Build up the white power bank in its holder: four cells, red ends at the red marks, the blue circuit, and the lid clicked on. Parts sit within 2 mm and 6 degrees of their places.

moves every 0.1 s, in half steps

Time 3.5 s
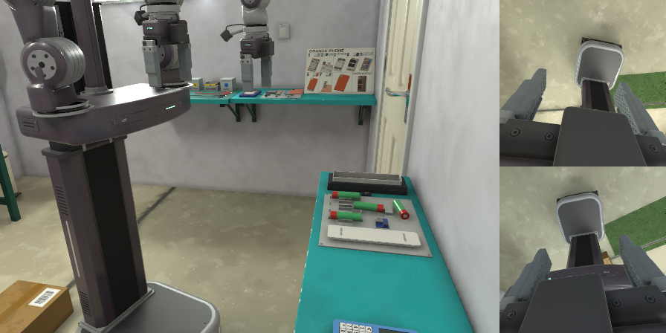C520 R453527468499600501450500413094e394435466 L503539514499600500450500414094e455438538

R498498501 L498498501
B504499500
B514495500
R501500497 L501500497 B527489500
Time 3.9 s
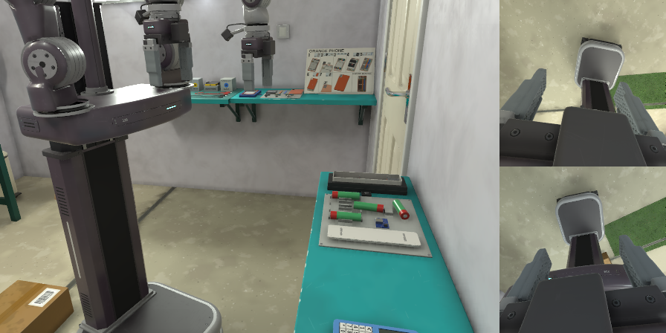C520 R454526467500600500450500413094e395435464 L504539513500600500450500413094e457438536

B540484500
B549481499
B555479499
B557479500
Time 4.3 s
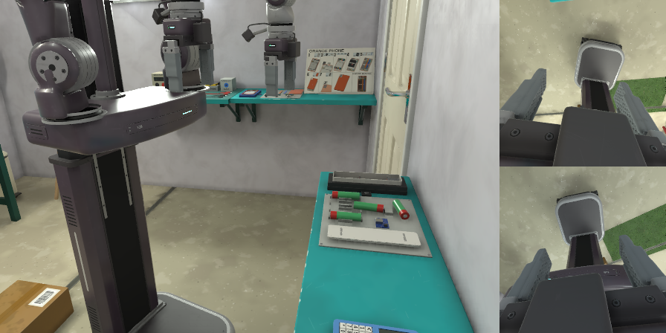C520 R470527447499600501450500414094e409435448 L520539492499600501450500414094e470438520

B555479500
B549481500
B540485500
B529489500
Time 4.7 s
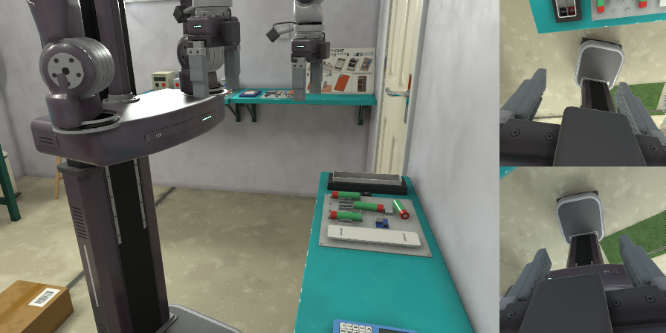C520 R483527430499600501450500413094e423434430 L534539475499600501450500414094e484438502

B515494499
hold
hold
hold
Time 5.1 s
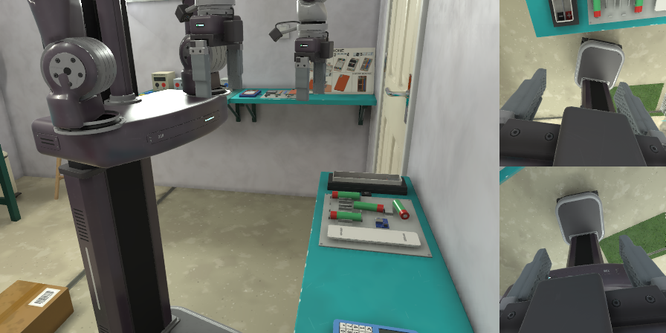C520 R483526429500600501450500414094e424434427 L534539475500600500450500414094e486438499

hold
hold
hold
hold
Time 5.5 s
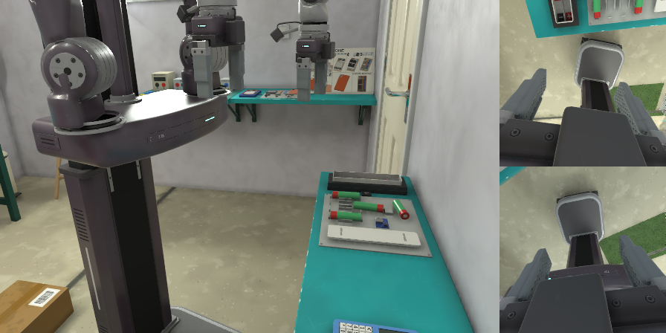C520 R484527429499600501450500414094e425435427 L535539474499600501450500414094e487438499

hold
L508510494500498500480
L522524481499494498500
L540544467499488498500
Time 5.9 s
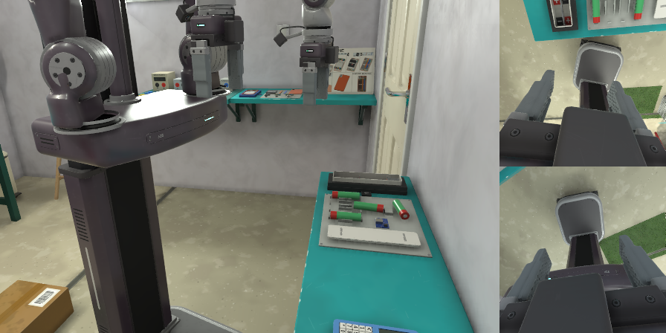C520 R484527429499600501450500414094e425435427 L538543472500600500452500412074e490440497

L554560454499484498500
L560570449498482496500
L562572448498482496500
L562570448498482495500
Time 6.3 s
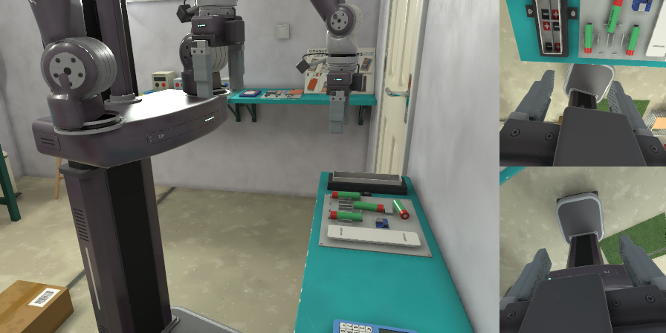C520 R484527429499600501450500414094e425435427 L551558461500600500464501407074e506449487

L564570447498482495500
L565570449498482495500
L565570449498482495500
L564570447498482495500
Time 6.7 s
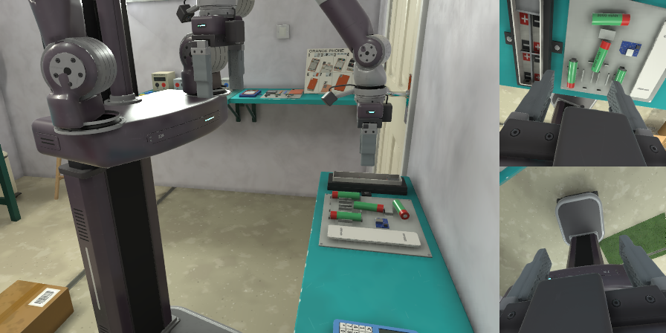C520 R484527429499600501450500414094e425435427 L565573450503600500477501403074e520464477

L562568448498482495500
L560566449498482495500
L554560454498484495500
L542546466498490496500
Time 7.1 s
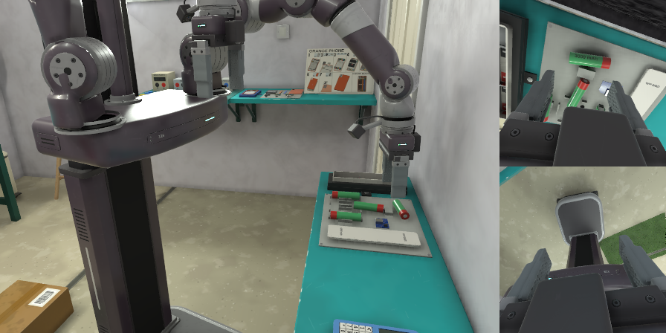C520 R484527429499600501450500414094e425434427 L577587440505600500489501401074e529483469

L526528480498494496500
L513510490
hold
hold
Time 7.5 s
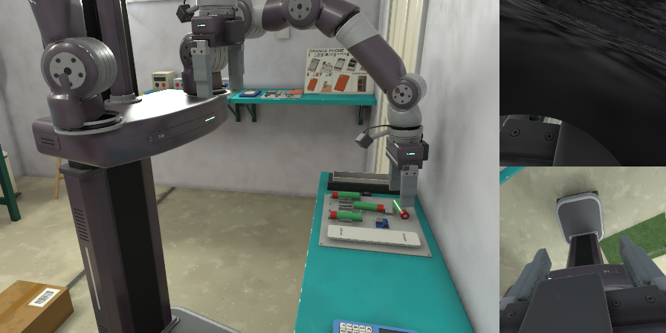C520 R484527429499600501450500414094e425434427 L580590438506600500491501400074e531489468

hold
hold
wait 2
L496496502
hold
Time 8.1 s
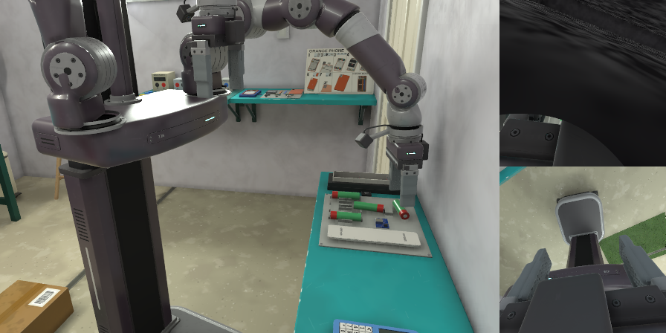C520 R484527429499600501450500414094e425434427 L580590438506600500491500400074e530488468

hold
hold
L501512502498498501500
L501524502
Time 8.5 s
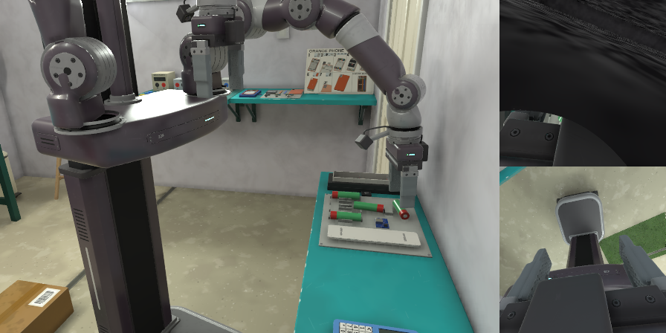C520 R484527429499600501450500414094e425434427 L580591438506600499491500400074e531489468

L501526502
L501522502
L501516502
L500508500500500500482
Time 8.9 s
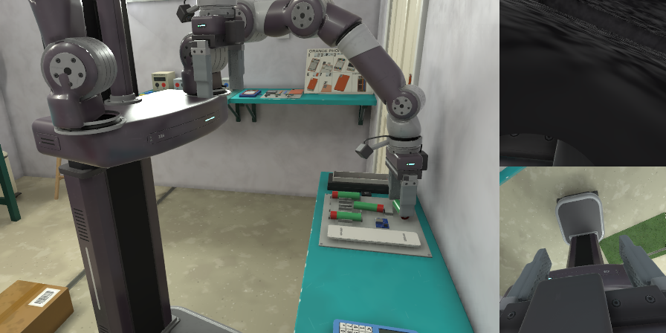C520 R484527429499600501450500414094e425434427 L580596438506600499491500400074e532493467

hold
L498498501
hold
L498494501
L496480502
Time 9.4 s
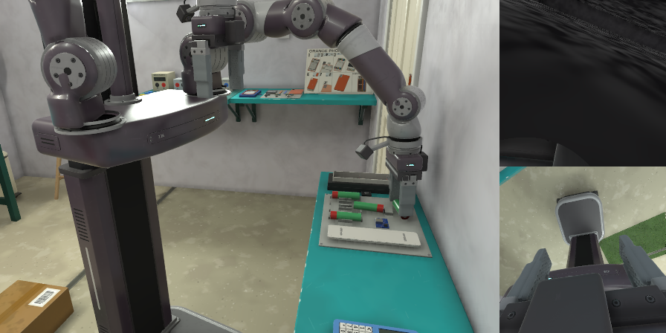C520 R484527429499600501450500414094e425434427 L580596438505600499491500400064e532493467

L497464503499498498500
L495462509500486500500
L496466520501470502500
L496472544501450502500
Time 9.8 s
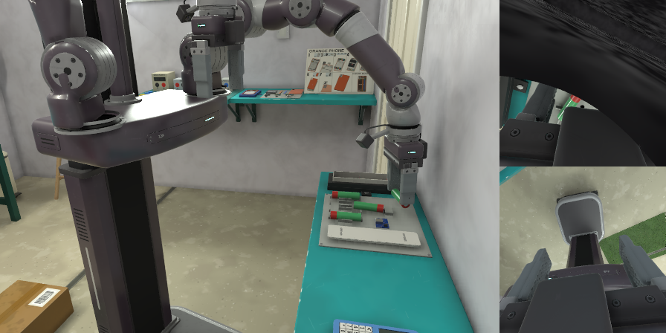C520 R484527429499600501450500414094e425434427 L580589440506600500502500400064e531487469

L495474566500432504500
L492480580500420504500
L493490587499418503500
L494496588499418503500
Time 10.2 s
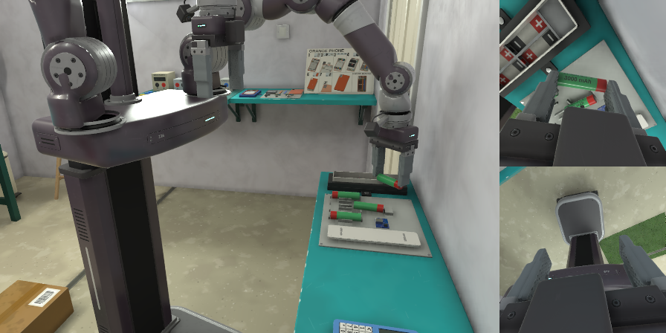C520 R484527429499600501450500414094e425434427 L578586456503600501554500416064e531480477

L495498586497418503500
L496500583497420503500
L494504575499428503500
L496506554498446501500
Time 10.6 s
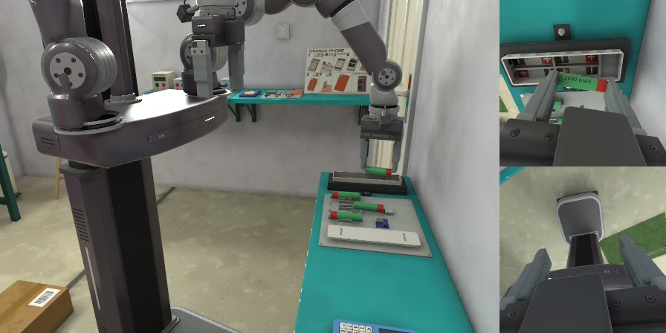C520 R484527429499600501450500414094e425434427 L578586473500600500591500460064e533477487

L496508535500464500500
L498504514500484500500
hold
L497498499500500500500
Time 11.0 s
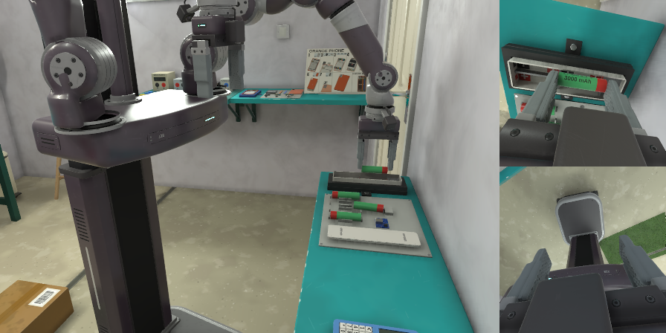C520 R484527429499600501450500414094e425434427 L577588478500600500597500475064e534477490

hold
hold
L497502499
L497508497
L497516497
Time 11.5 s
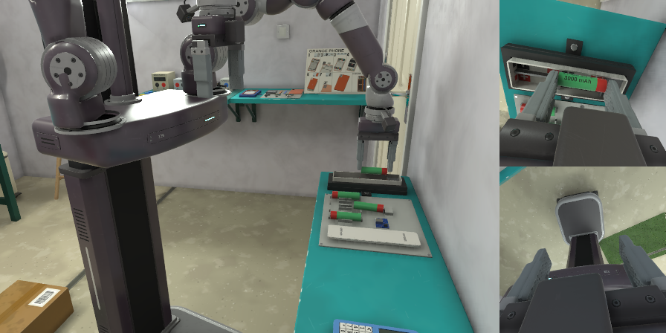C520 R484527429499600501450500414094e425434427 L577589478500600500597500475064e534478490

L499520498500498500510
L499514498500498500505
L497504499
hold
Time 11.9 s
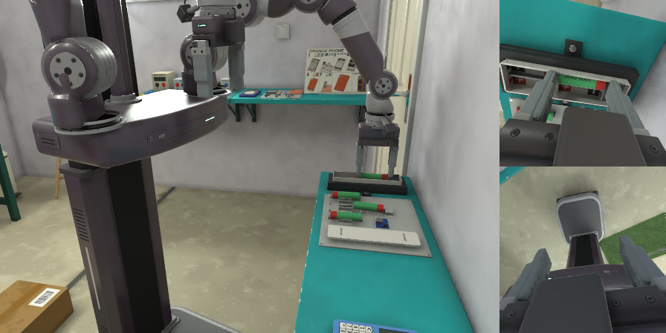C520 R484527429499600501450500414094e425434427 L577592477499600500597501476069e535480489

hold
L498490495
L496482491500500500473
hold
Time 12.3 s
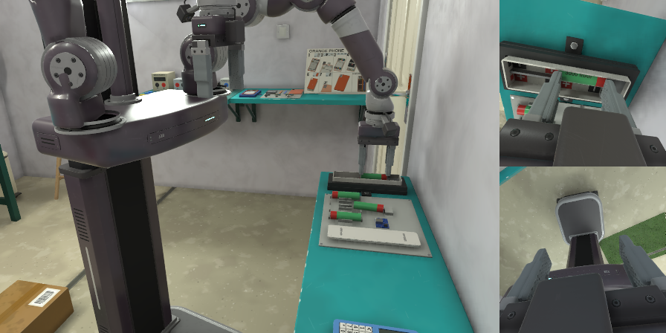C520 R484527429499600501450500414094e425434427 L577591477499600500597501476055e534479489

hold
L497498499
hold
L498506501
L498516501
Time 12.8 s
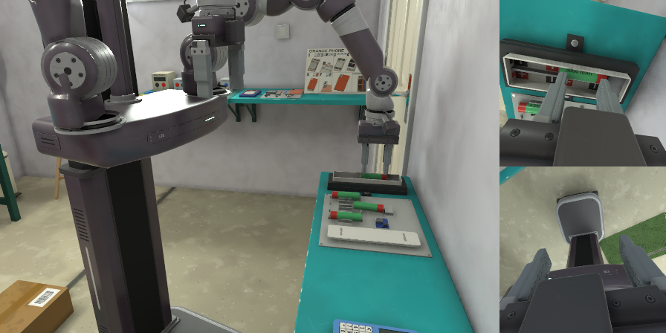C520 R484527429499600501450500414094e425434427 L577590476499600500597501476042e534479489

L498524501
L500526500
L498522501
hold
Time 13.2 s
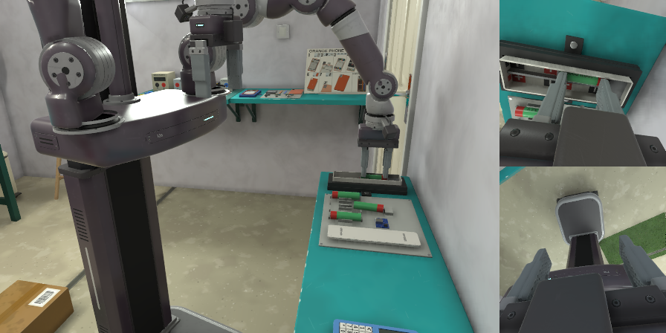C520 R483527429500600501450500414094e425434427 L577592476499600500597501476042e535481488

hold
L496502502
L496482500499500498532
L491470491
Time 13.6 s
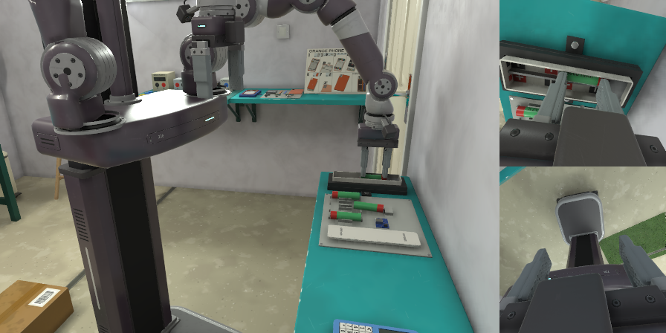C520 R485527429499600501450500414094e425435427 L577591476500600500597500476043e534480488

L480466476
L462474449
L446484423
L437492408
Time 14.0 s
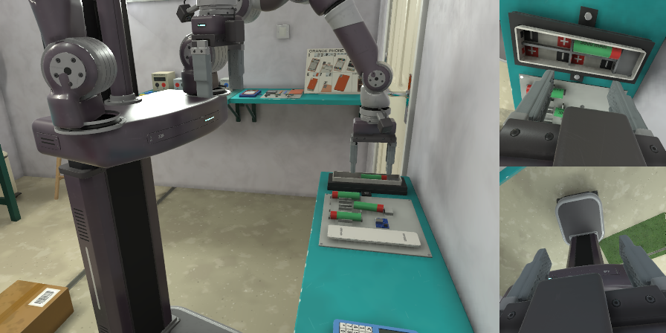C520 R484527429499600501450500414094e425435427 L570586466501600500597499476074e529474483

L434498407
L434498407
L434500407
L435504409
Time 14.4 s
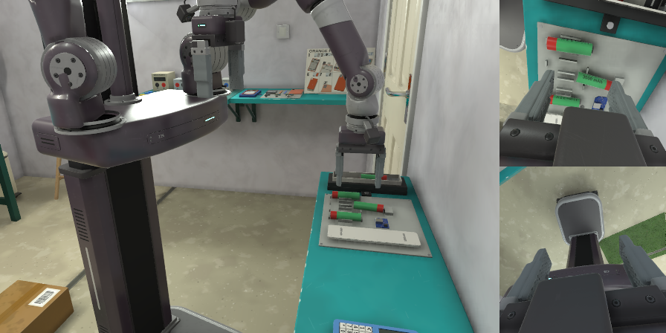C520 R484527429499600501450500414094e425434427 L557586446501600501597499476074e521473470

L441508417
L458512440
L475516465
L489510485
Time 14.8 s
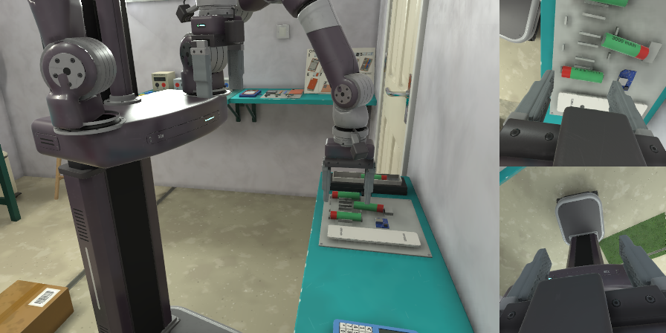C520 R484527429499600501450500414094e425434427 L548589433501600501597500476074e516476462

hold
hold
hold
L501512502498502501500
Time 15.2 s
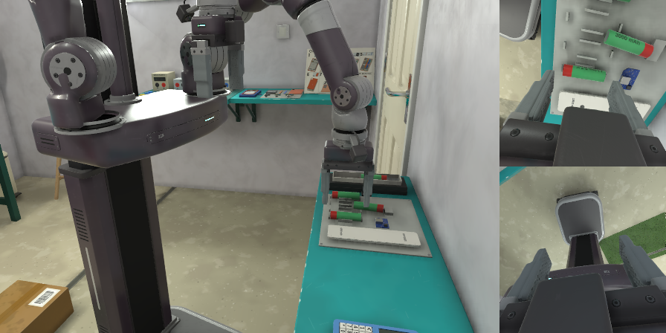C520 R484527429499600501450500414094e425434427 L547589432500600501597500476074e516476462

L501526502
L501530502
L501524502
L499514503
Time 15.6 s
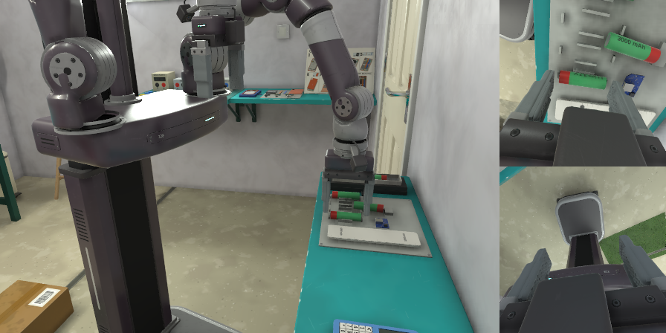C520 R484527429499600501450500414094e425435427 L548594432500600500597500475074e518481461

L498508501
L498502501
hold
L498498501500500500482
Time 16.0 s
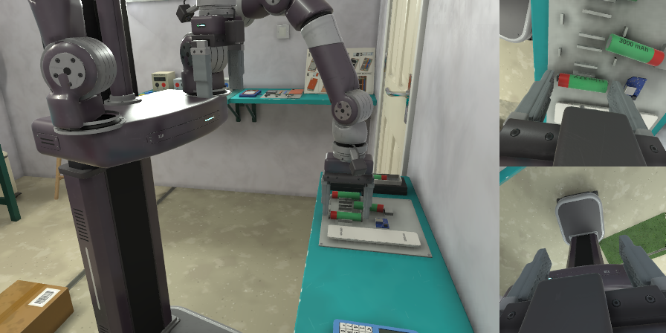C520 R484527429499600501450500414094e425434427 L548596433500600500597500475074e518482460

hold
hold
hold
L498496501
L499480503500500500490
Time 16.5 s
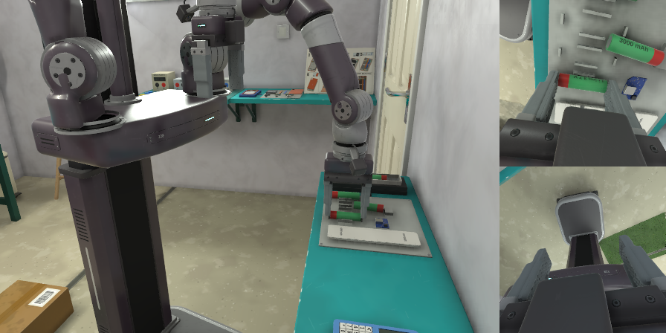C520 R484527429499600501450500414094e425435427 L548596433500600500597500475064e518482460

L503462507
L521452532
L542452560
L557468582
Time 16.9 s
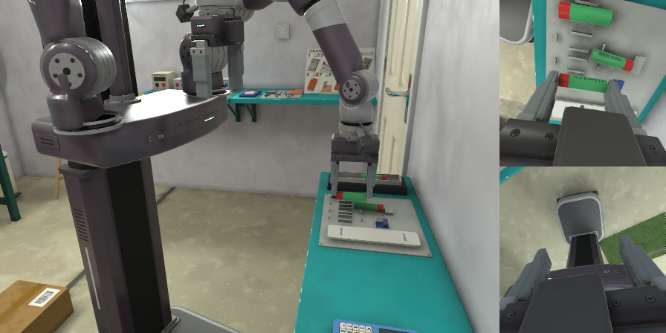C520 R484527429499600501450500414094e425434427 L554586441500600499597500475064e519475466

L563484592
L565496596
L565498596
L563500590
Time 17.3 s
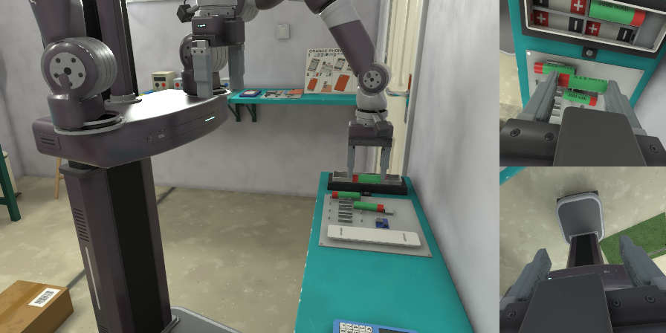C520 R484527429499600501450500414094e425435427 L566586458499600499597501475064e527474479

L558504581
L542508560
L526510539
L511504519
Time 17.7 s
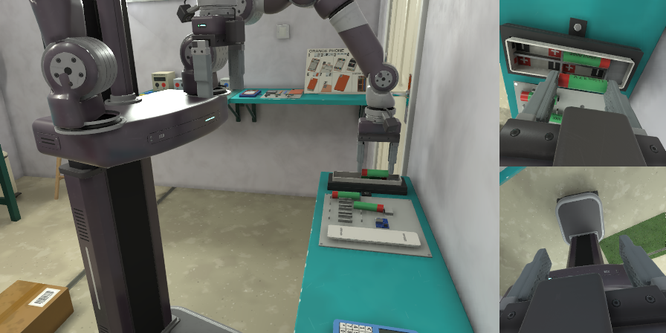C520 R484527429499600501450500414094e425434427 L576588472499600500597501475064e532477486

hold
L497498499502500499500
hold
hold
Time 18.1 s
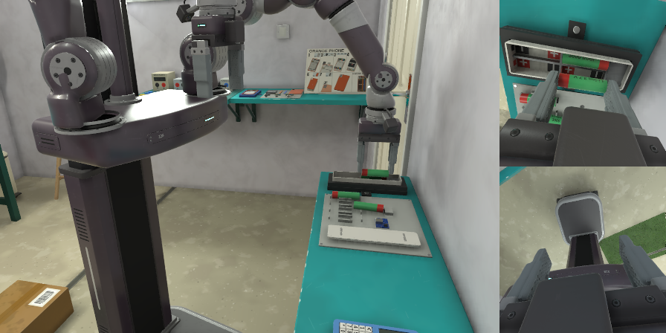C520 R484527429499600501450500414094e425434427 L576588472500600500597500475064e532477487

L498502501
L498508501
L498518501499500498500
L497522499499500498510
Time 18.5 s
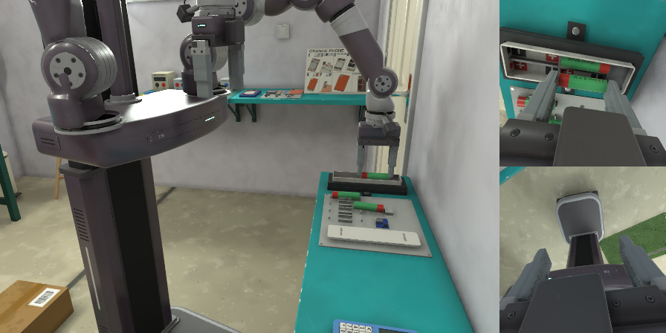C520 R484527429499600501450500414094e425434427 L576591472500600500597500475066e533479486

L497514499500500500505
L498502501
L501490506
L500484509499500498473
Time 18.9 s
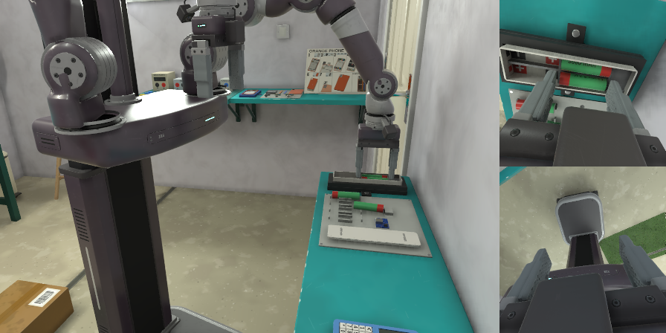C520 R484527429499600501450500414094e425434427 L576591473500600500597500475055e534480486

L499486507
hold
hold
hold
L500506500
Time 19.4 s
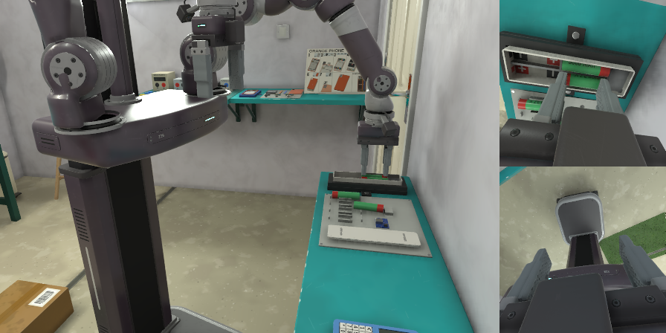C520 R484527429499600501450500414094e425435427 L576590473500600500597500475042e533478487

L498516501
L498524501
L497526499
L497524499
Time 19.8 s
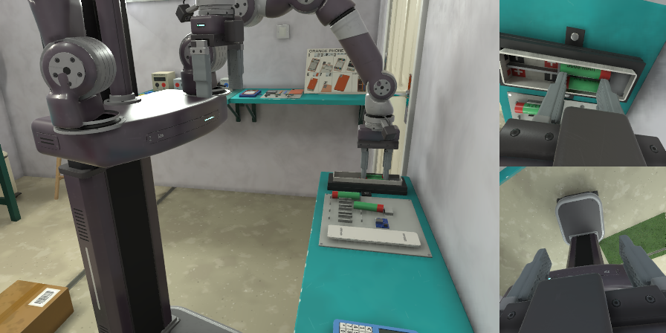C520 R484527429499600501450500414094e425434427 L576592473500600500597500475042e534481487

hold
hold
L496502502
L496484500500500500532
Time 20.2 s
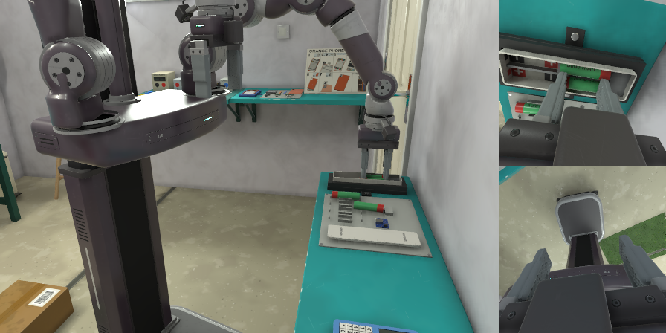C520 R484527429499600501450500414094e425435427 L576592474500600500597500475042e534481487

L494470492
L491466480499502498500
L477476453499506498500
L468484429500508500500
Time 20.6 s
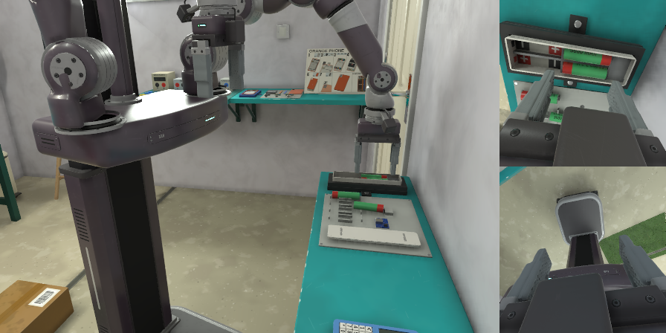C520 R484527429499600501450500414094e425435427 L574587469500600500596500473074e531477485

L464492415500510500500
L463496413500510500500
L462502416500510500500
L466508423500510500500
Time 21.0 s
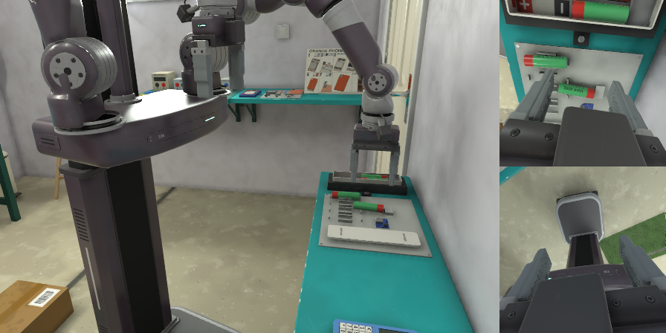C520 R484527429499600501450500414094e425435427 L567586451500600500594500466074e526477474

L476514447500508500500
L487514471
L493510490498502501500
hold
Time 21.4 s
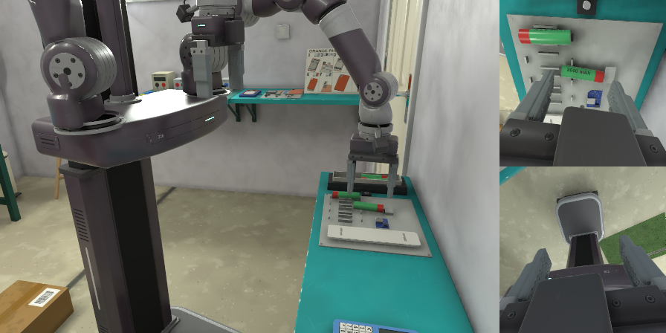C520 R484527429499600501450500414094e425434427 L563589443500600501593500463074e525480469

hold
hold
L498510501
L500524500
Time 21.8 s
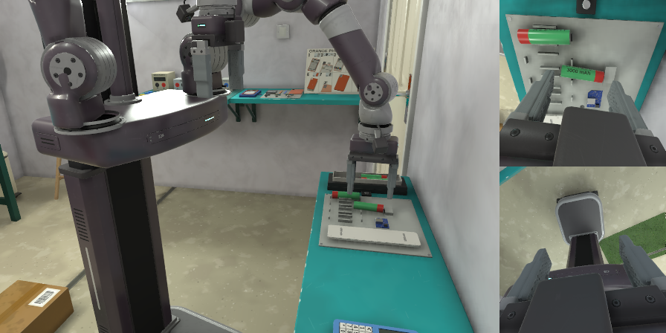C520 R484527429499600501450500414094e425434427 L563590443500600500593500463074e525480469

L500528500
L498524501
L496516502
L498508501
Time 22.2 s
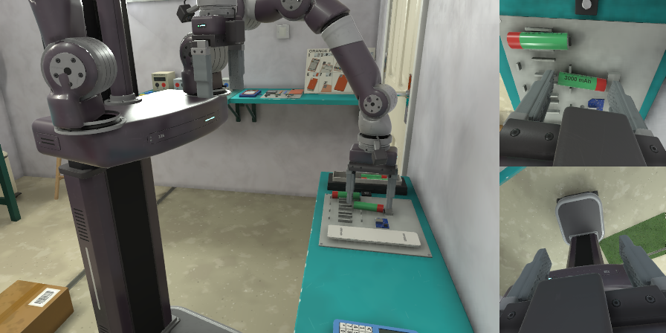C520 R484527429499600501450500414094e425434427 L563596443500600500593500463074e527484468

hold
hold
L498498501500500500482
hold
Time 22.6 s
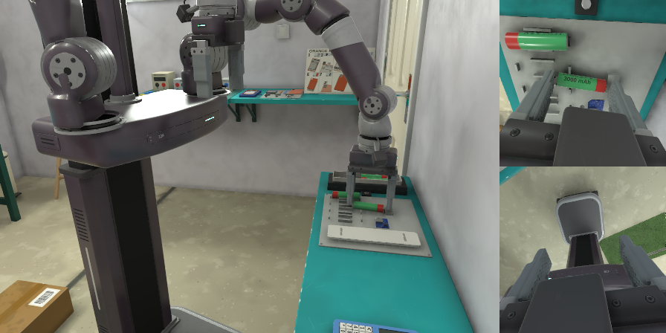C520 R484527429499600501450500414094e425434427 L564596443500600500593500463064e527485468

hold
hold
L498496501
L498484501500500500490
L498468505
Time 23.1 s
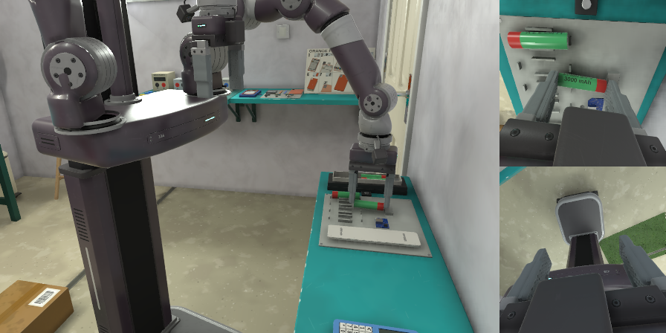C520 R484527429499600501450500414094e425435427 L564594443500600500593500463064e527484468

L495454528500496500500
L492450556500494500500
L491464578500492500500
L493482591500490500500
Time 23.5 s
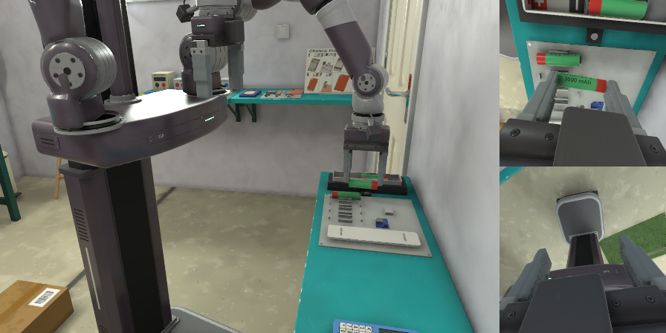C520 R484527429499600501450500414094e425434427 L562586455500600500594500467064e525474475

L491494596501490502500
L491498596503492501500
L492502594502492499500
L492504585502492499500
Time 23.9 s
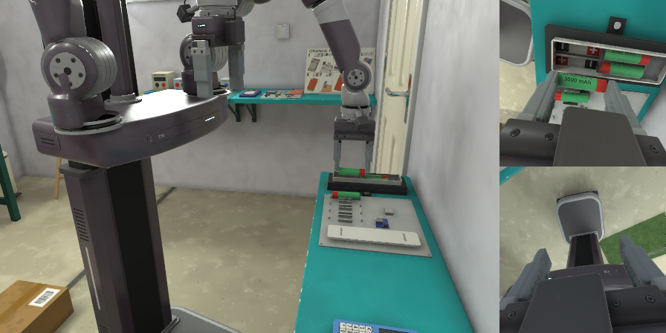C520 R484527429499600501450500414094e425435427 L561586475500600499596500473064e525470486

L493506562502494499500
L496508539503496501500
L497504519
hold
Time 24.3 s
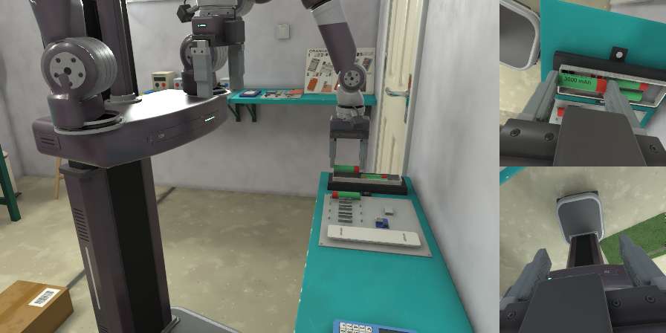C520 R484527429499600501450500414094e425435427 L560588482500600500597501475064e527469491

hold
hold
L498502501
L499508503
L499516503
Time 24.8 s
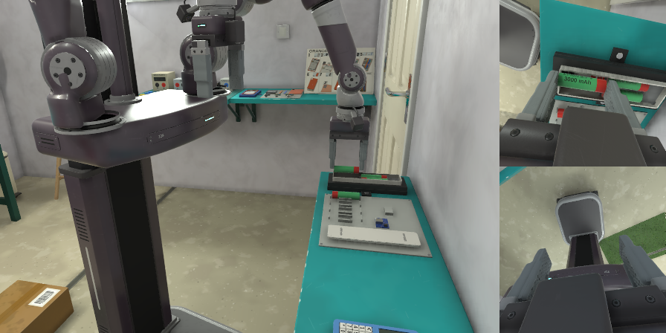C520 R484527429499600501450500414094e425435427 L560588482500600501597500475064e527470491

L498522501499500498510
L497516499499500498505
hold
hold
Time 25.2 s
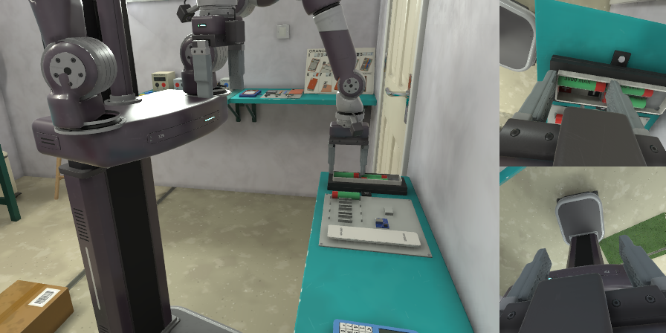C520 R484527429499600501450500414094e425434427 L560592482500600500597500475069e528472491

hold
L496490495
L495484489500500500473
L496486491
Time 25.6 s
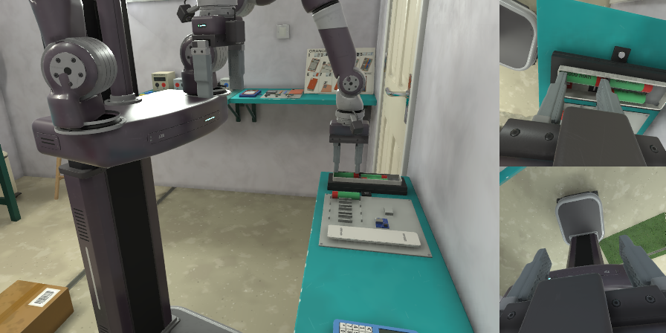C520 R484527429499600501450500414094e425435427 L560590481500600500597500475042e527471490

hold
hold
L497500499
L497506499
L498516501
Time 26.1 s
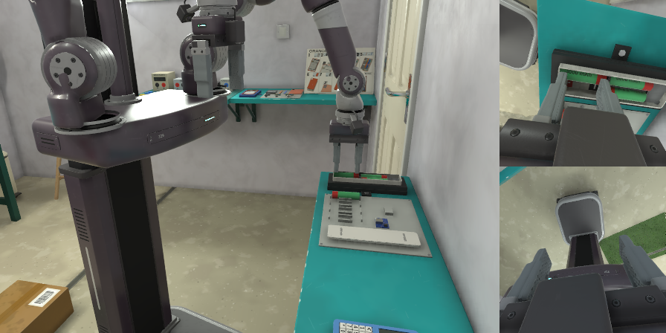C520 R484527429499600501450500414094e425435427 L560590480500600500597500475042e527472490

L498524501
L498526501
L496524502
hold
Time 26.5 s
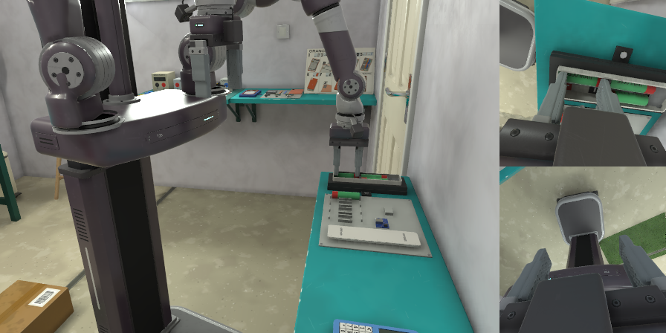C520 R483527429500600501450500414094e425434427 L560592480500600501597500475042e529473490

hold
hold
L496502502
L496484500497500499532
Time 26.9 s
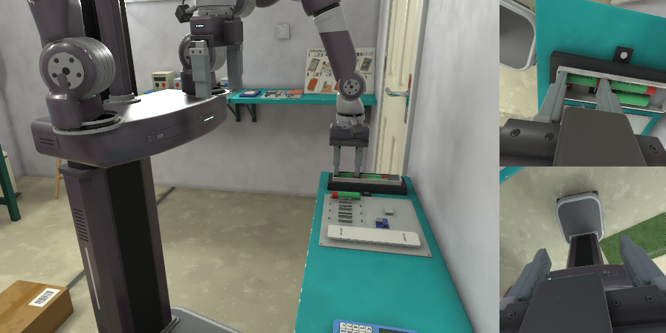C520 R484527429499600501450500414094e425435427 L560592481499600501597501475042e528473490

L499470492
L482468484501498502500
L480470454
L478484427500498500500
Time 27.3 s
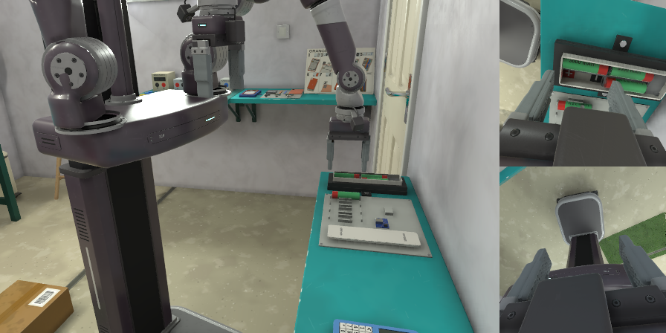C520 R484527429499600501450500414094e425435427 L558587476500600500597500476074e525469488

L479498413500496500500
L481506419
L485514443498498501500
L489516470
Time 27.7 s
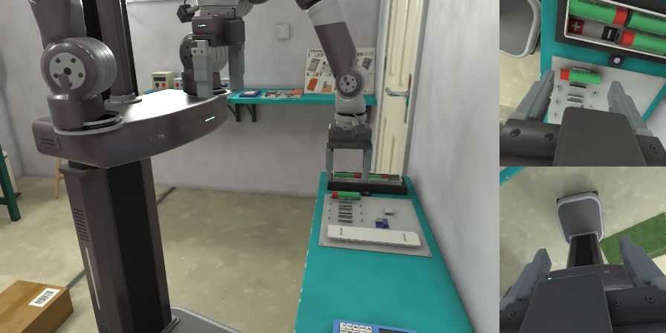C520 R484527429499600501450500414094e425435427 L555588460500600501598500478074e522471478

L493510490
hold
hold
hold
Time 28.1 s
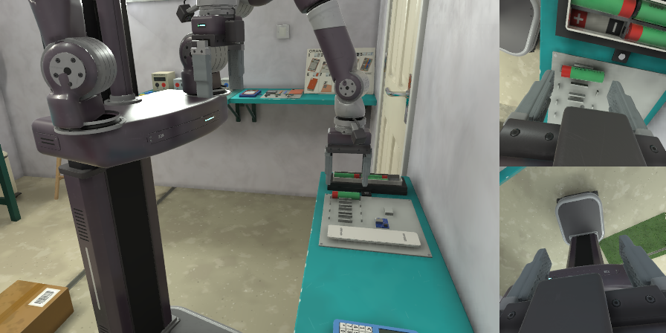C520 R484527429499600501450500414094e425434427 L554589459500600500598500478074e523472477

L500512500
L497524499
L497528499
L498524501
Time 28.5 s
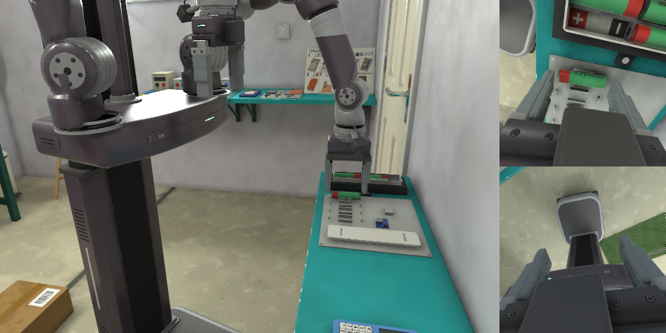C520 R484527429499600501450500414094e425435427 L554594458500600500598500478074e524476476

L498514501
L498506501
L498502501
hold
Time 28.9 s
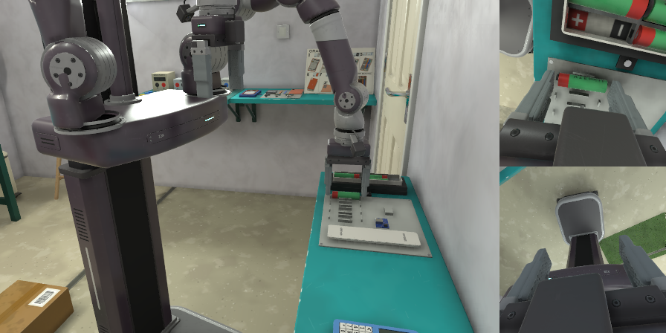C520 R484527429499600501450500414094e425434427 L554596459500600500598500478074e525477475

hold
L498498501500500500482
hold
hold
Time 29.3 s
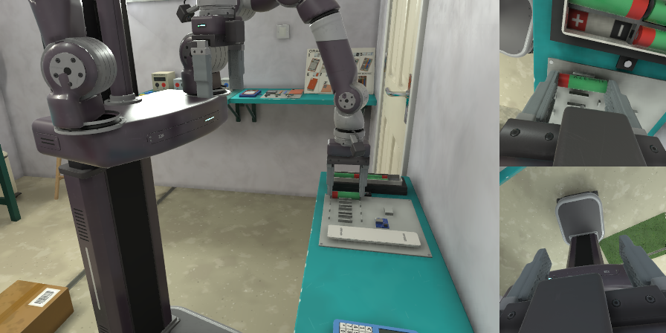C520 R484527429499600501450500414094e425435427 L554596459500600500598500478064e525477475

hold
L500496500
L498482501
L500466504
L504452524
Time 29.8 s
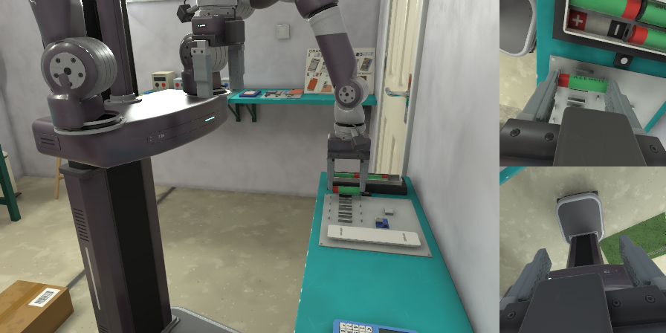C520 R484527429499600501450500414094e425434427 L554592459500600500598500478064e524475476

L511446548500502500500
L516464570
L519490577503504501500
Re500502500 L514506561e522498530
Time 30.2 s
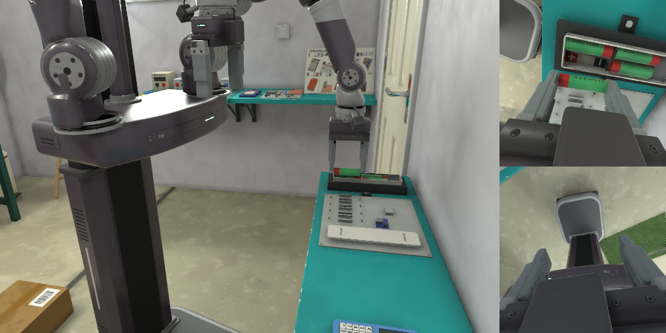C520 R484527429499600501450500414094e425435427 L558586473500600500597500476064e524469485

L508510538
L503506516
L498502505
hold
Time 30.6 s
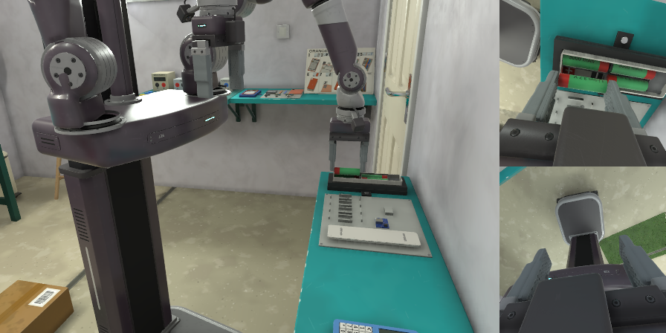C520 R484527429499600501450500414094e425435427 L559588477500600500597500476064e526469488

hold
L499502498
L499508498499500498500
L499516498
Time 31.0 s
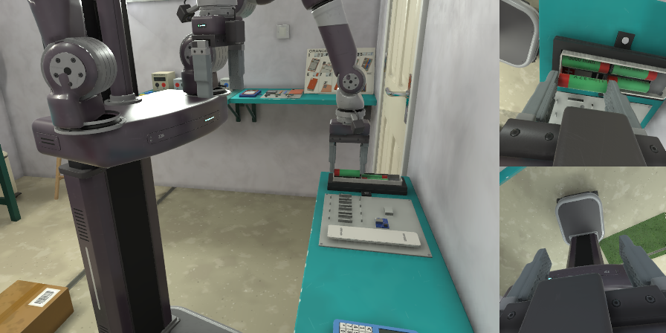C520 R484527429499600501450500414094e425435427 L559589476500600500597500476064e527470487

L498522501500500500510
L498514501500502500505
L498504501
hold
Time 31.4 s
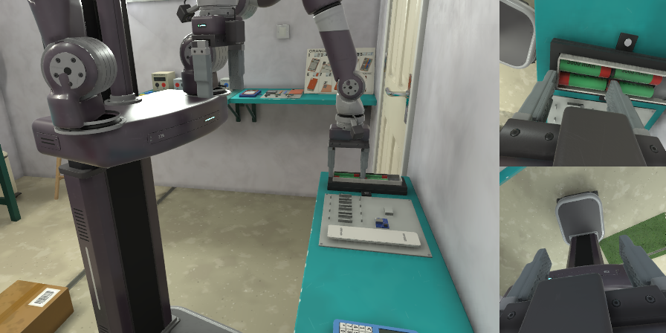C520 R484527429499600501450500414094e425435427 L559592476500600500597500475069e528472487

L498498501
L498490505
L500482509500500500473
L499486507
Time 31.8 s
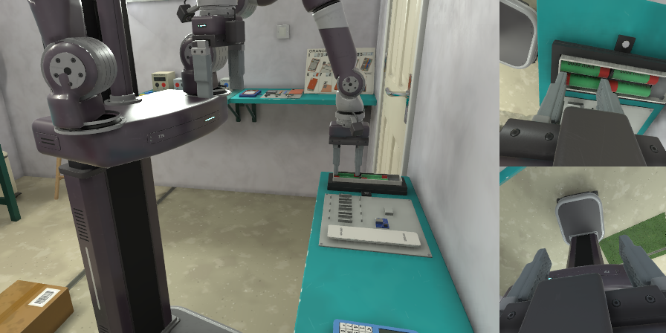C520 R484527429499600501450500414094e425435427 L559590478500600500597500475042e528471488

hold
hold
hold
L500506500
L498516501
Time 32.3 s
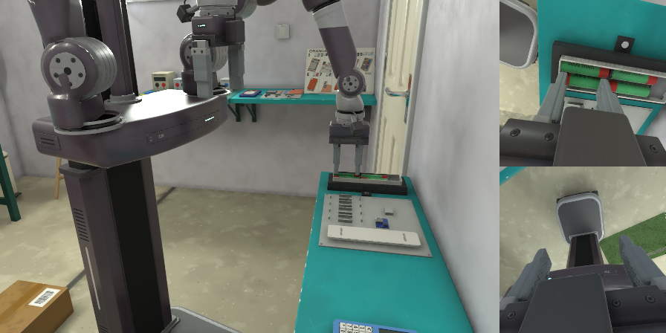C520 R484527429499600501450500414094e425435427 L559590478500600500597500475042e528471488

L498524501
L498526501
L498524501
hold
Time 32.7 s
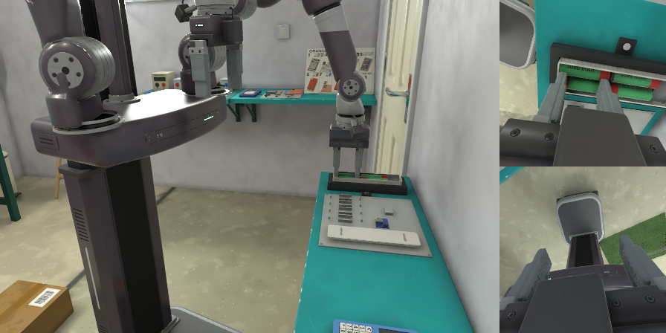C520 R483527429500600501450500414094e425435427 L559592478500600500597500475043e529473488

hold
L498504501
L497484499499498498481
L500470489
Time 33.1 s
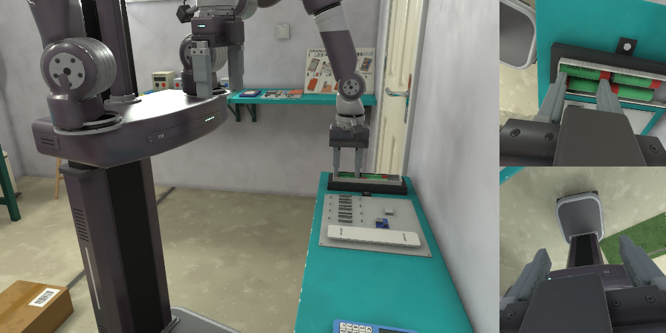C520 R484527429499600501450500414094e425435427 L559591478500600500597500476042e528472488

L499466474
L502476440
L507486409
L509494393
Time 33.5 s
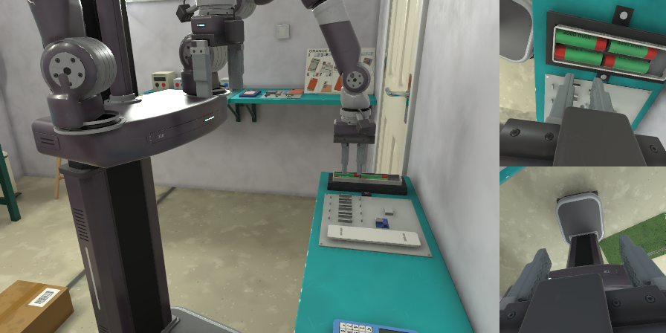C520 R484527429499600501450500414094e425435427 L560586466500600500597500476024e526470482

L509496388
L509498388
L508500391
L508506396
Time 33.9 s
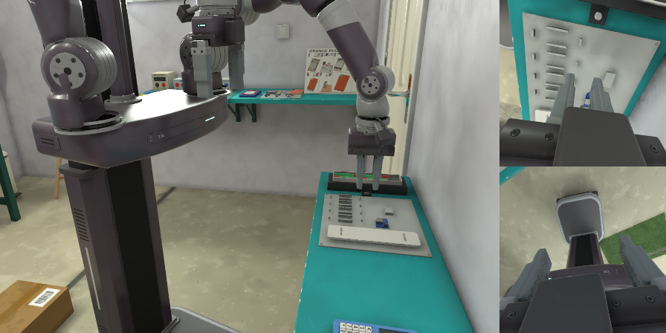C520 R484527429499600501450500414094e425435427 L563586443500600501597500476024e524477469

L508514405
L505520434
L504522465
L501514488
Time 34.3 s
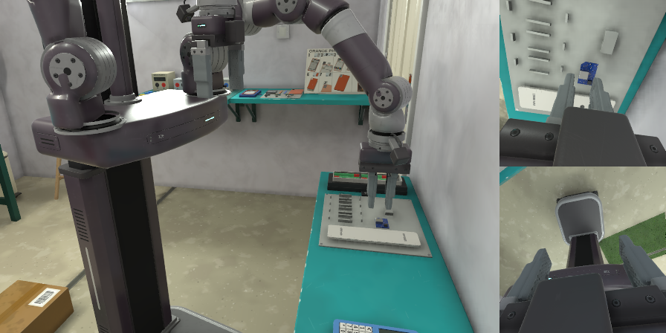C520 R484527429499600501450500414094e425435427 L564591428500600501597500476024e524487461

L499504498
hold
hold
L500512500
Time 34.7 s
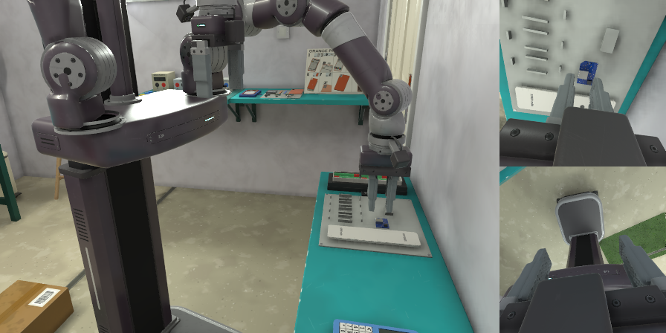C520 R484527429499600501450500414094e425435427 L564591428500600500597500476024e524487461

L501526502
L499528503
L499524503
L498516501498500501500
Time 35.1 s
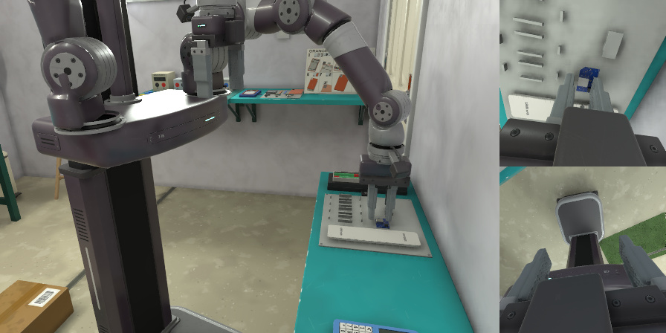C520 R484527429499600501450500414094e425435427 L565597428500600500597500476024e526491460

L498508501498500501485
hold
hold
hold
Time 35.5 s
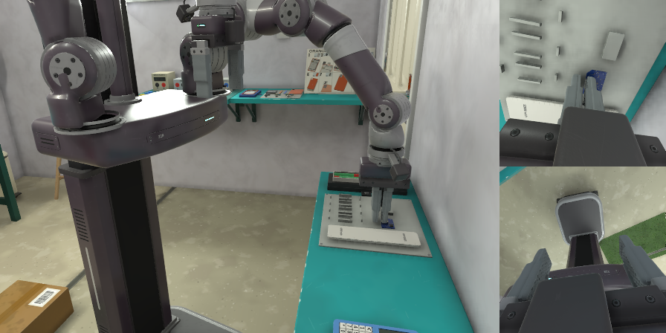C520 R484527429499600501450500414094e425435427 L565598428500600500597500476007e526492460

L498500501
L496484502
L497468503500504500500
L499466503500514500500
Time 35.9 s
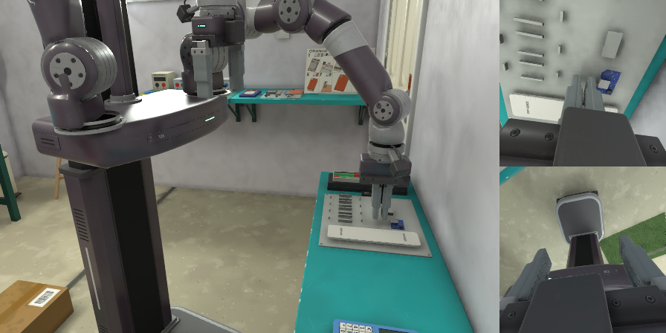C520 R484527429499600501450500414094e425435427 L565595428500600500597500475007e525490461

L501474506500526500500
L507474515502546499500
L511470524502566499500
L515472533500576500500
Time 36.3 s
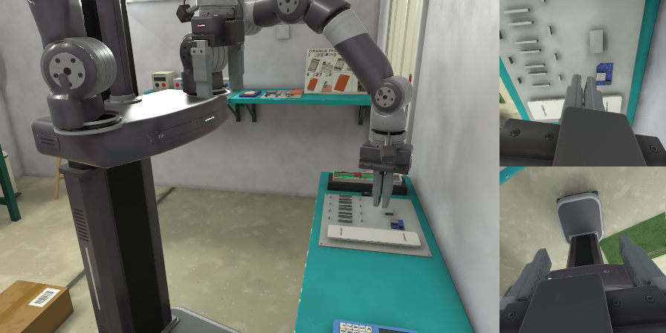C520 R484527429499600501450500414094e425435427 L566589431500600500584500445007e525485463

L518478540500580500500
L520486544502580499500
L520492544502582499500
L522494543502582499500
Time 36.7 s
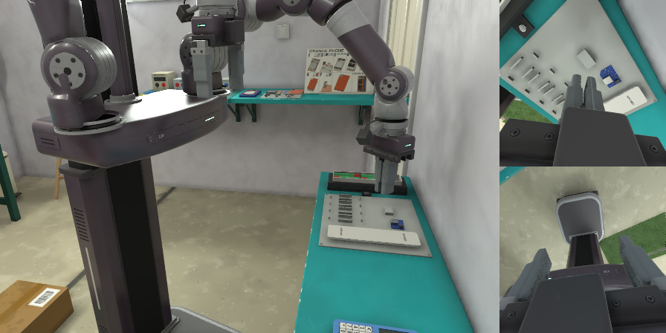C520 R484527429499600501450500414094e425435427 L570586439500600500538500408007e527482468

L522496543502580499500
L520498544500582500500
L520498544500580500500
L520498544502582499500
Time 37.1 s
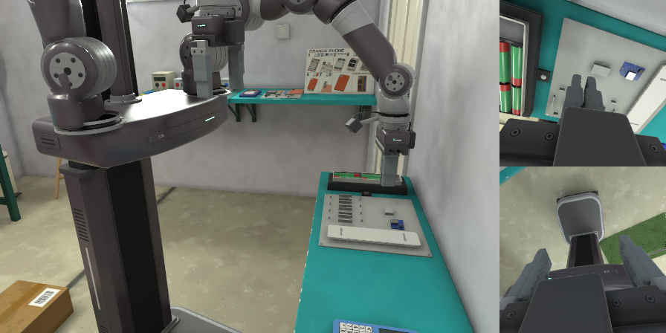C520 R484527429499600501450500414094e425435427 L575586448500600499480499402007e530481474

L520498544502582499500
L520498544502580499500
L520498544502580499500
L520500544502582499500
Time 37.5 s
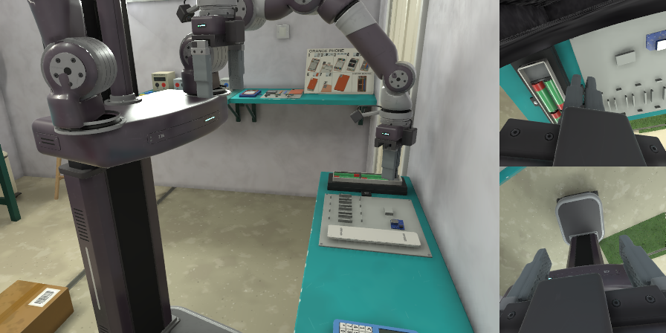C520 R484527429499600501450500414094e425435427 L580586458500600500428500431007e533481479

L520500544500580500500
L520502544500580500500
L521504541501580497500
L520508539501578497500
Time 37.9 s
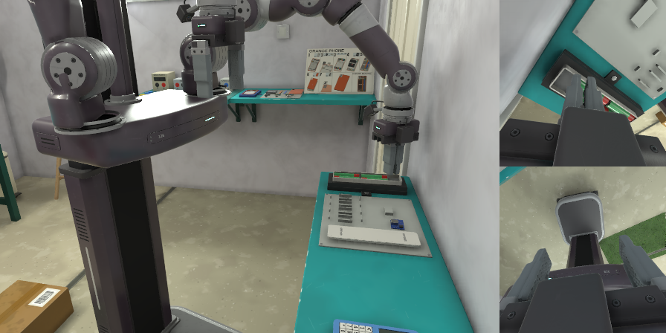C520 R484527429499600501450500414094e425435427 L584587467500600500402500483007e536482484

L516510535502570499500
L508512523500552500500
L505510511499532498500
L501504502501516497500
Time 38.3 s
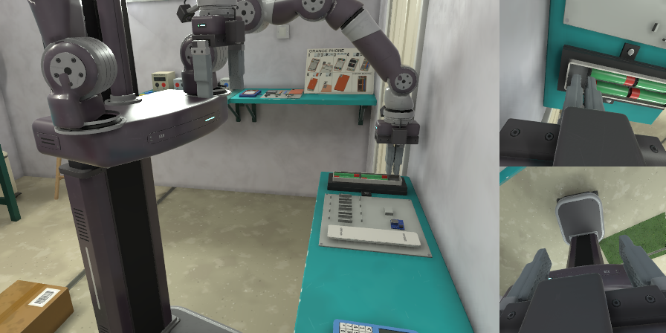C520 R484527429499600501450500414094e425435427 L587589472500600499402500522007e538485487

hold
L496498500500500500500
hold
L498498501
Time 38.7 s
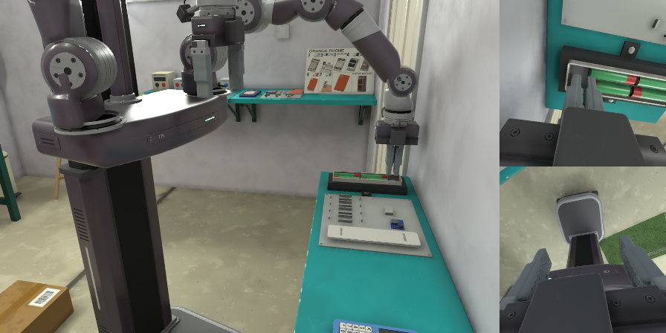C520 R484527429499600501450500414094e425435427 L587590472500600500403500524007e538485487

L499496498500500500517
L496488491
L489480476
L480480445
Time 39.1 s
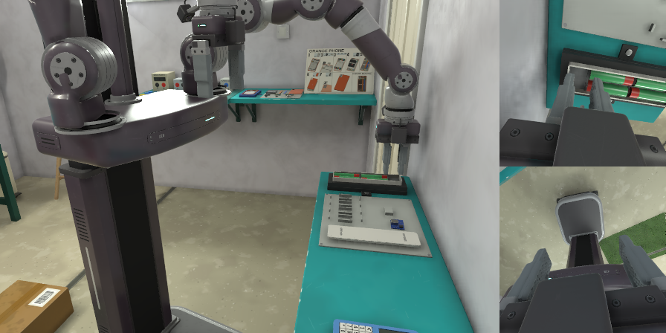C520 R484527429499600501450500414094e425435427 L586588470500600500403500524024e537484486

L469486417500502500500
L466492401
L465498397500504500500
L463500398
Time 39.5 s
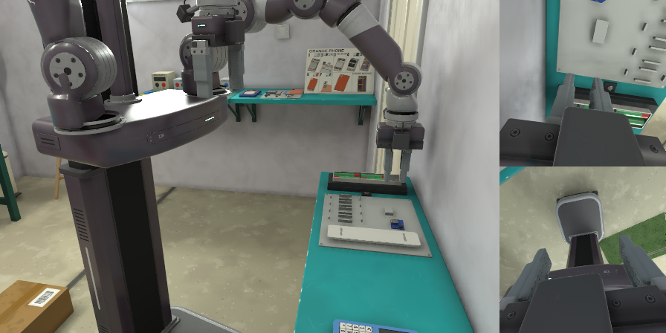C520 R484527429499600501450500414094e425435427 L580586450500600500403500526024e532484475

L464500400
L465506404498502501500
L470514413
L478522442498502501500
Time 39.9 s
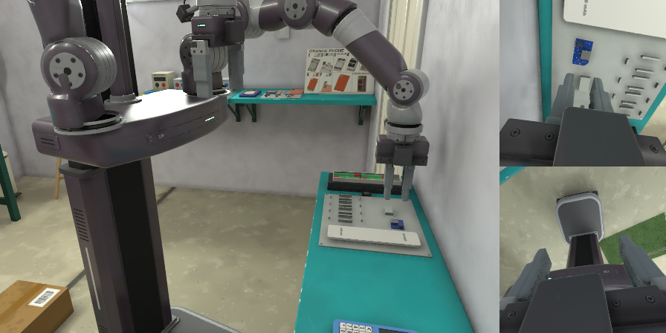C520 R484527429499600501450500414094e425435427 L573588430500600500404500527024e528490463

L489522470
L496514491
hold
L498498501
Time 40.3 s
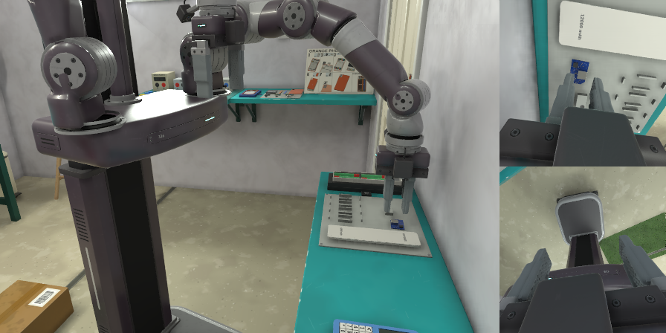C520 R484527429499600501450500414094e425435427 L572591426500600500404500528024e528493461

L498498501
L498500501
L501512502
L501524502
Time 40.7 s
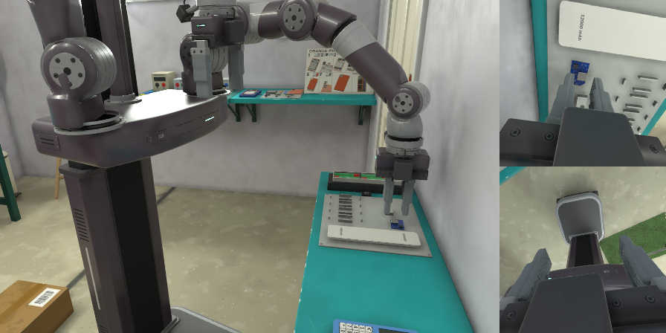C520 R484527429499600501450500414094e425435427 L572593426499600500404500528024e528494461

L498528501
L498524501
L498518501
L500508500
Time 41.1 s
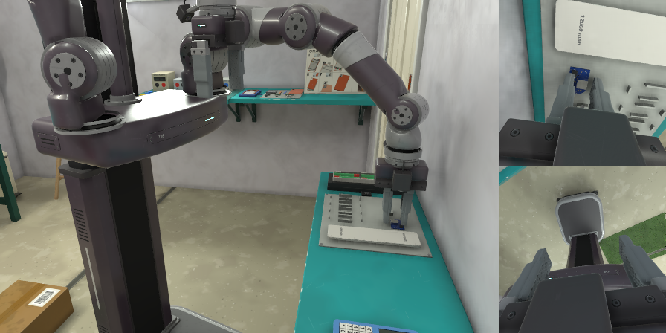C520 R484527429499600501450500414094e425435427 L572598426499600500404499528024e529499460

hold
hold
L498498501499500498485
hold
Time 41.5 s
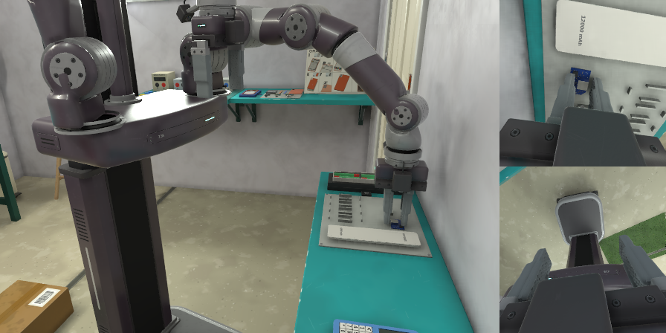C520 R484527429499600501450500414094e425435427 L572598426500600499404500528013e529499460

hold
hold
L499496503
L499490503500500500495
L498482501
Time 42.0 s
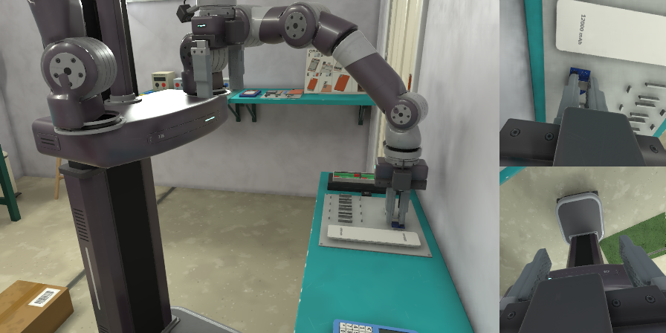C520 R484527429499600501450500414094e425435427 L572598426500600499404500528013e529498461

L498472501
L496468502
L498476501
L498490501
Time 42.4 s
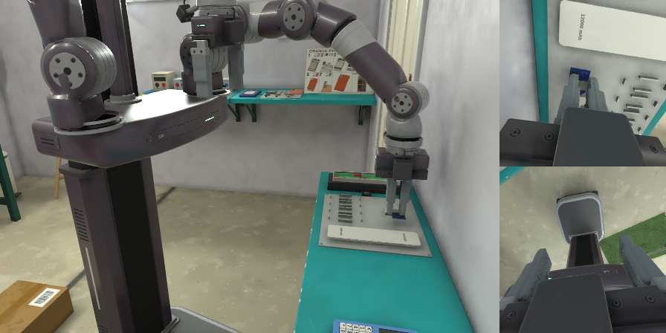C520 R484527429499600501450500414094e425435427 L572592426500600499404500528013e528494461

hold
hold
L499484503
L499470503
L499470507500488500500
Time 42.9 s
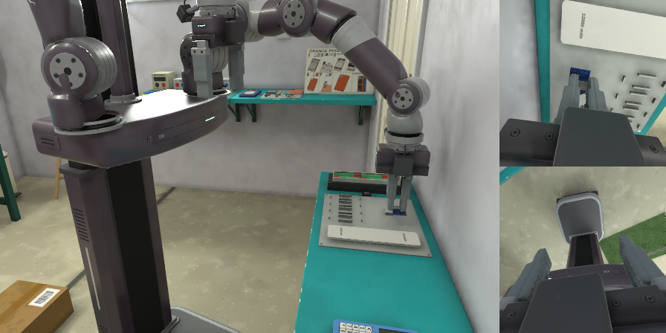C520 R484527429499600501450500414094e425435427 L572589426500600499404500528013e527492462

L502482514501474502500
L507488525501452502500
L511490534500432500500
L512492541500422500500
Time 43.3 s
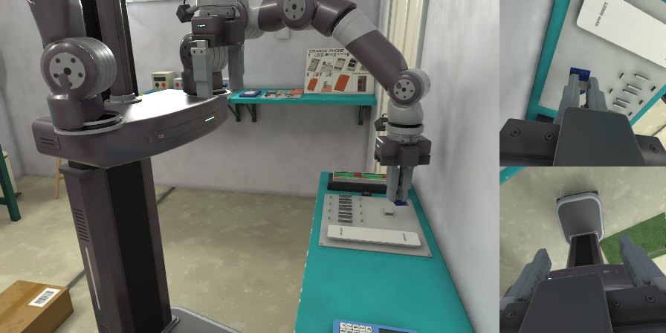C520 R484527429499600501450500414094e425435427 L574587431500600500400500495013e528488464

L513492543500420500500
L511494543500418500500
L511496543500418500500
L513498543500418500500
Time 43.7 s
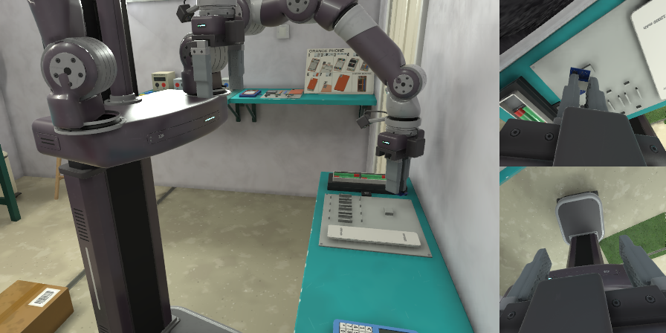C520 R484527429499600501450500414094e425435427 L577586440500600500421500439013e530485469

L513498543500418500500
L511498543501418502500
L513498544500418500500
L513498543500420500500
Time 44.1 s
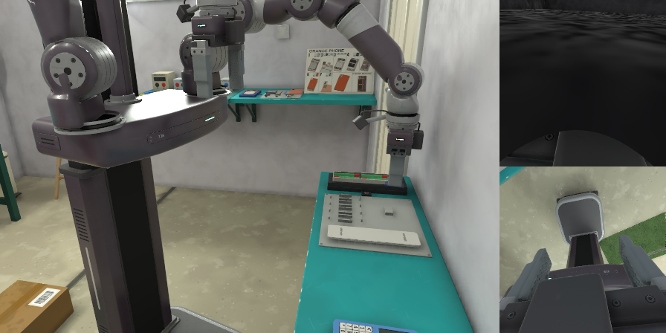C520 R484527429499600501450500414094e425435427 L580586449500600500470500405013e532484474

L511498543500418500500
L511498543500418500500
L513498543500418500500
L513498543500418500500
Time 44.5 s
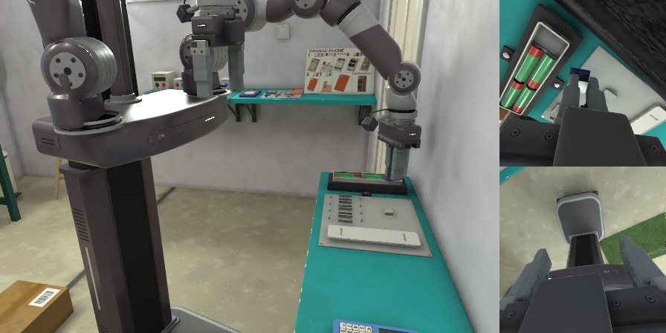C520 R484527429499600501450500414094e425435427 L582586458500600500530500405013e534483479

L513500543500420500500
L513502543500418500500
L510504542500420500500
L510508537500424500500
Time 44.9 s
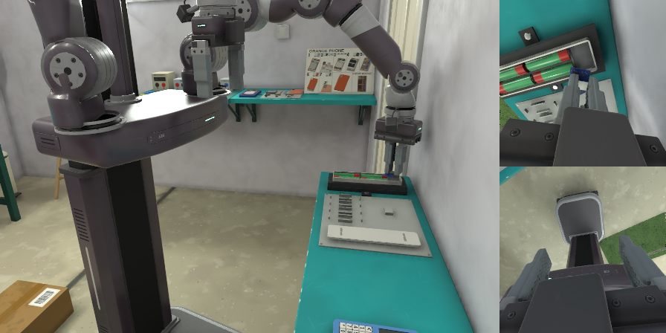C520 R484527429499600501450500414094e425435427 L585587467500600500579500438013e536483484

L508510533502430499500
L505512522502448499500
L503510512499466498500
L500504504499484498500
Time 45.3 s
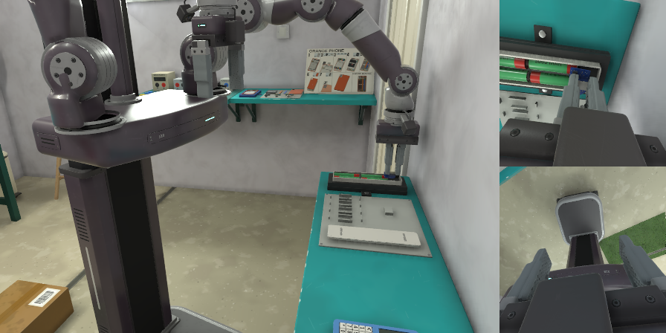C520 R484527429499600501450500414094e425435427 L587589472500600500596500473013e537485487

hold
L497498499
hold
L497498499
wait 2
L497498499
hold
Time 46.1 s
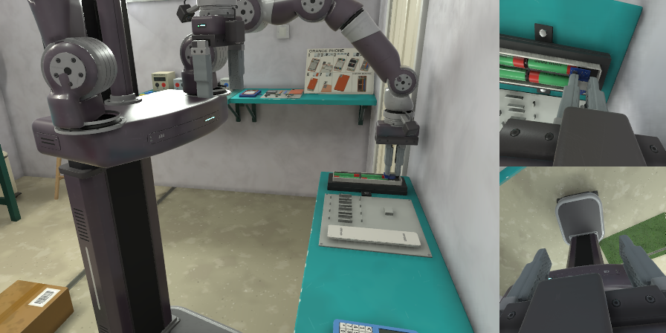C520 R484527429499600501450500414094e425435427 L587590472500600500597500475013e537485487

L497498499
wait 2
L508498499498498496500
L516500497497498493500
L514504496496500491500
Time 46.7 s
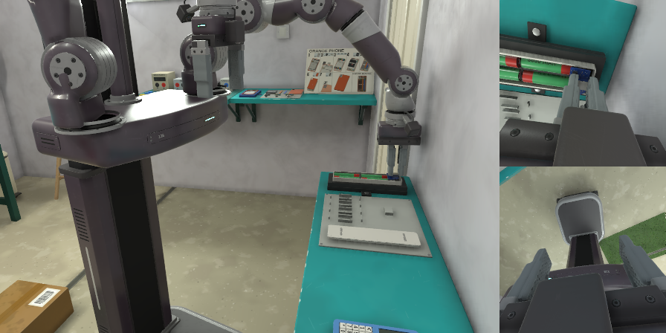C520 R484527429499600501450500414094e425435427 L589590472503600499597497476013e538486487

L504506498496500491500
L500506500499500492500
L500504500499500492500
L499502498497500488500
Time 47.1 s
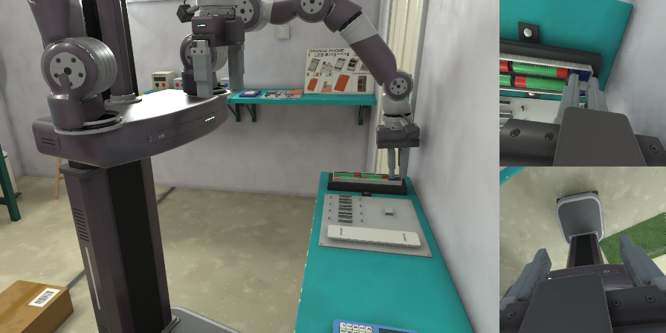C520 R484527429499600501450500414094e425435427 L590592471509600497597490476013e537485487

L497502499496500486510
L496500502498500490505
hold
hold
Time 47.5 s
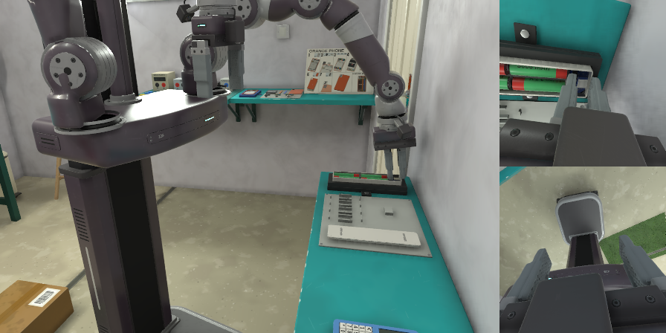C520 R484527429499600501450500414094e425435427 L590592472515599496596484476018e536483488

hold
L497498499
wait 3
L496488502502500504500
L494480501501500508500
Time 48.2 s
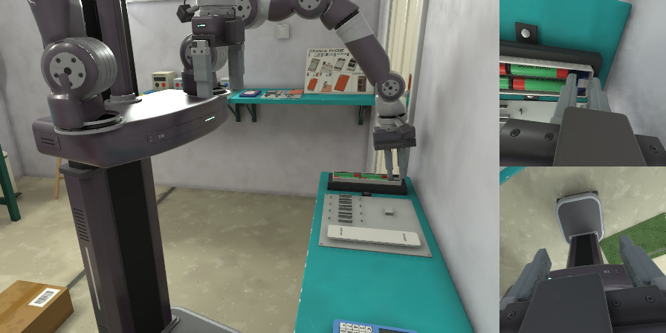C520 R484527429499600501450500414094e425435427 L589591472514599496596485476018e536483488

L494480501
L493486499501502502540
L487486491501510502540
L478484475501522502534
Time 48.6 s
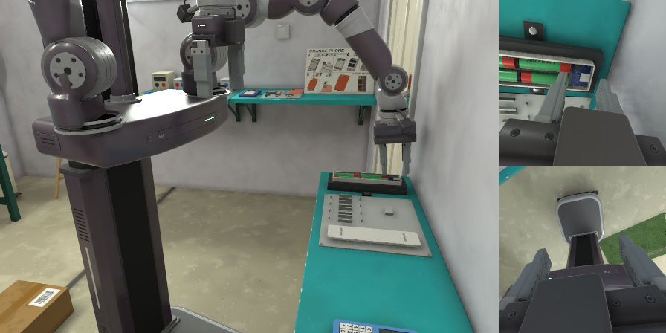C520 R484527429499600501450500414094e425435427 L588588471511599496596489473056e535481487

L461486452501540502500
L444490433502554504500
L435492419503562503500
L432496417504564505500
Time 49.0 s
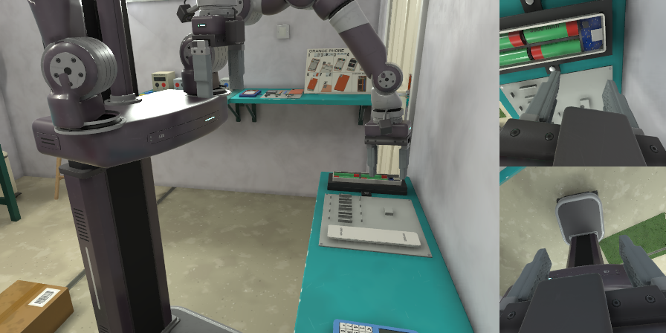C520 R484527429499600501450500414094e425435427 L578586458507600495580491441060e530478480

L432498417504564505500
L432500417503564503500
L432498417503566503500
L432498417503566503500
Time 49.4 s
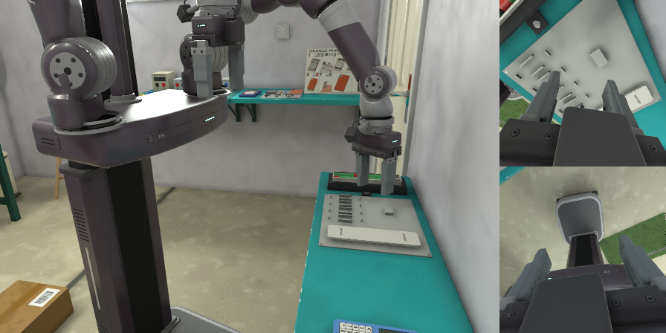C520 R484527429499600501450500414094e425435427 L564586440503600496544495410060e523477470

L434498416503564503500
L434500418505564502500
L436506421504562500500
L442514430503556501500
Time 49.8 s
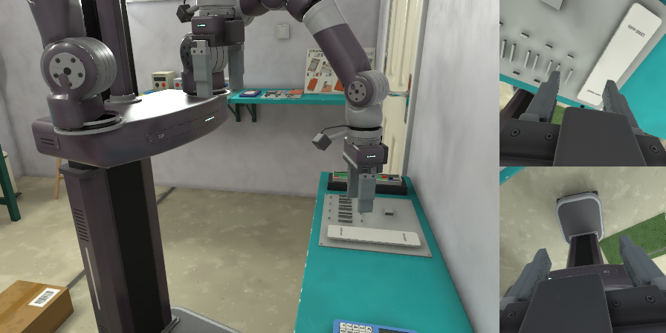C520 R484527429499600501450500414094e425435427 L551587423501600499498499400060e516480459

L459518453503542501500
L478520475500528500500
L491512491
L497504499
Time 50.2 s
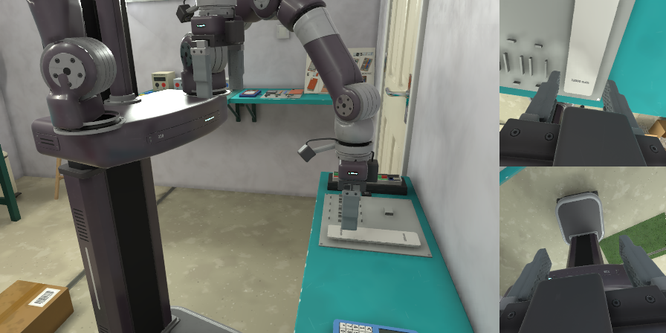C520 R484527429499600501450500414094e425435427 L545591415500600500476500403060e513484454

L498498501500500500500
L499498503
hold
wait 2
L499500503
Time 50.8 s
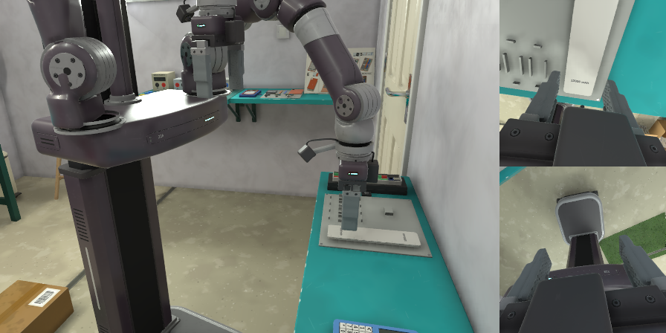C520 R484527429499600501450500414094e425435427 L545591415500600500476500403060e513484453

L502500504
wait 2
L498498501
hold
L498506501
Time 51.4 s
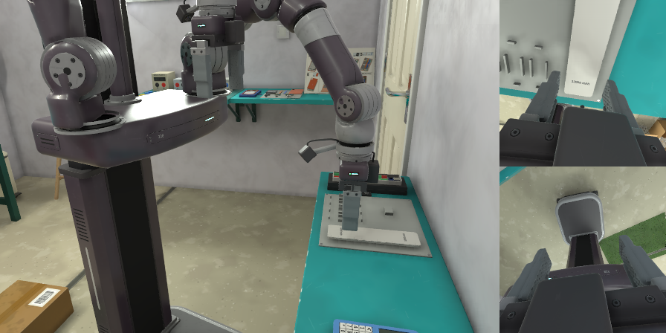C520 R484527429499600501450500414094e425435427 L545591416500600500476500403060e514484454

L499520503
L501530502
L501530502
L501522502
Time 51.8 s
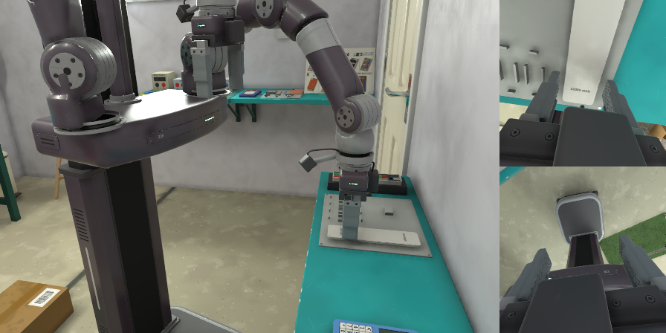C520 R484527429499600501450500414094e425435427 L546596416500600500476500403060e515488452

L498512501
L498504501
hold
hold
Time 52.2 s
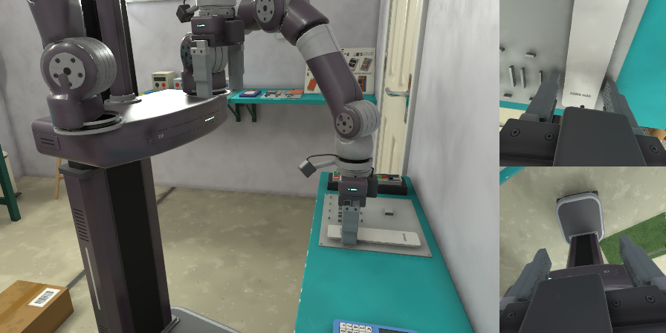C520 R484527429499600501450500414094e425435427 L545598416500600500476500403060e515490452

L500498500498500501481
hold
hold
hold
L499496503
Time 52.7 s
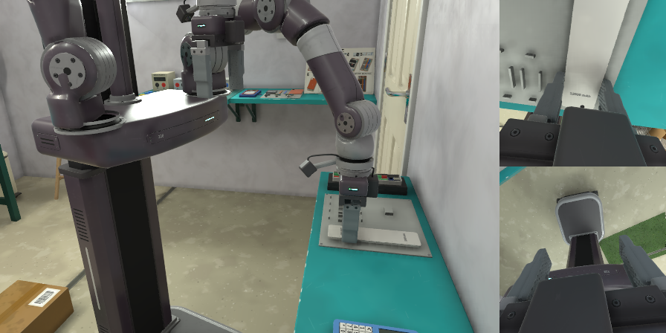C520 R484527429499600501450500414094e425435427 L546598416500600500476500403048e515490452

L499482503499500498490
L499466507
L505448526
L513440553
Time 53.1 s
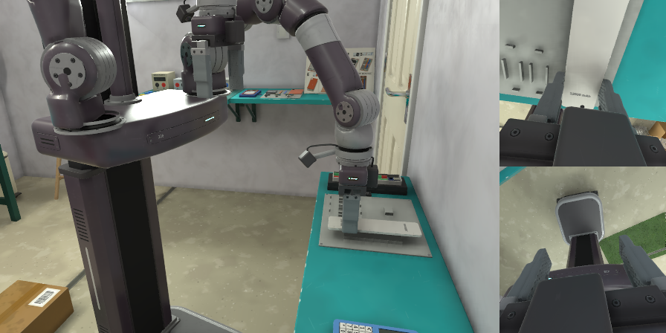C520 R484527429499600501450500414094e425435427 L546592418501600499476499403048e514484455

L520454579503500501500
L525476594
L529490599
Re500502500 L528496601e528474549
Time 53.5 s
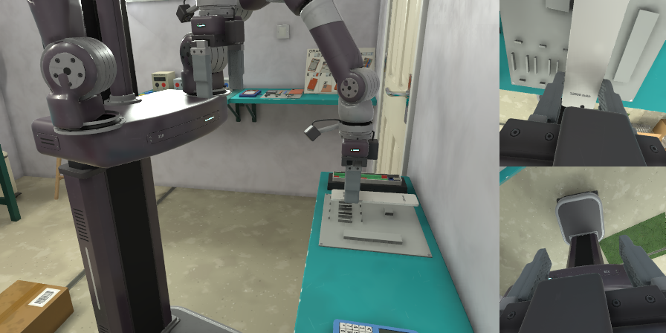C520 R484527429499600501450500414094e425435427 L551586436500600499476499403048e517475465

L529500603
L529500603
L528500601
L526502602
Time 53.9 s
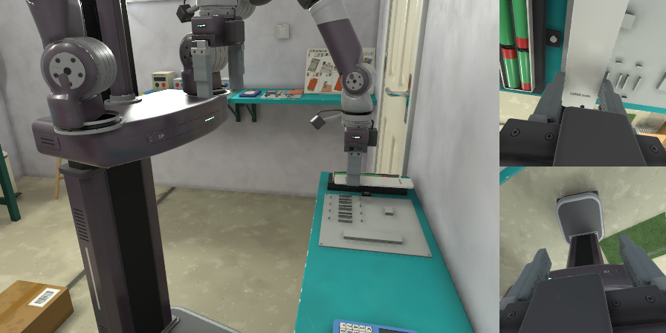C520 R484527429499600501450500414094e425435427 L557586454500600499476499403048e523470477

L526508596
L524514588
L516520561
L508520533
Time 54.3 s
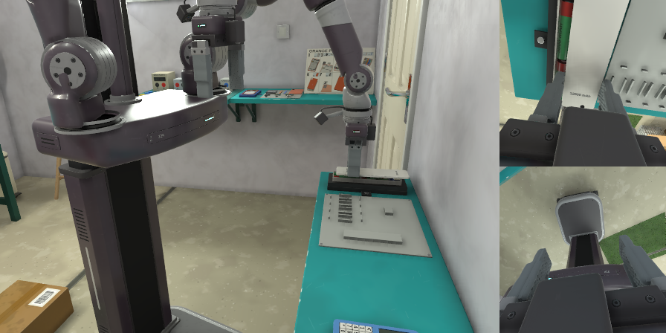C520 R484527429499600501450500414094e425435427 L562589474500600499476499403048e528471487

L501514513
hold
hold
hold
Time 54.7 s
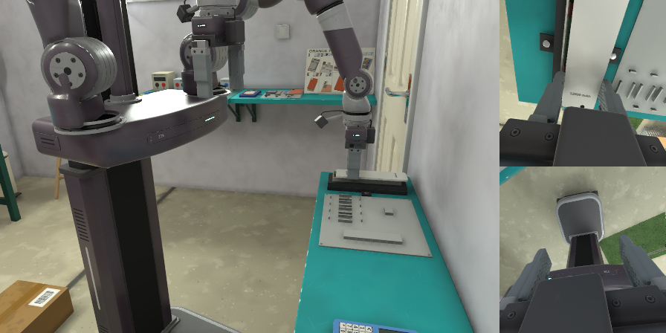C520 R484527429499600501450500414094e425435427 L562591476500600500476500403048e529473487

L498498501
hold
L494498505503500497500
L482500514510500493500
L481502517510502493500
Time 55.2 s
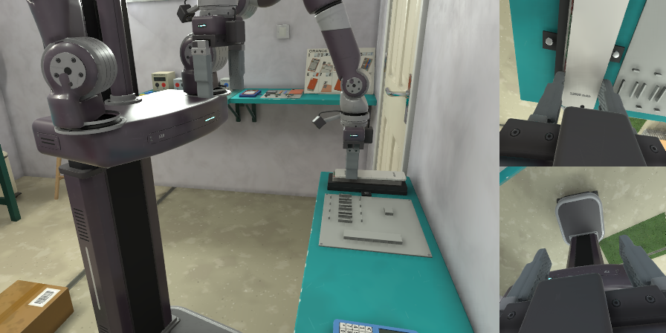C520 R484527429499600501450500414094e425435427 L561591477502600503476503403048e528472487

L489504509
L499504503502500499500
L506502504
L507500506497500503500
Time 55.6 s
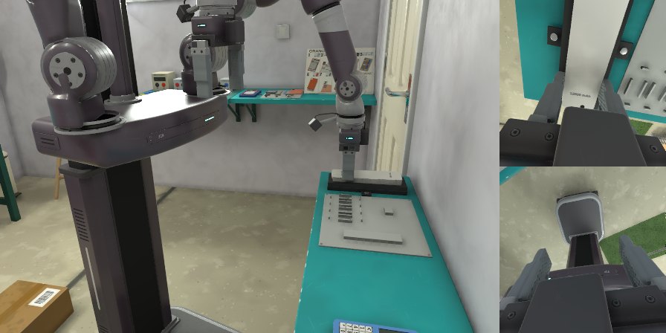C520 R484527429499600501450500414094e425435427 L561592479503600505476506403048e528473487

L502502504492500506500
L499502503491500504510
L498500501495500502507
L498500501
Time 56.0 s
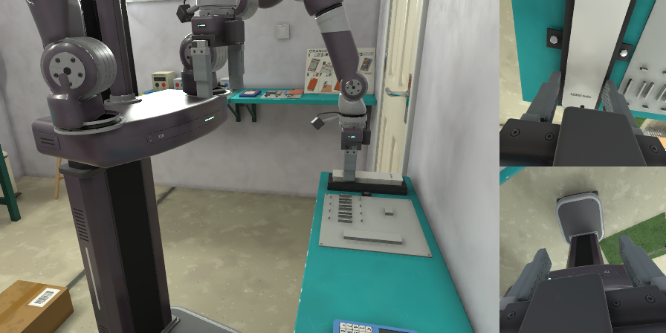C520 R484527429499600501450500414094e425435427 L561592479500600500476500403055e529473489

hold
L499490498
L499478498
L517476494499500498460
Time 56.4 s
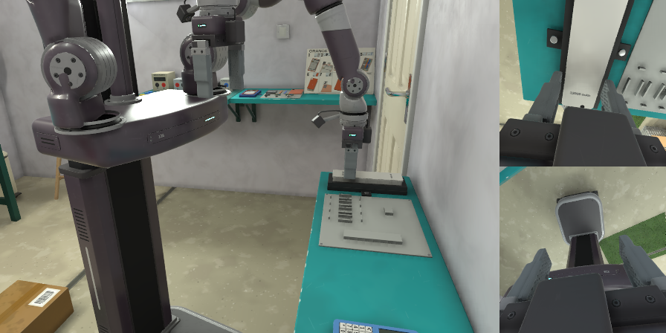C520 R484527429499600501450500414094e425435427 L561590479500600500476500403055e529472489

L547488488499500498460
L555502486500500500474
L539508489
L519510494
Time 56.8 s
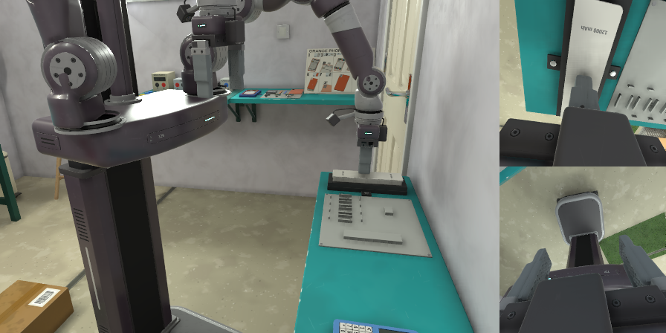C520 R484527429499600501450500414094e425435427 L570590476500600500476500403000e532476488

L504514498
L498518501
L496526502
L496530502
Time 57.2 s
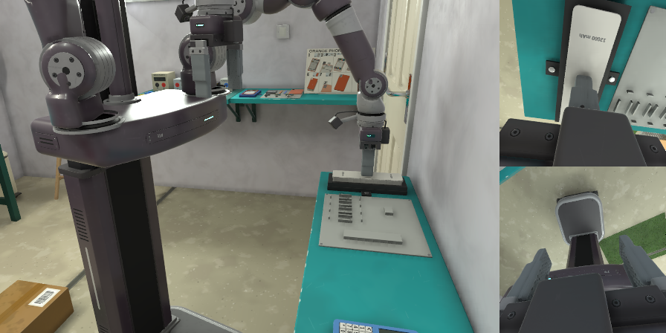C520 R484527429500600501450500414094e425435427 L572592476501600500476500403000e533478488

hold
hold
L496506502
L496484502500500500540
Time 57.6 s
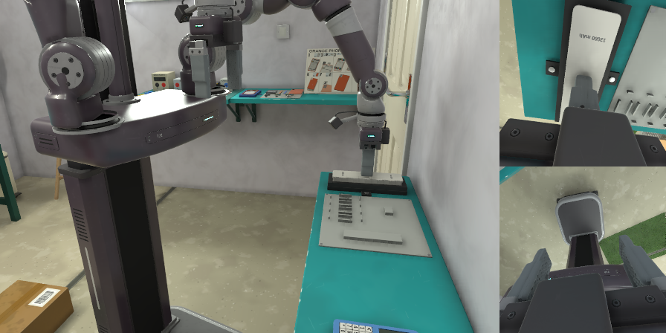C520 R484527429499600501450500414094e425435427 L572591476500600500476500403000e533478488

L491472504500500500540
L482462508500500500540
L468452517500500500540
L460440523500500500540
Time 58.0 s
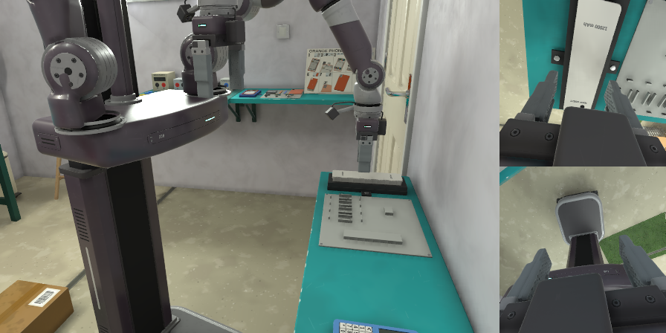C520 R484527429499600501450500414094e425435427 L569584478500600500476500403079e529470490

L458436523500500500515
L460438523
L469452518
L479470512
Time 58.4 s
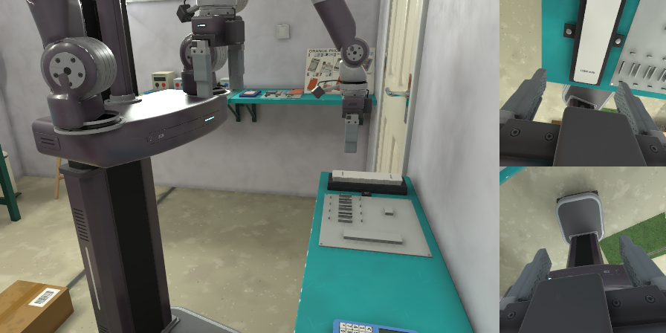C520 R484527429499600501450500414094e425435427 L561572482501600499476500403094e520459494

L489486505
hold
hold
hold
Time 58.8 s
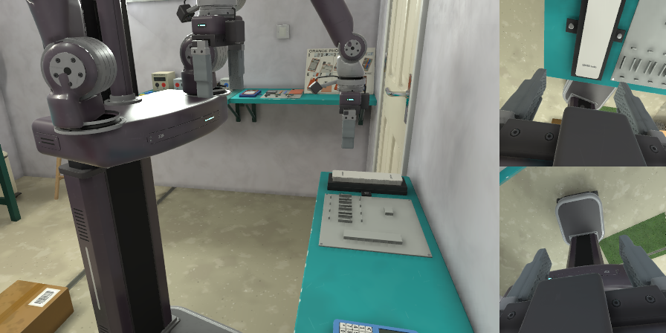C520 R484527429499600501450500414094e425435427 L560571483500600500476500403094e519458494

hold
hold
L497498499
hold
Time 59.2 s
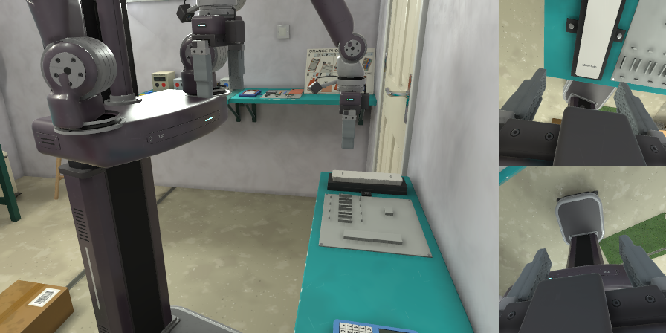C520 R484527429499600501450500414094e425435427 L560571483500600500476500403094e519458494

hold
hold
hold
hold
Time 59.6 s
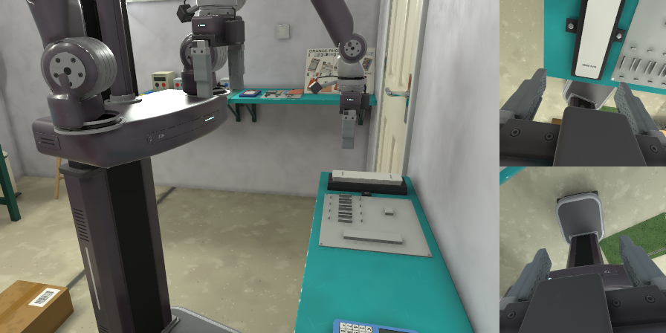C520 R484527429499600501450500414094e425435427 L560571483500600500476500403094e519458494

done
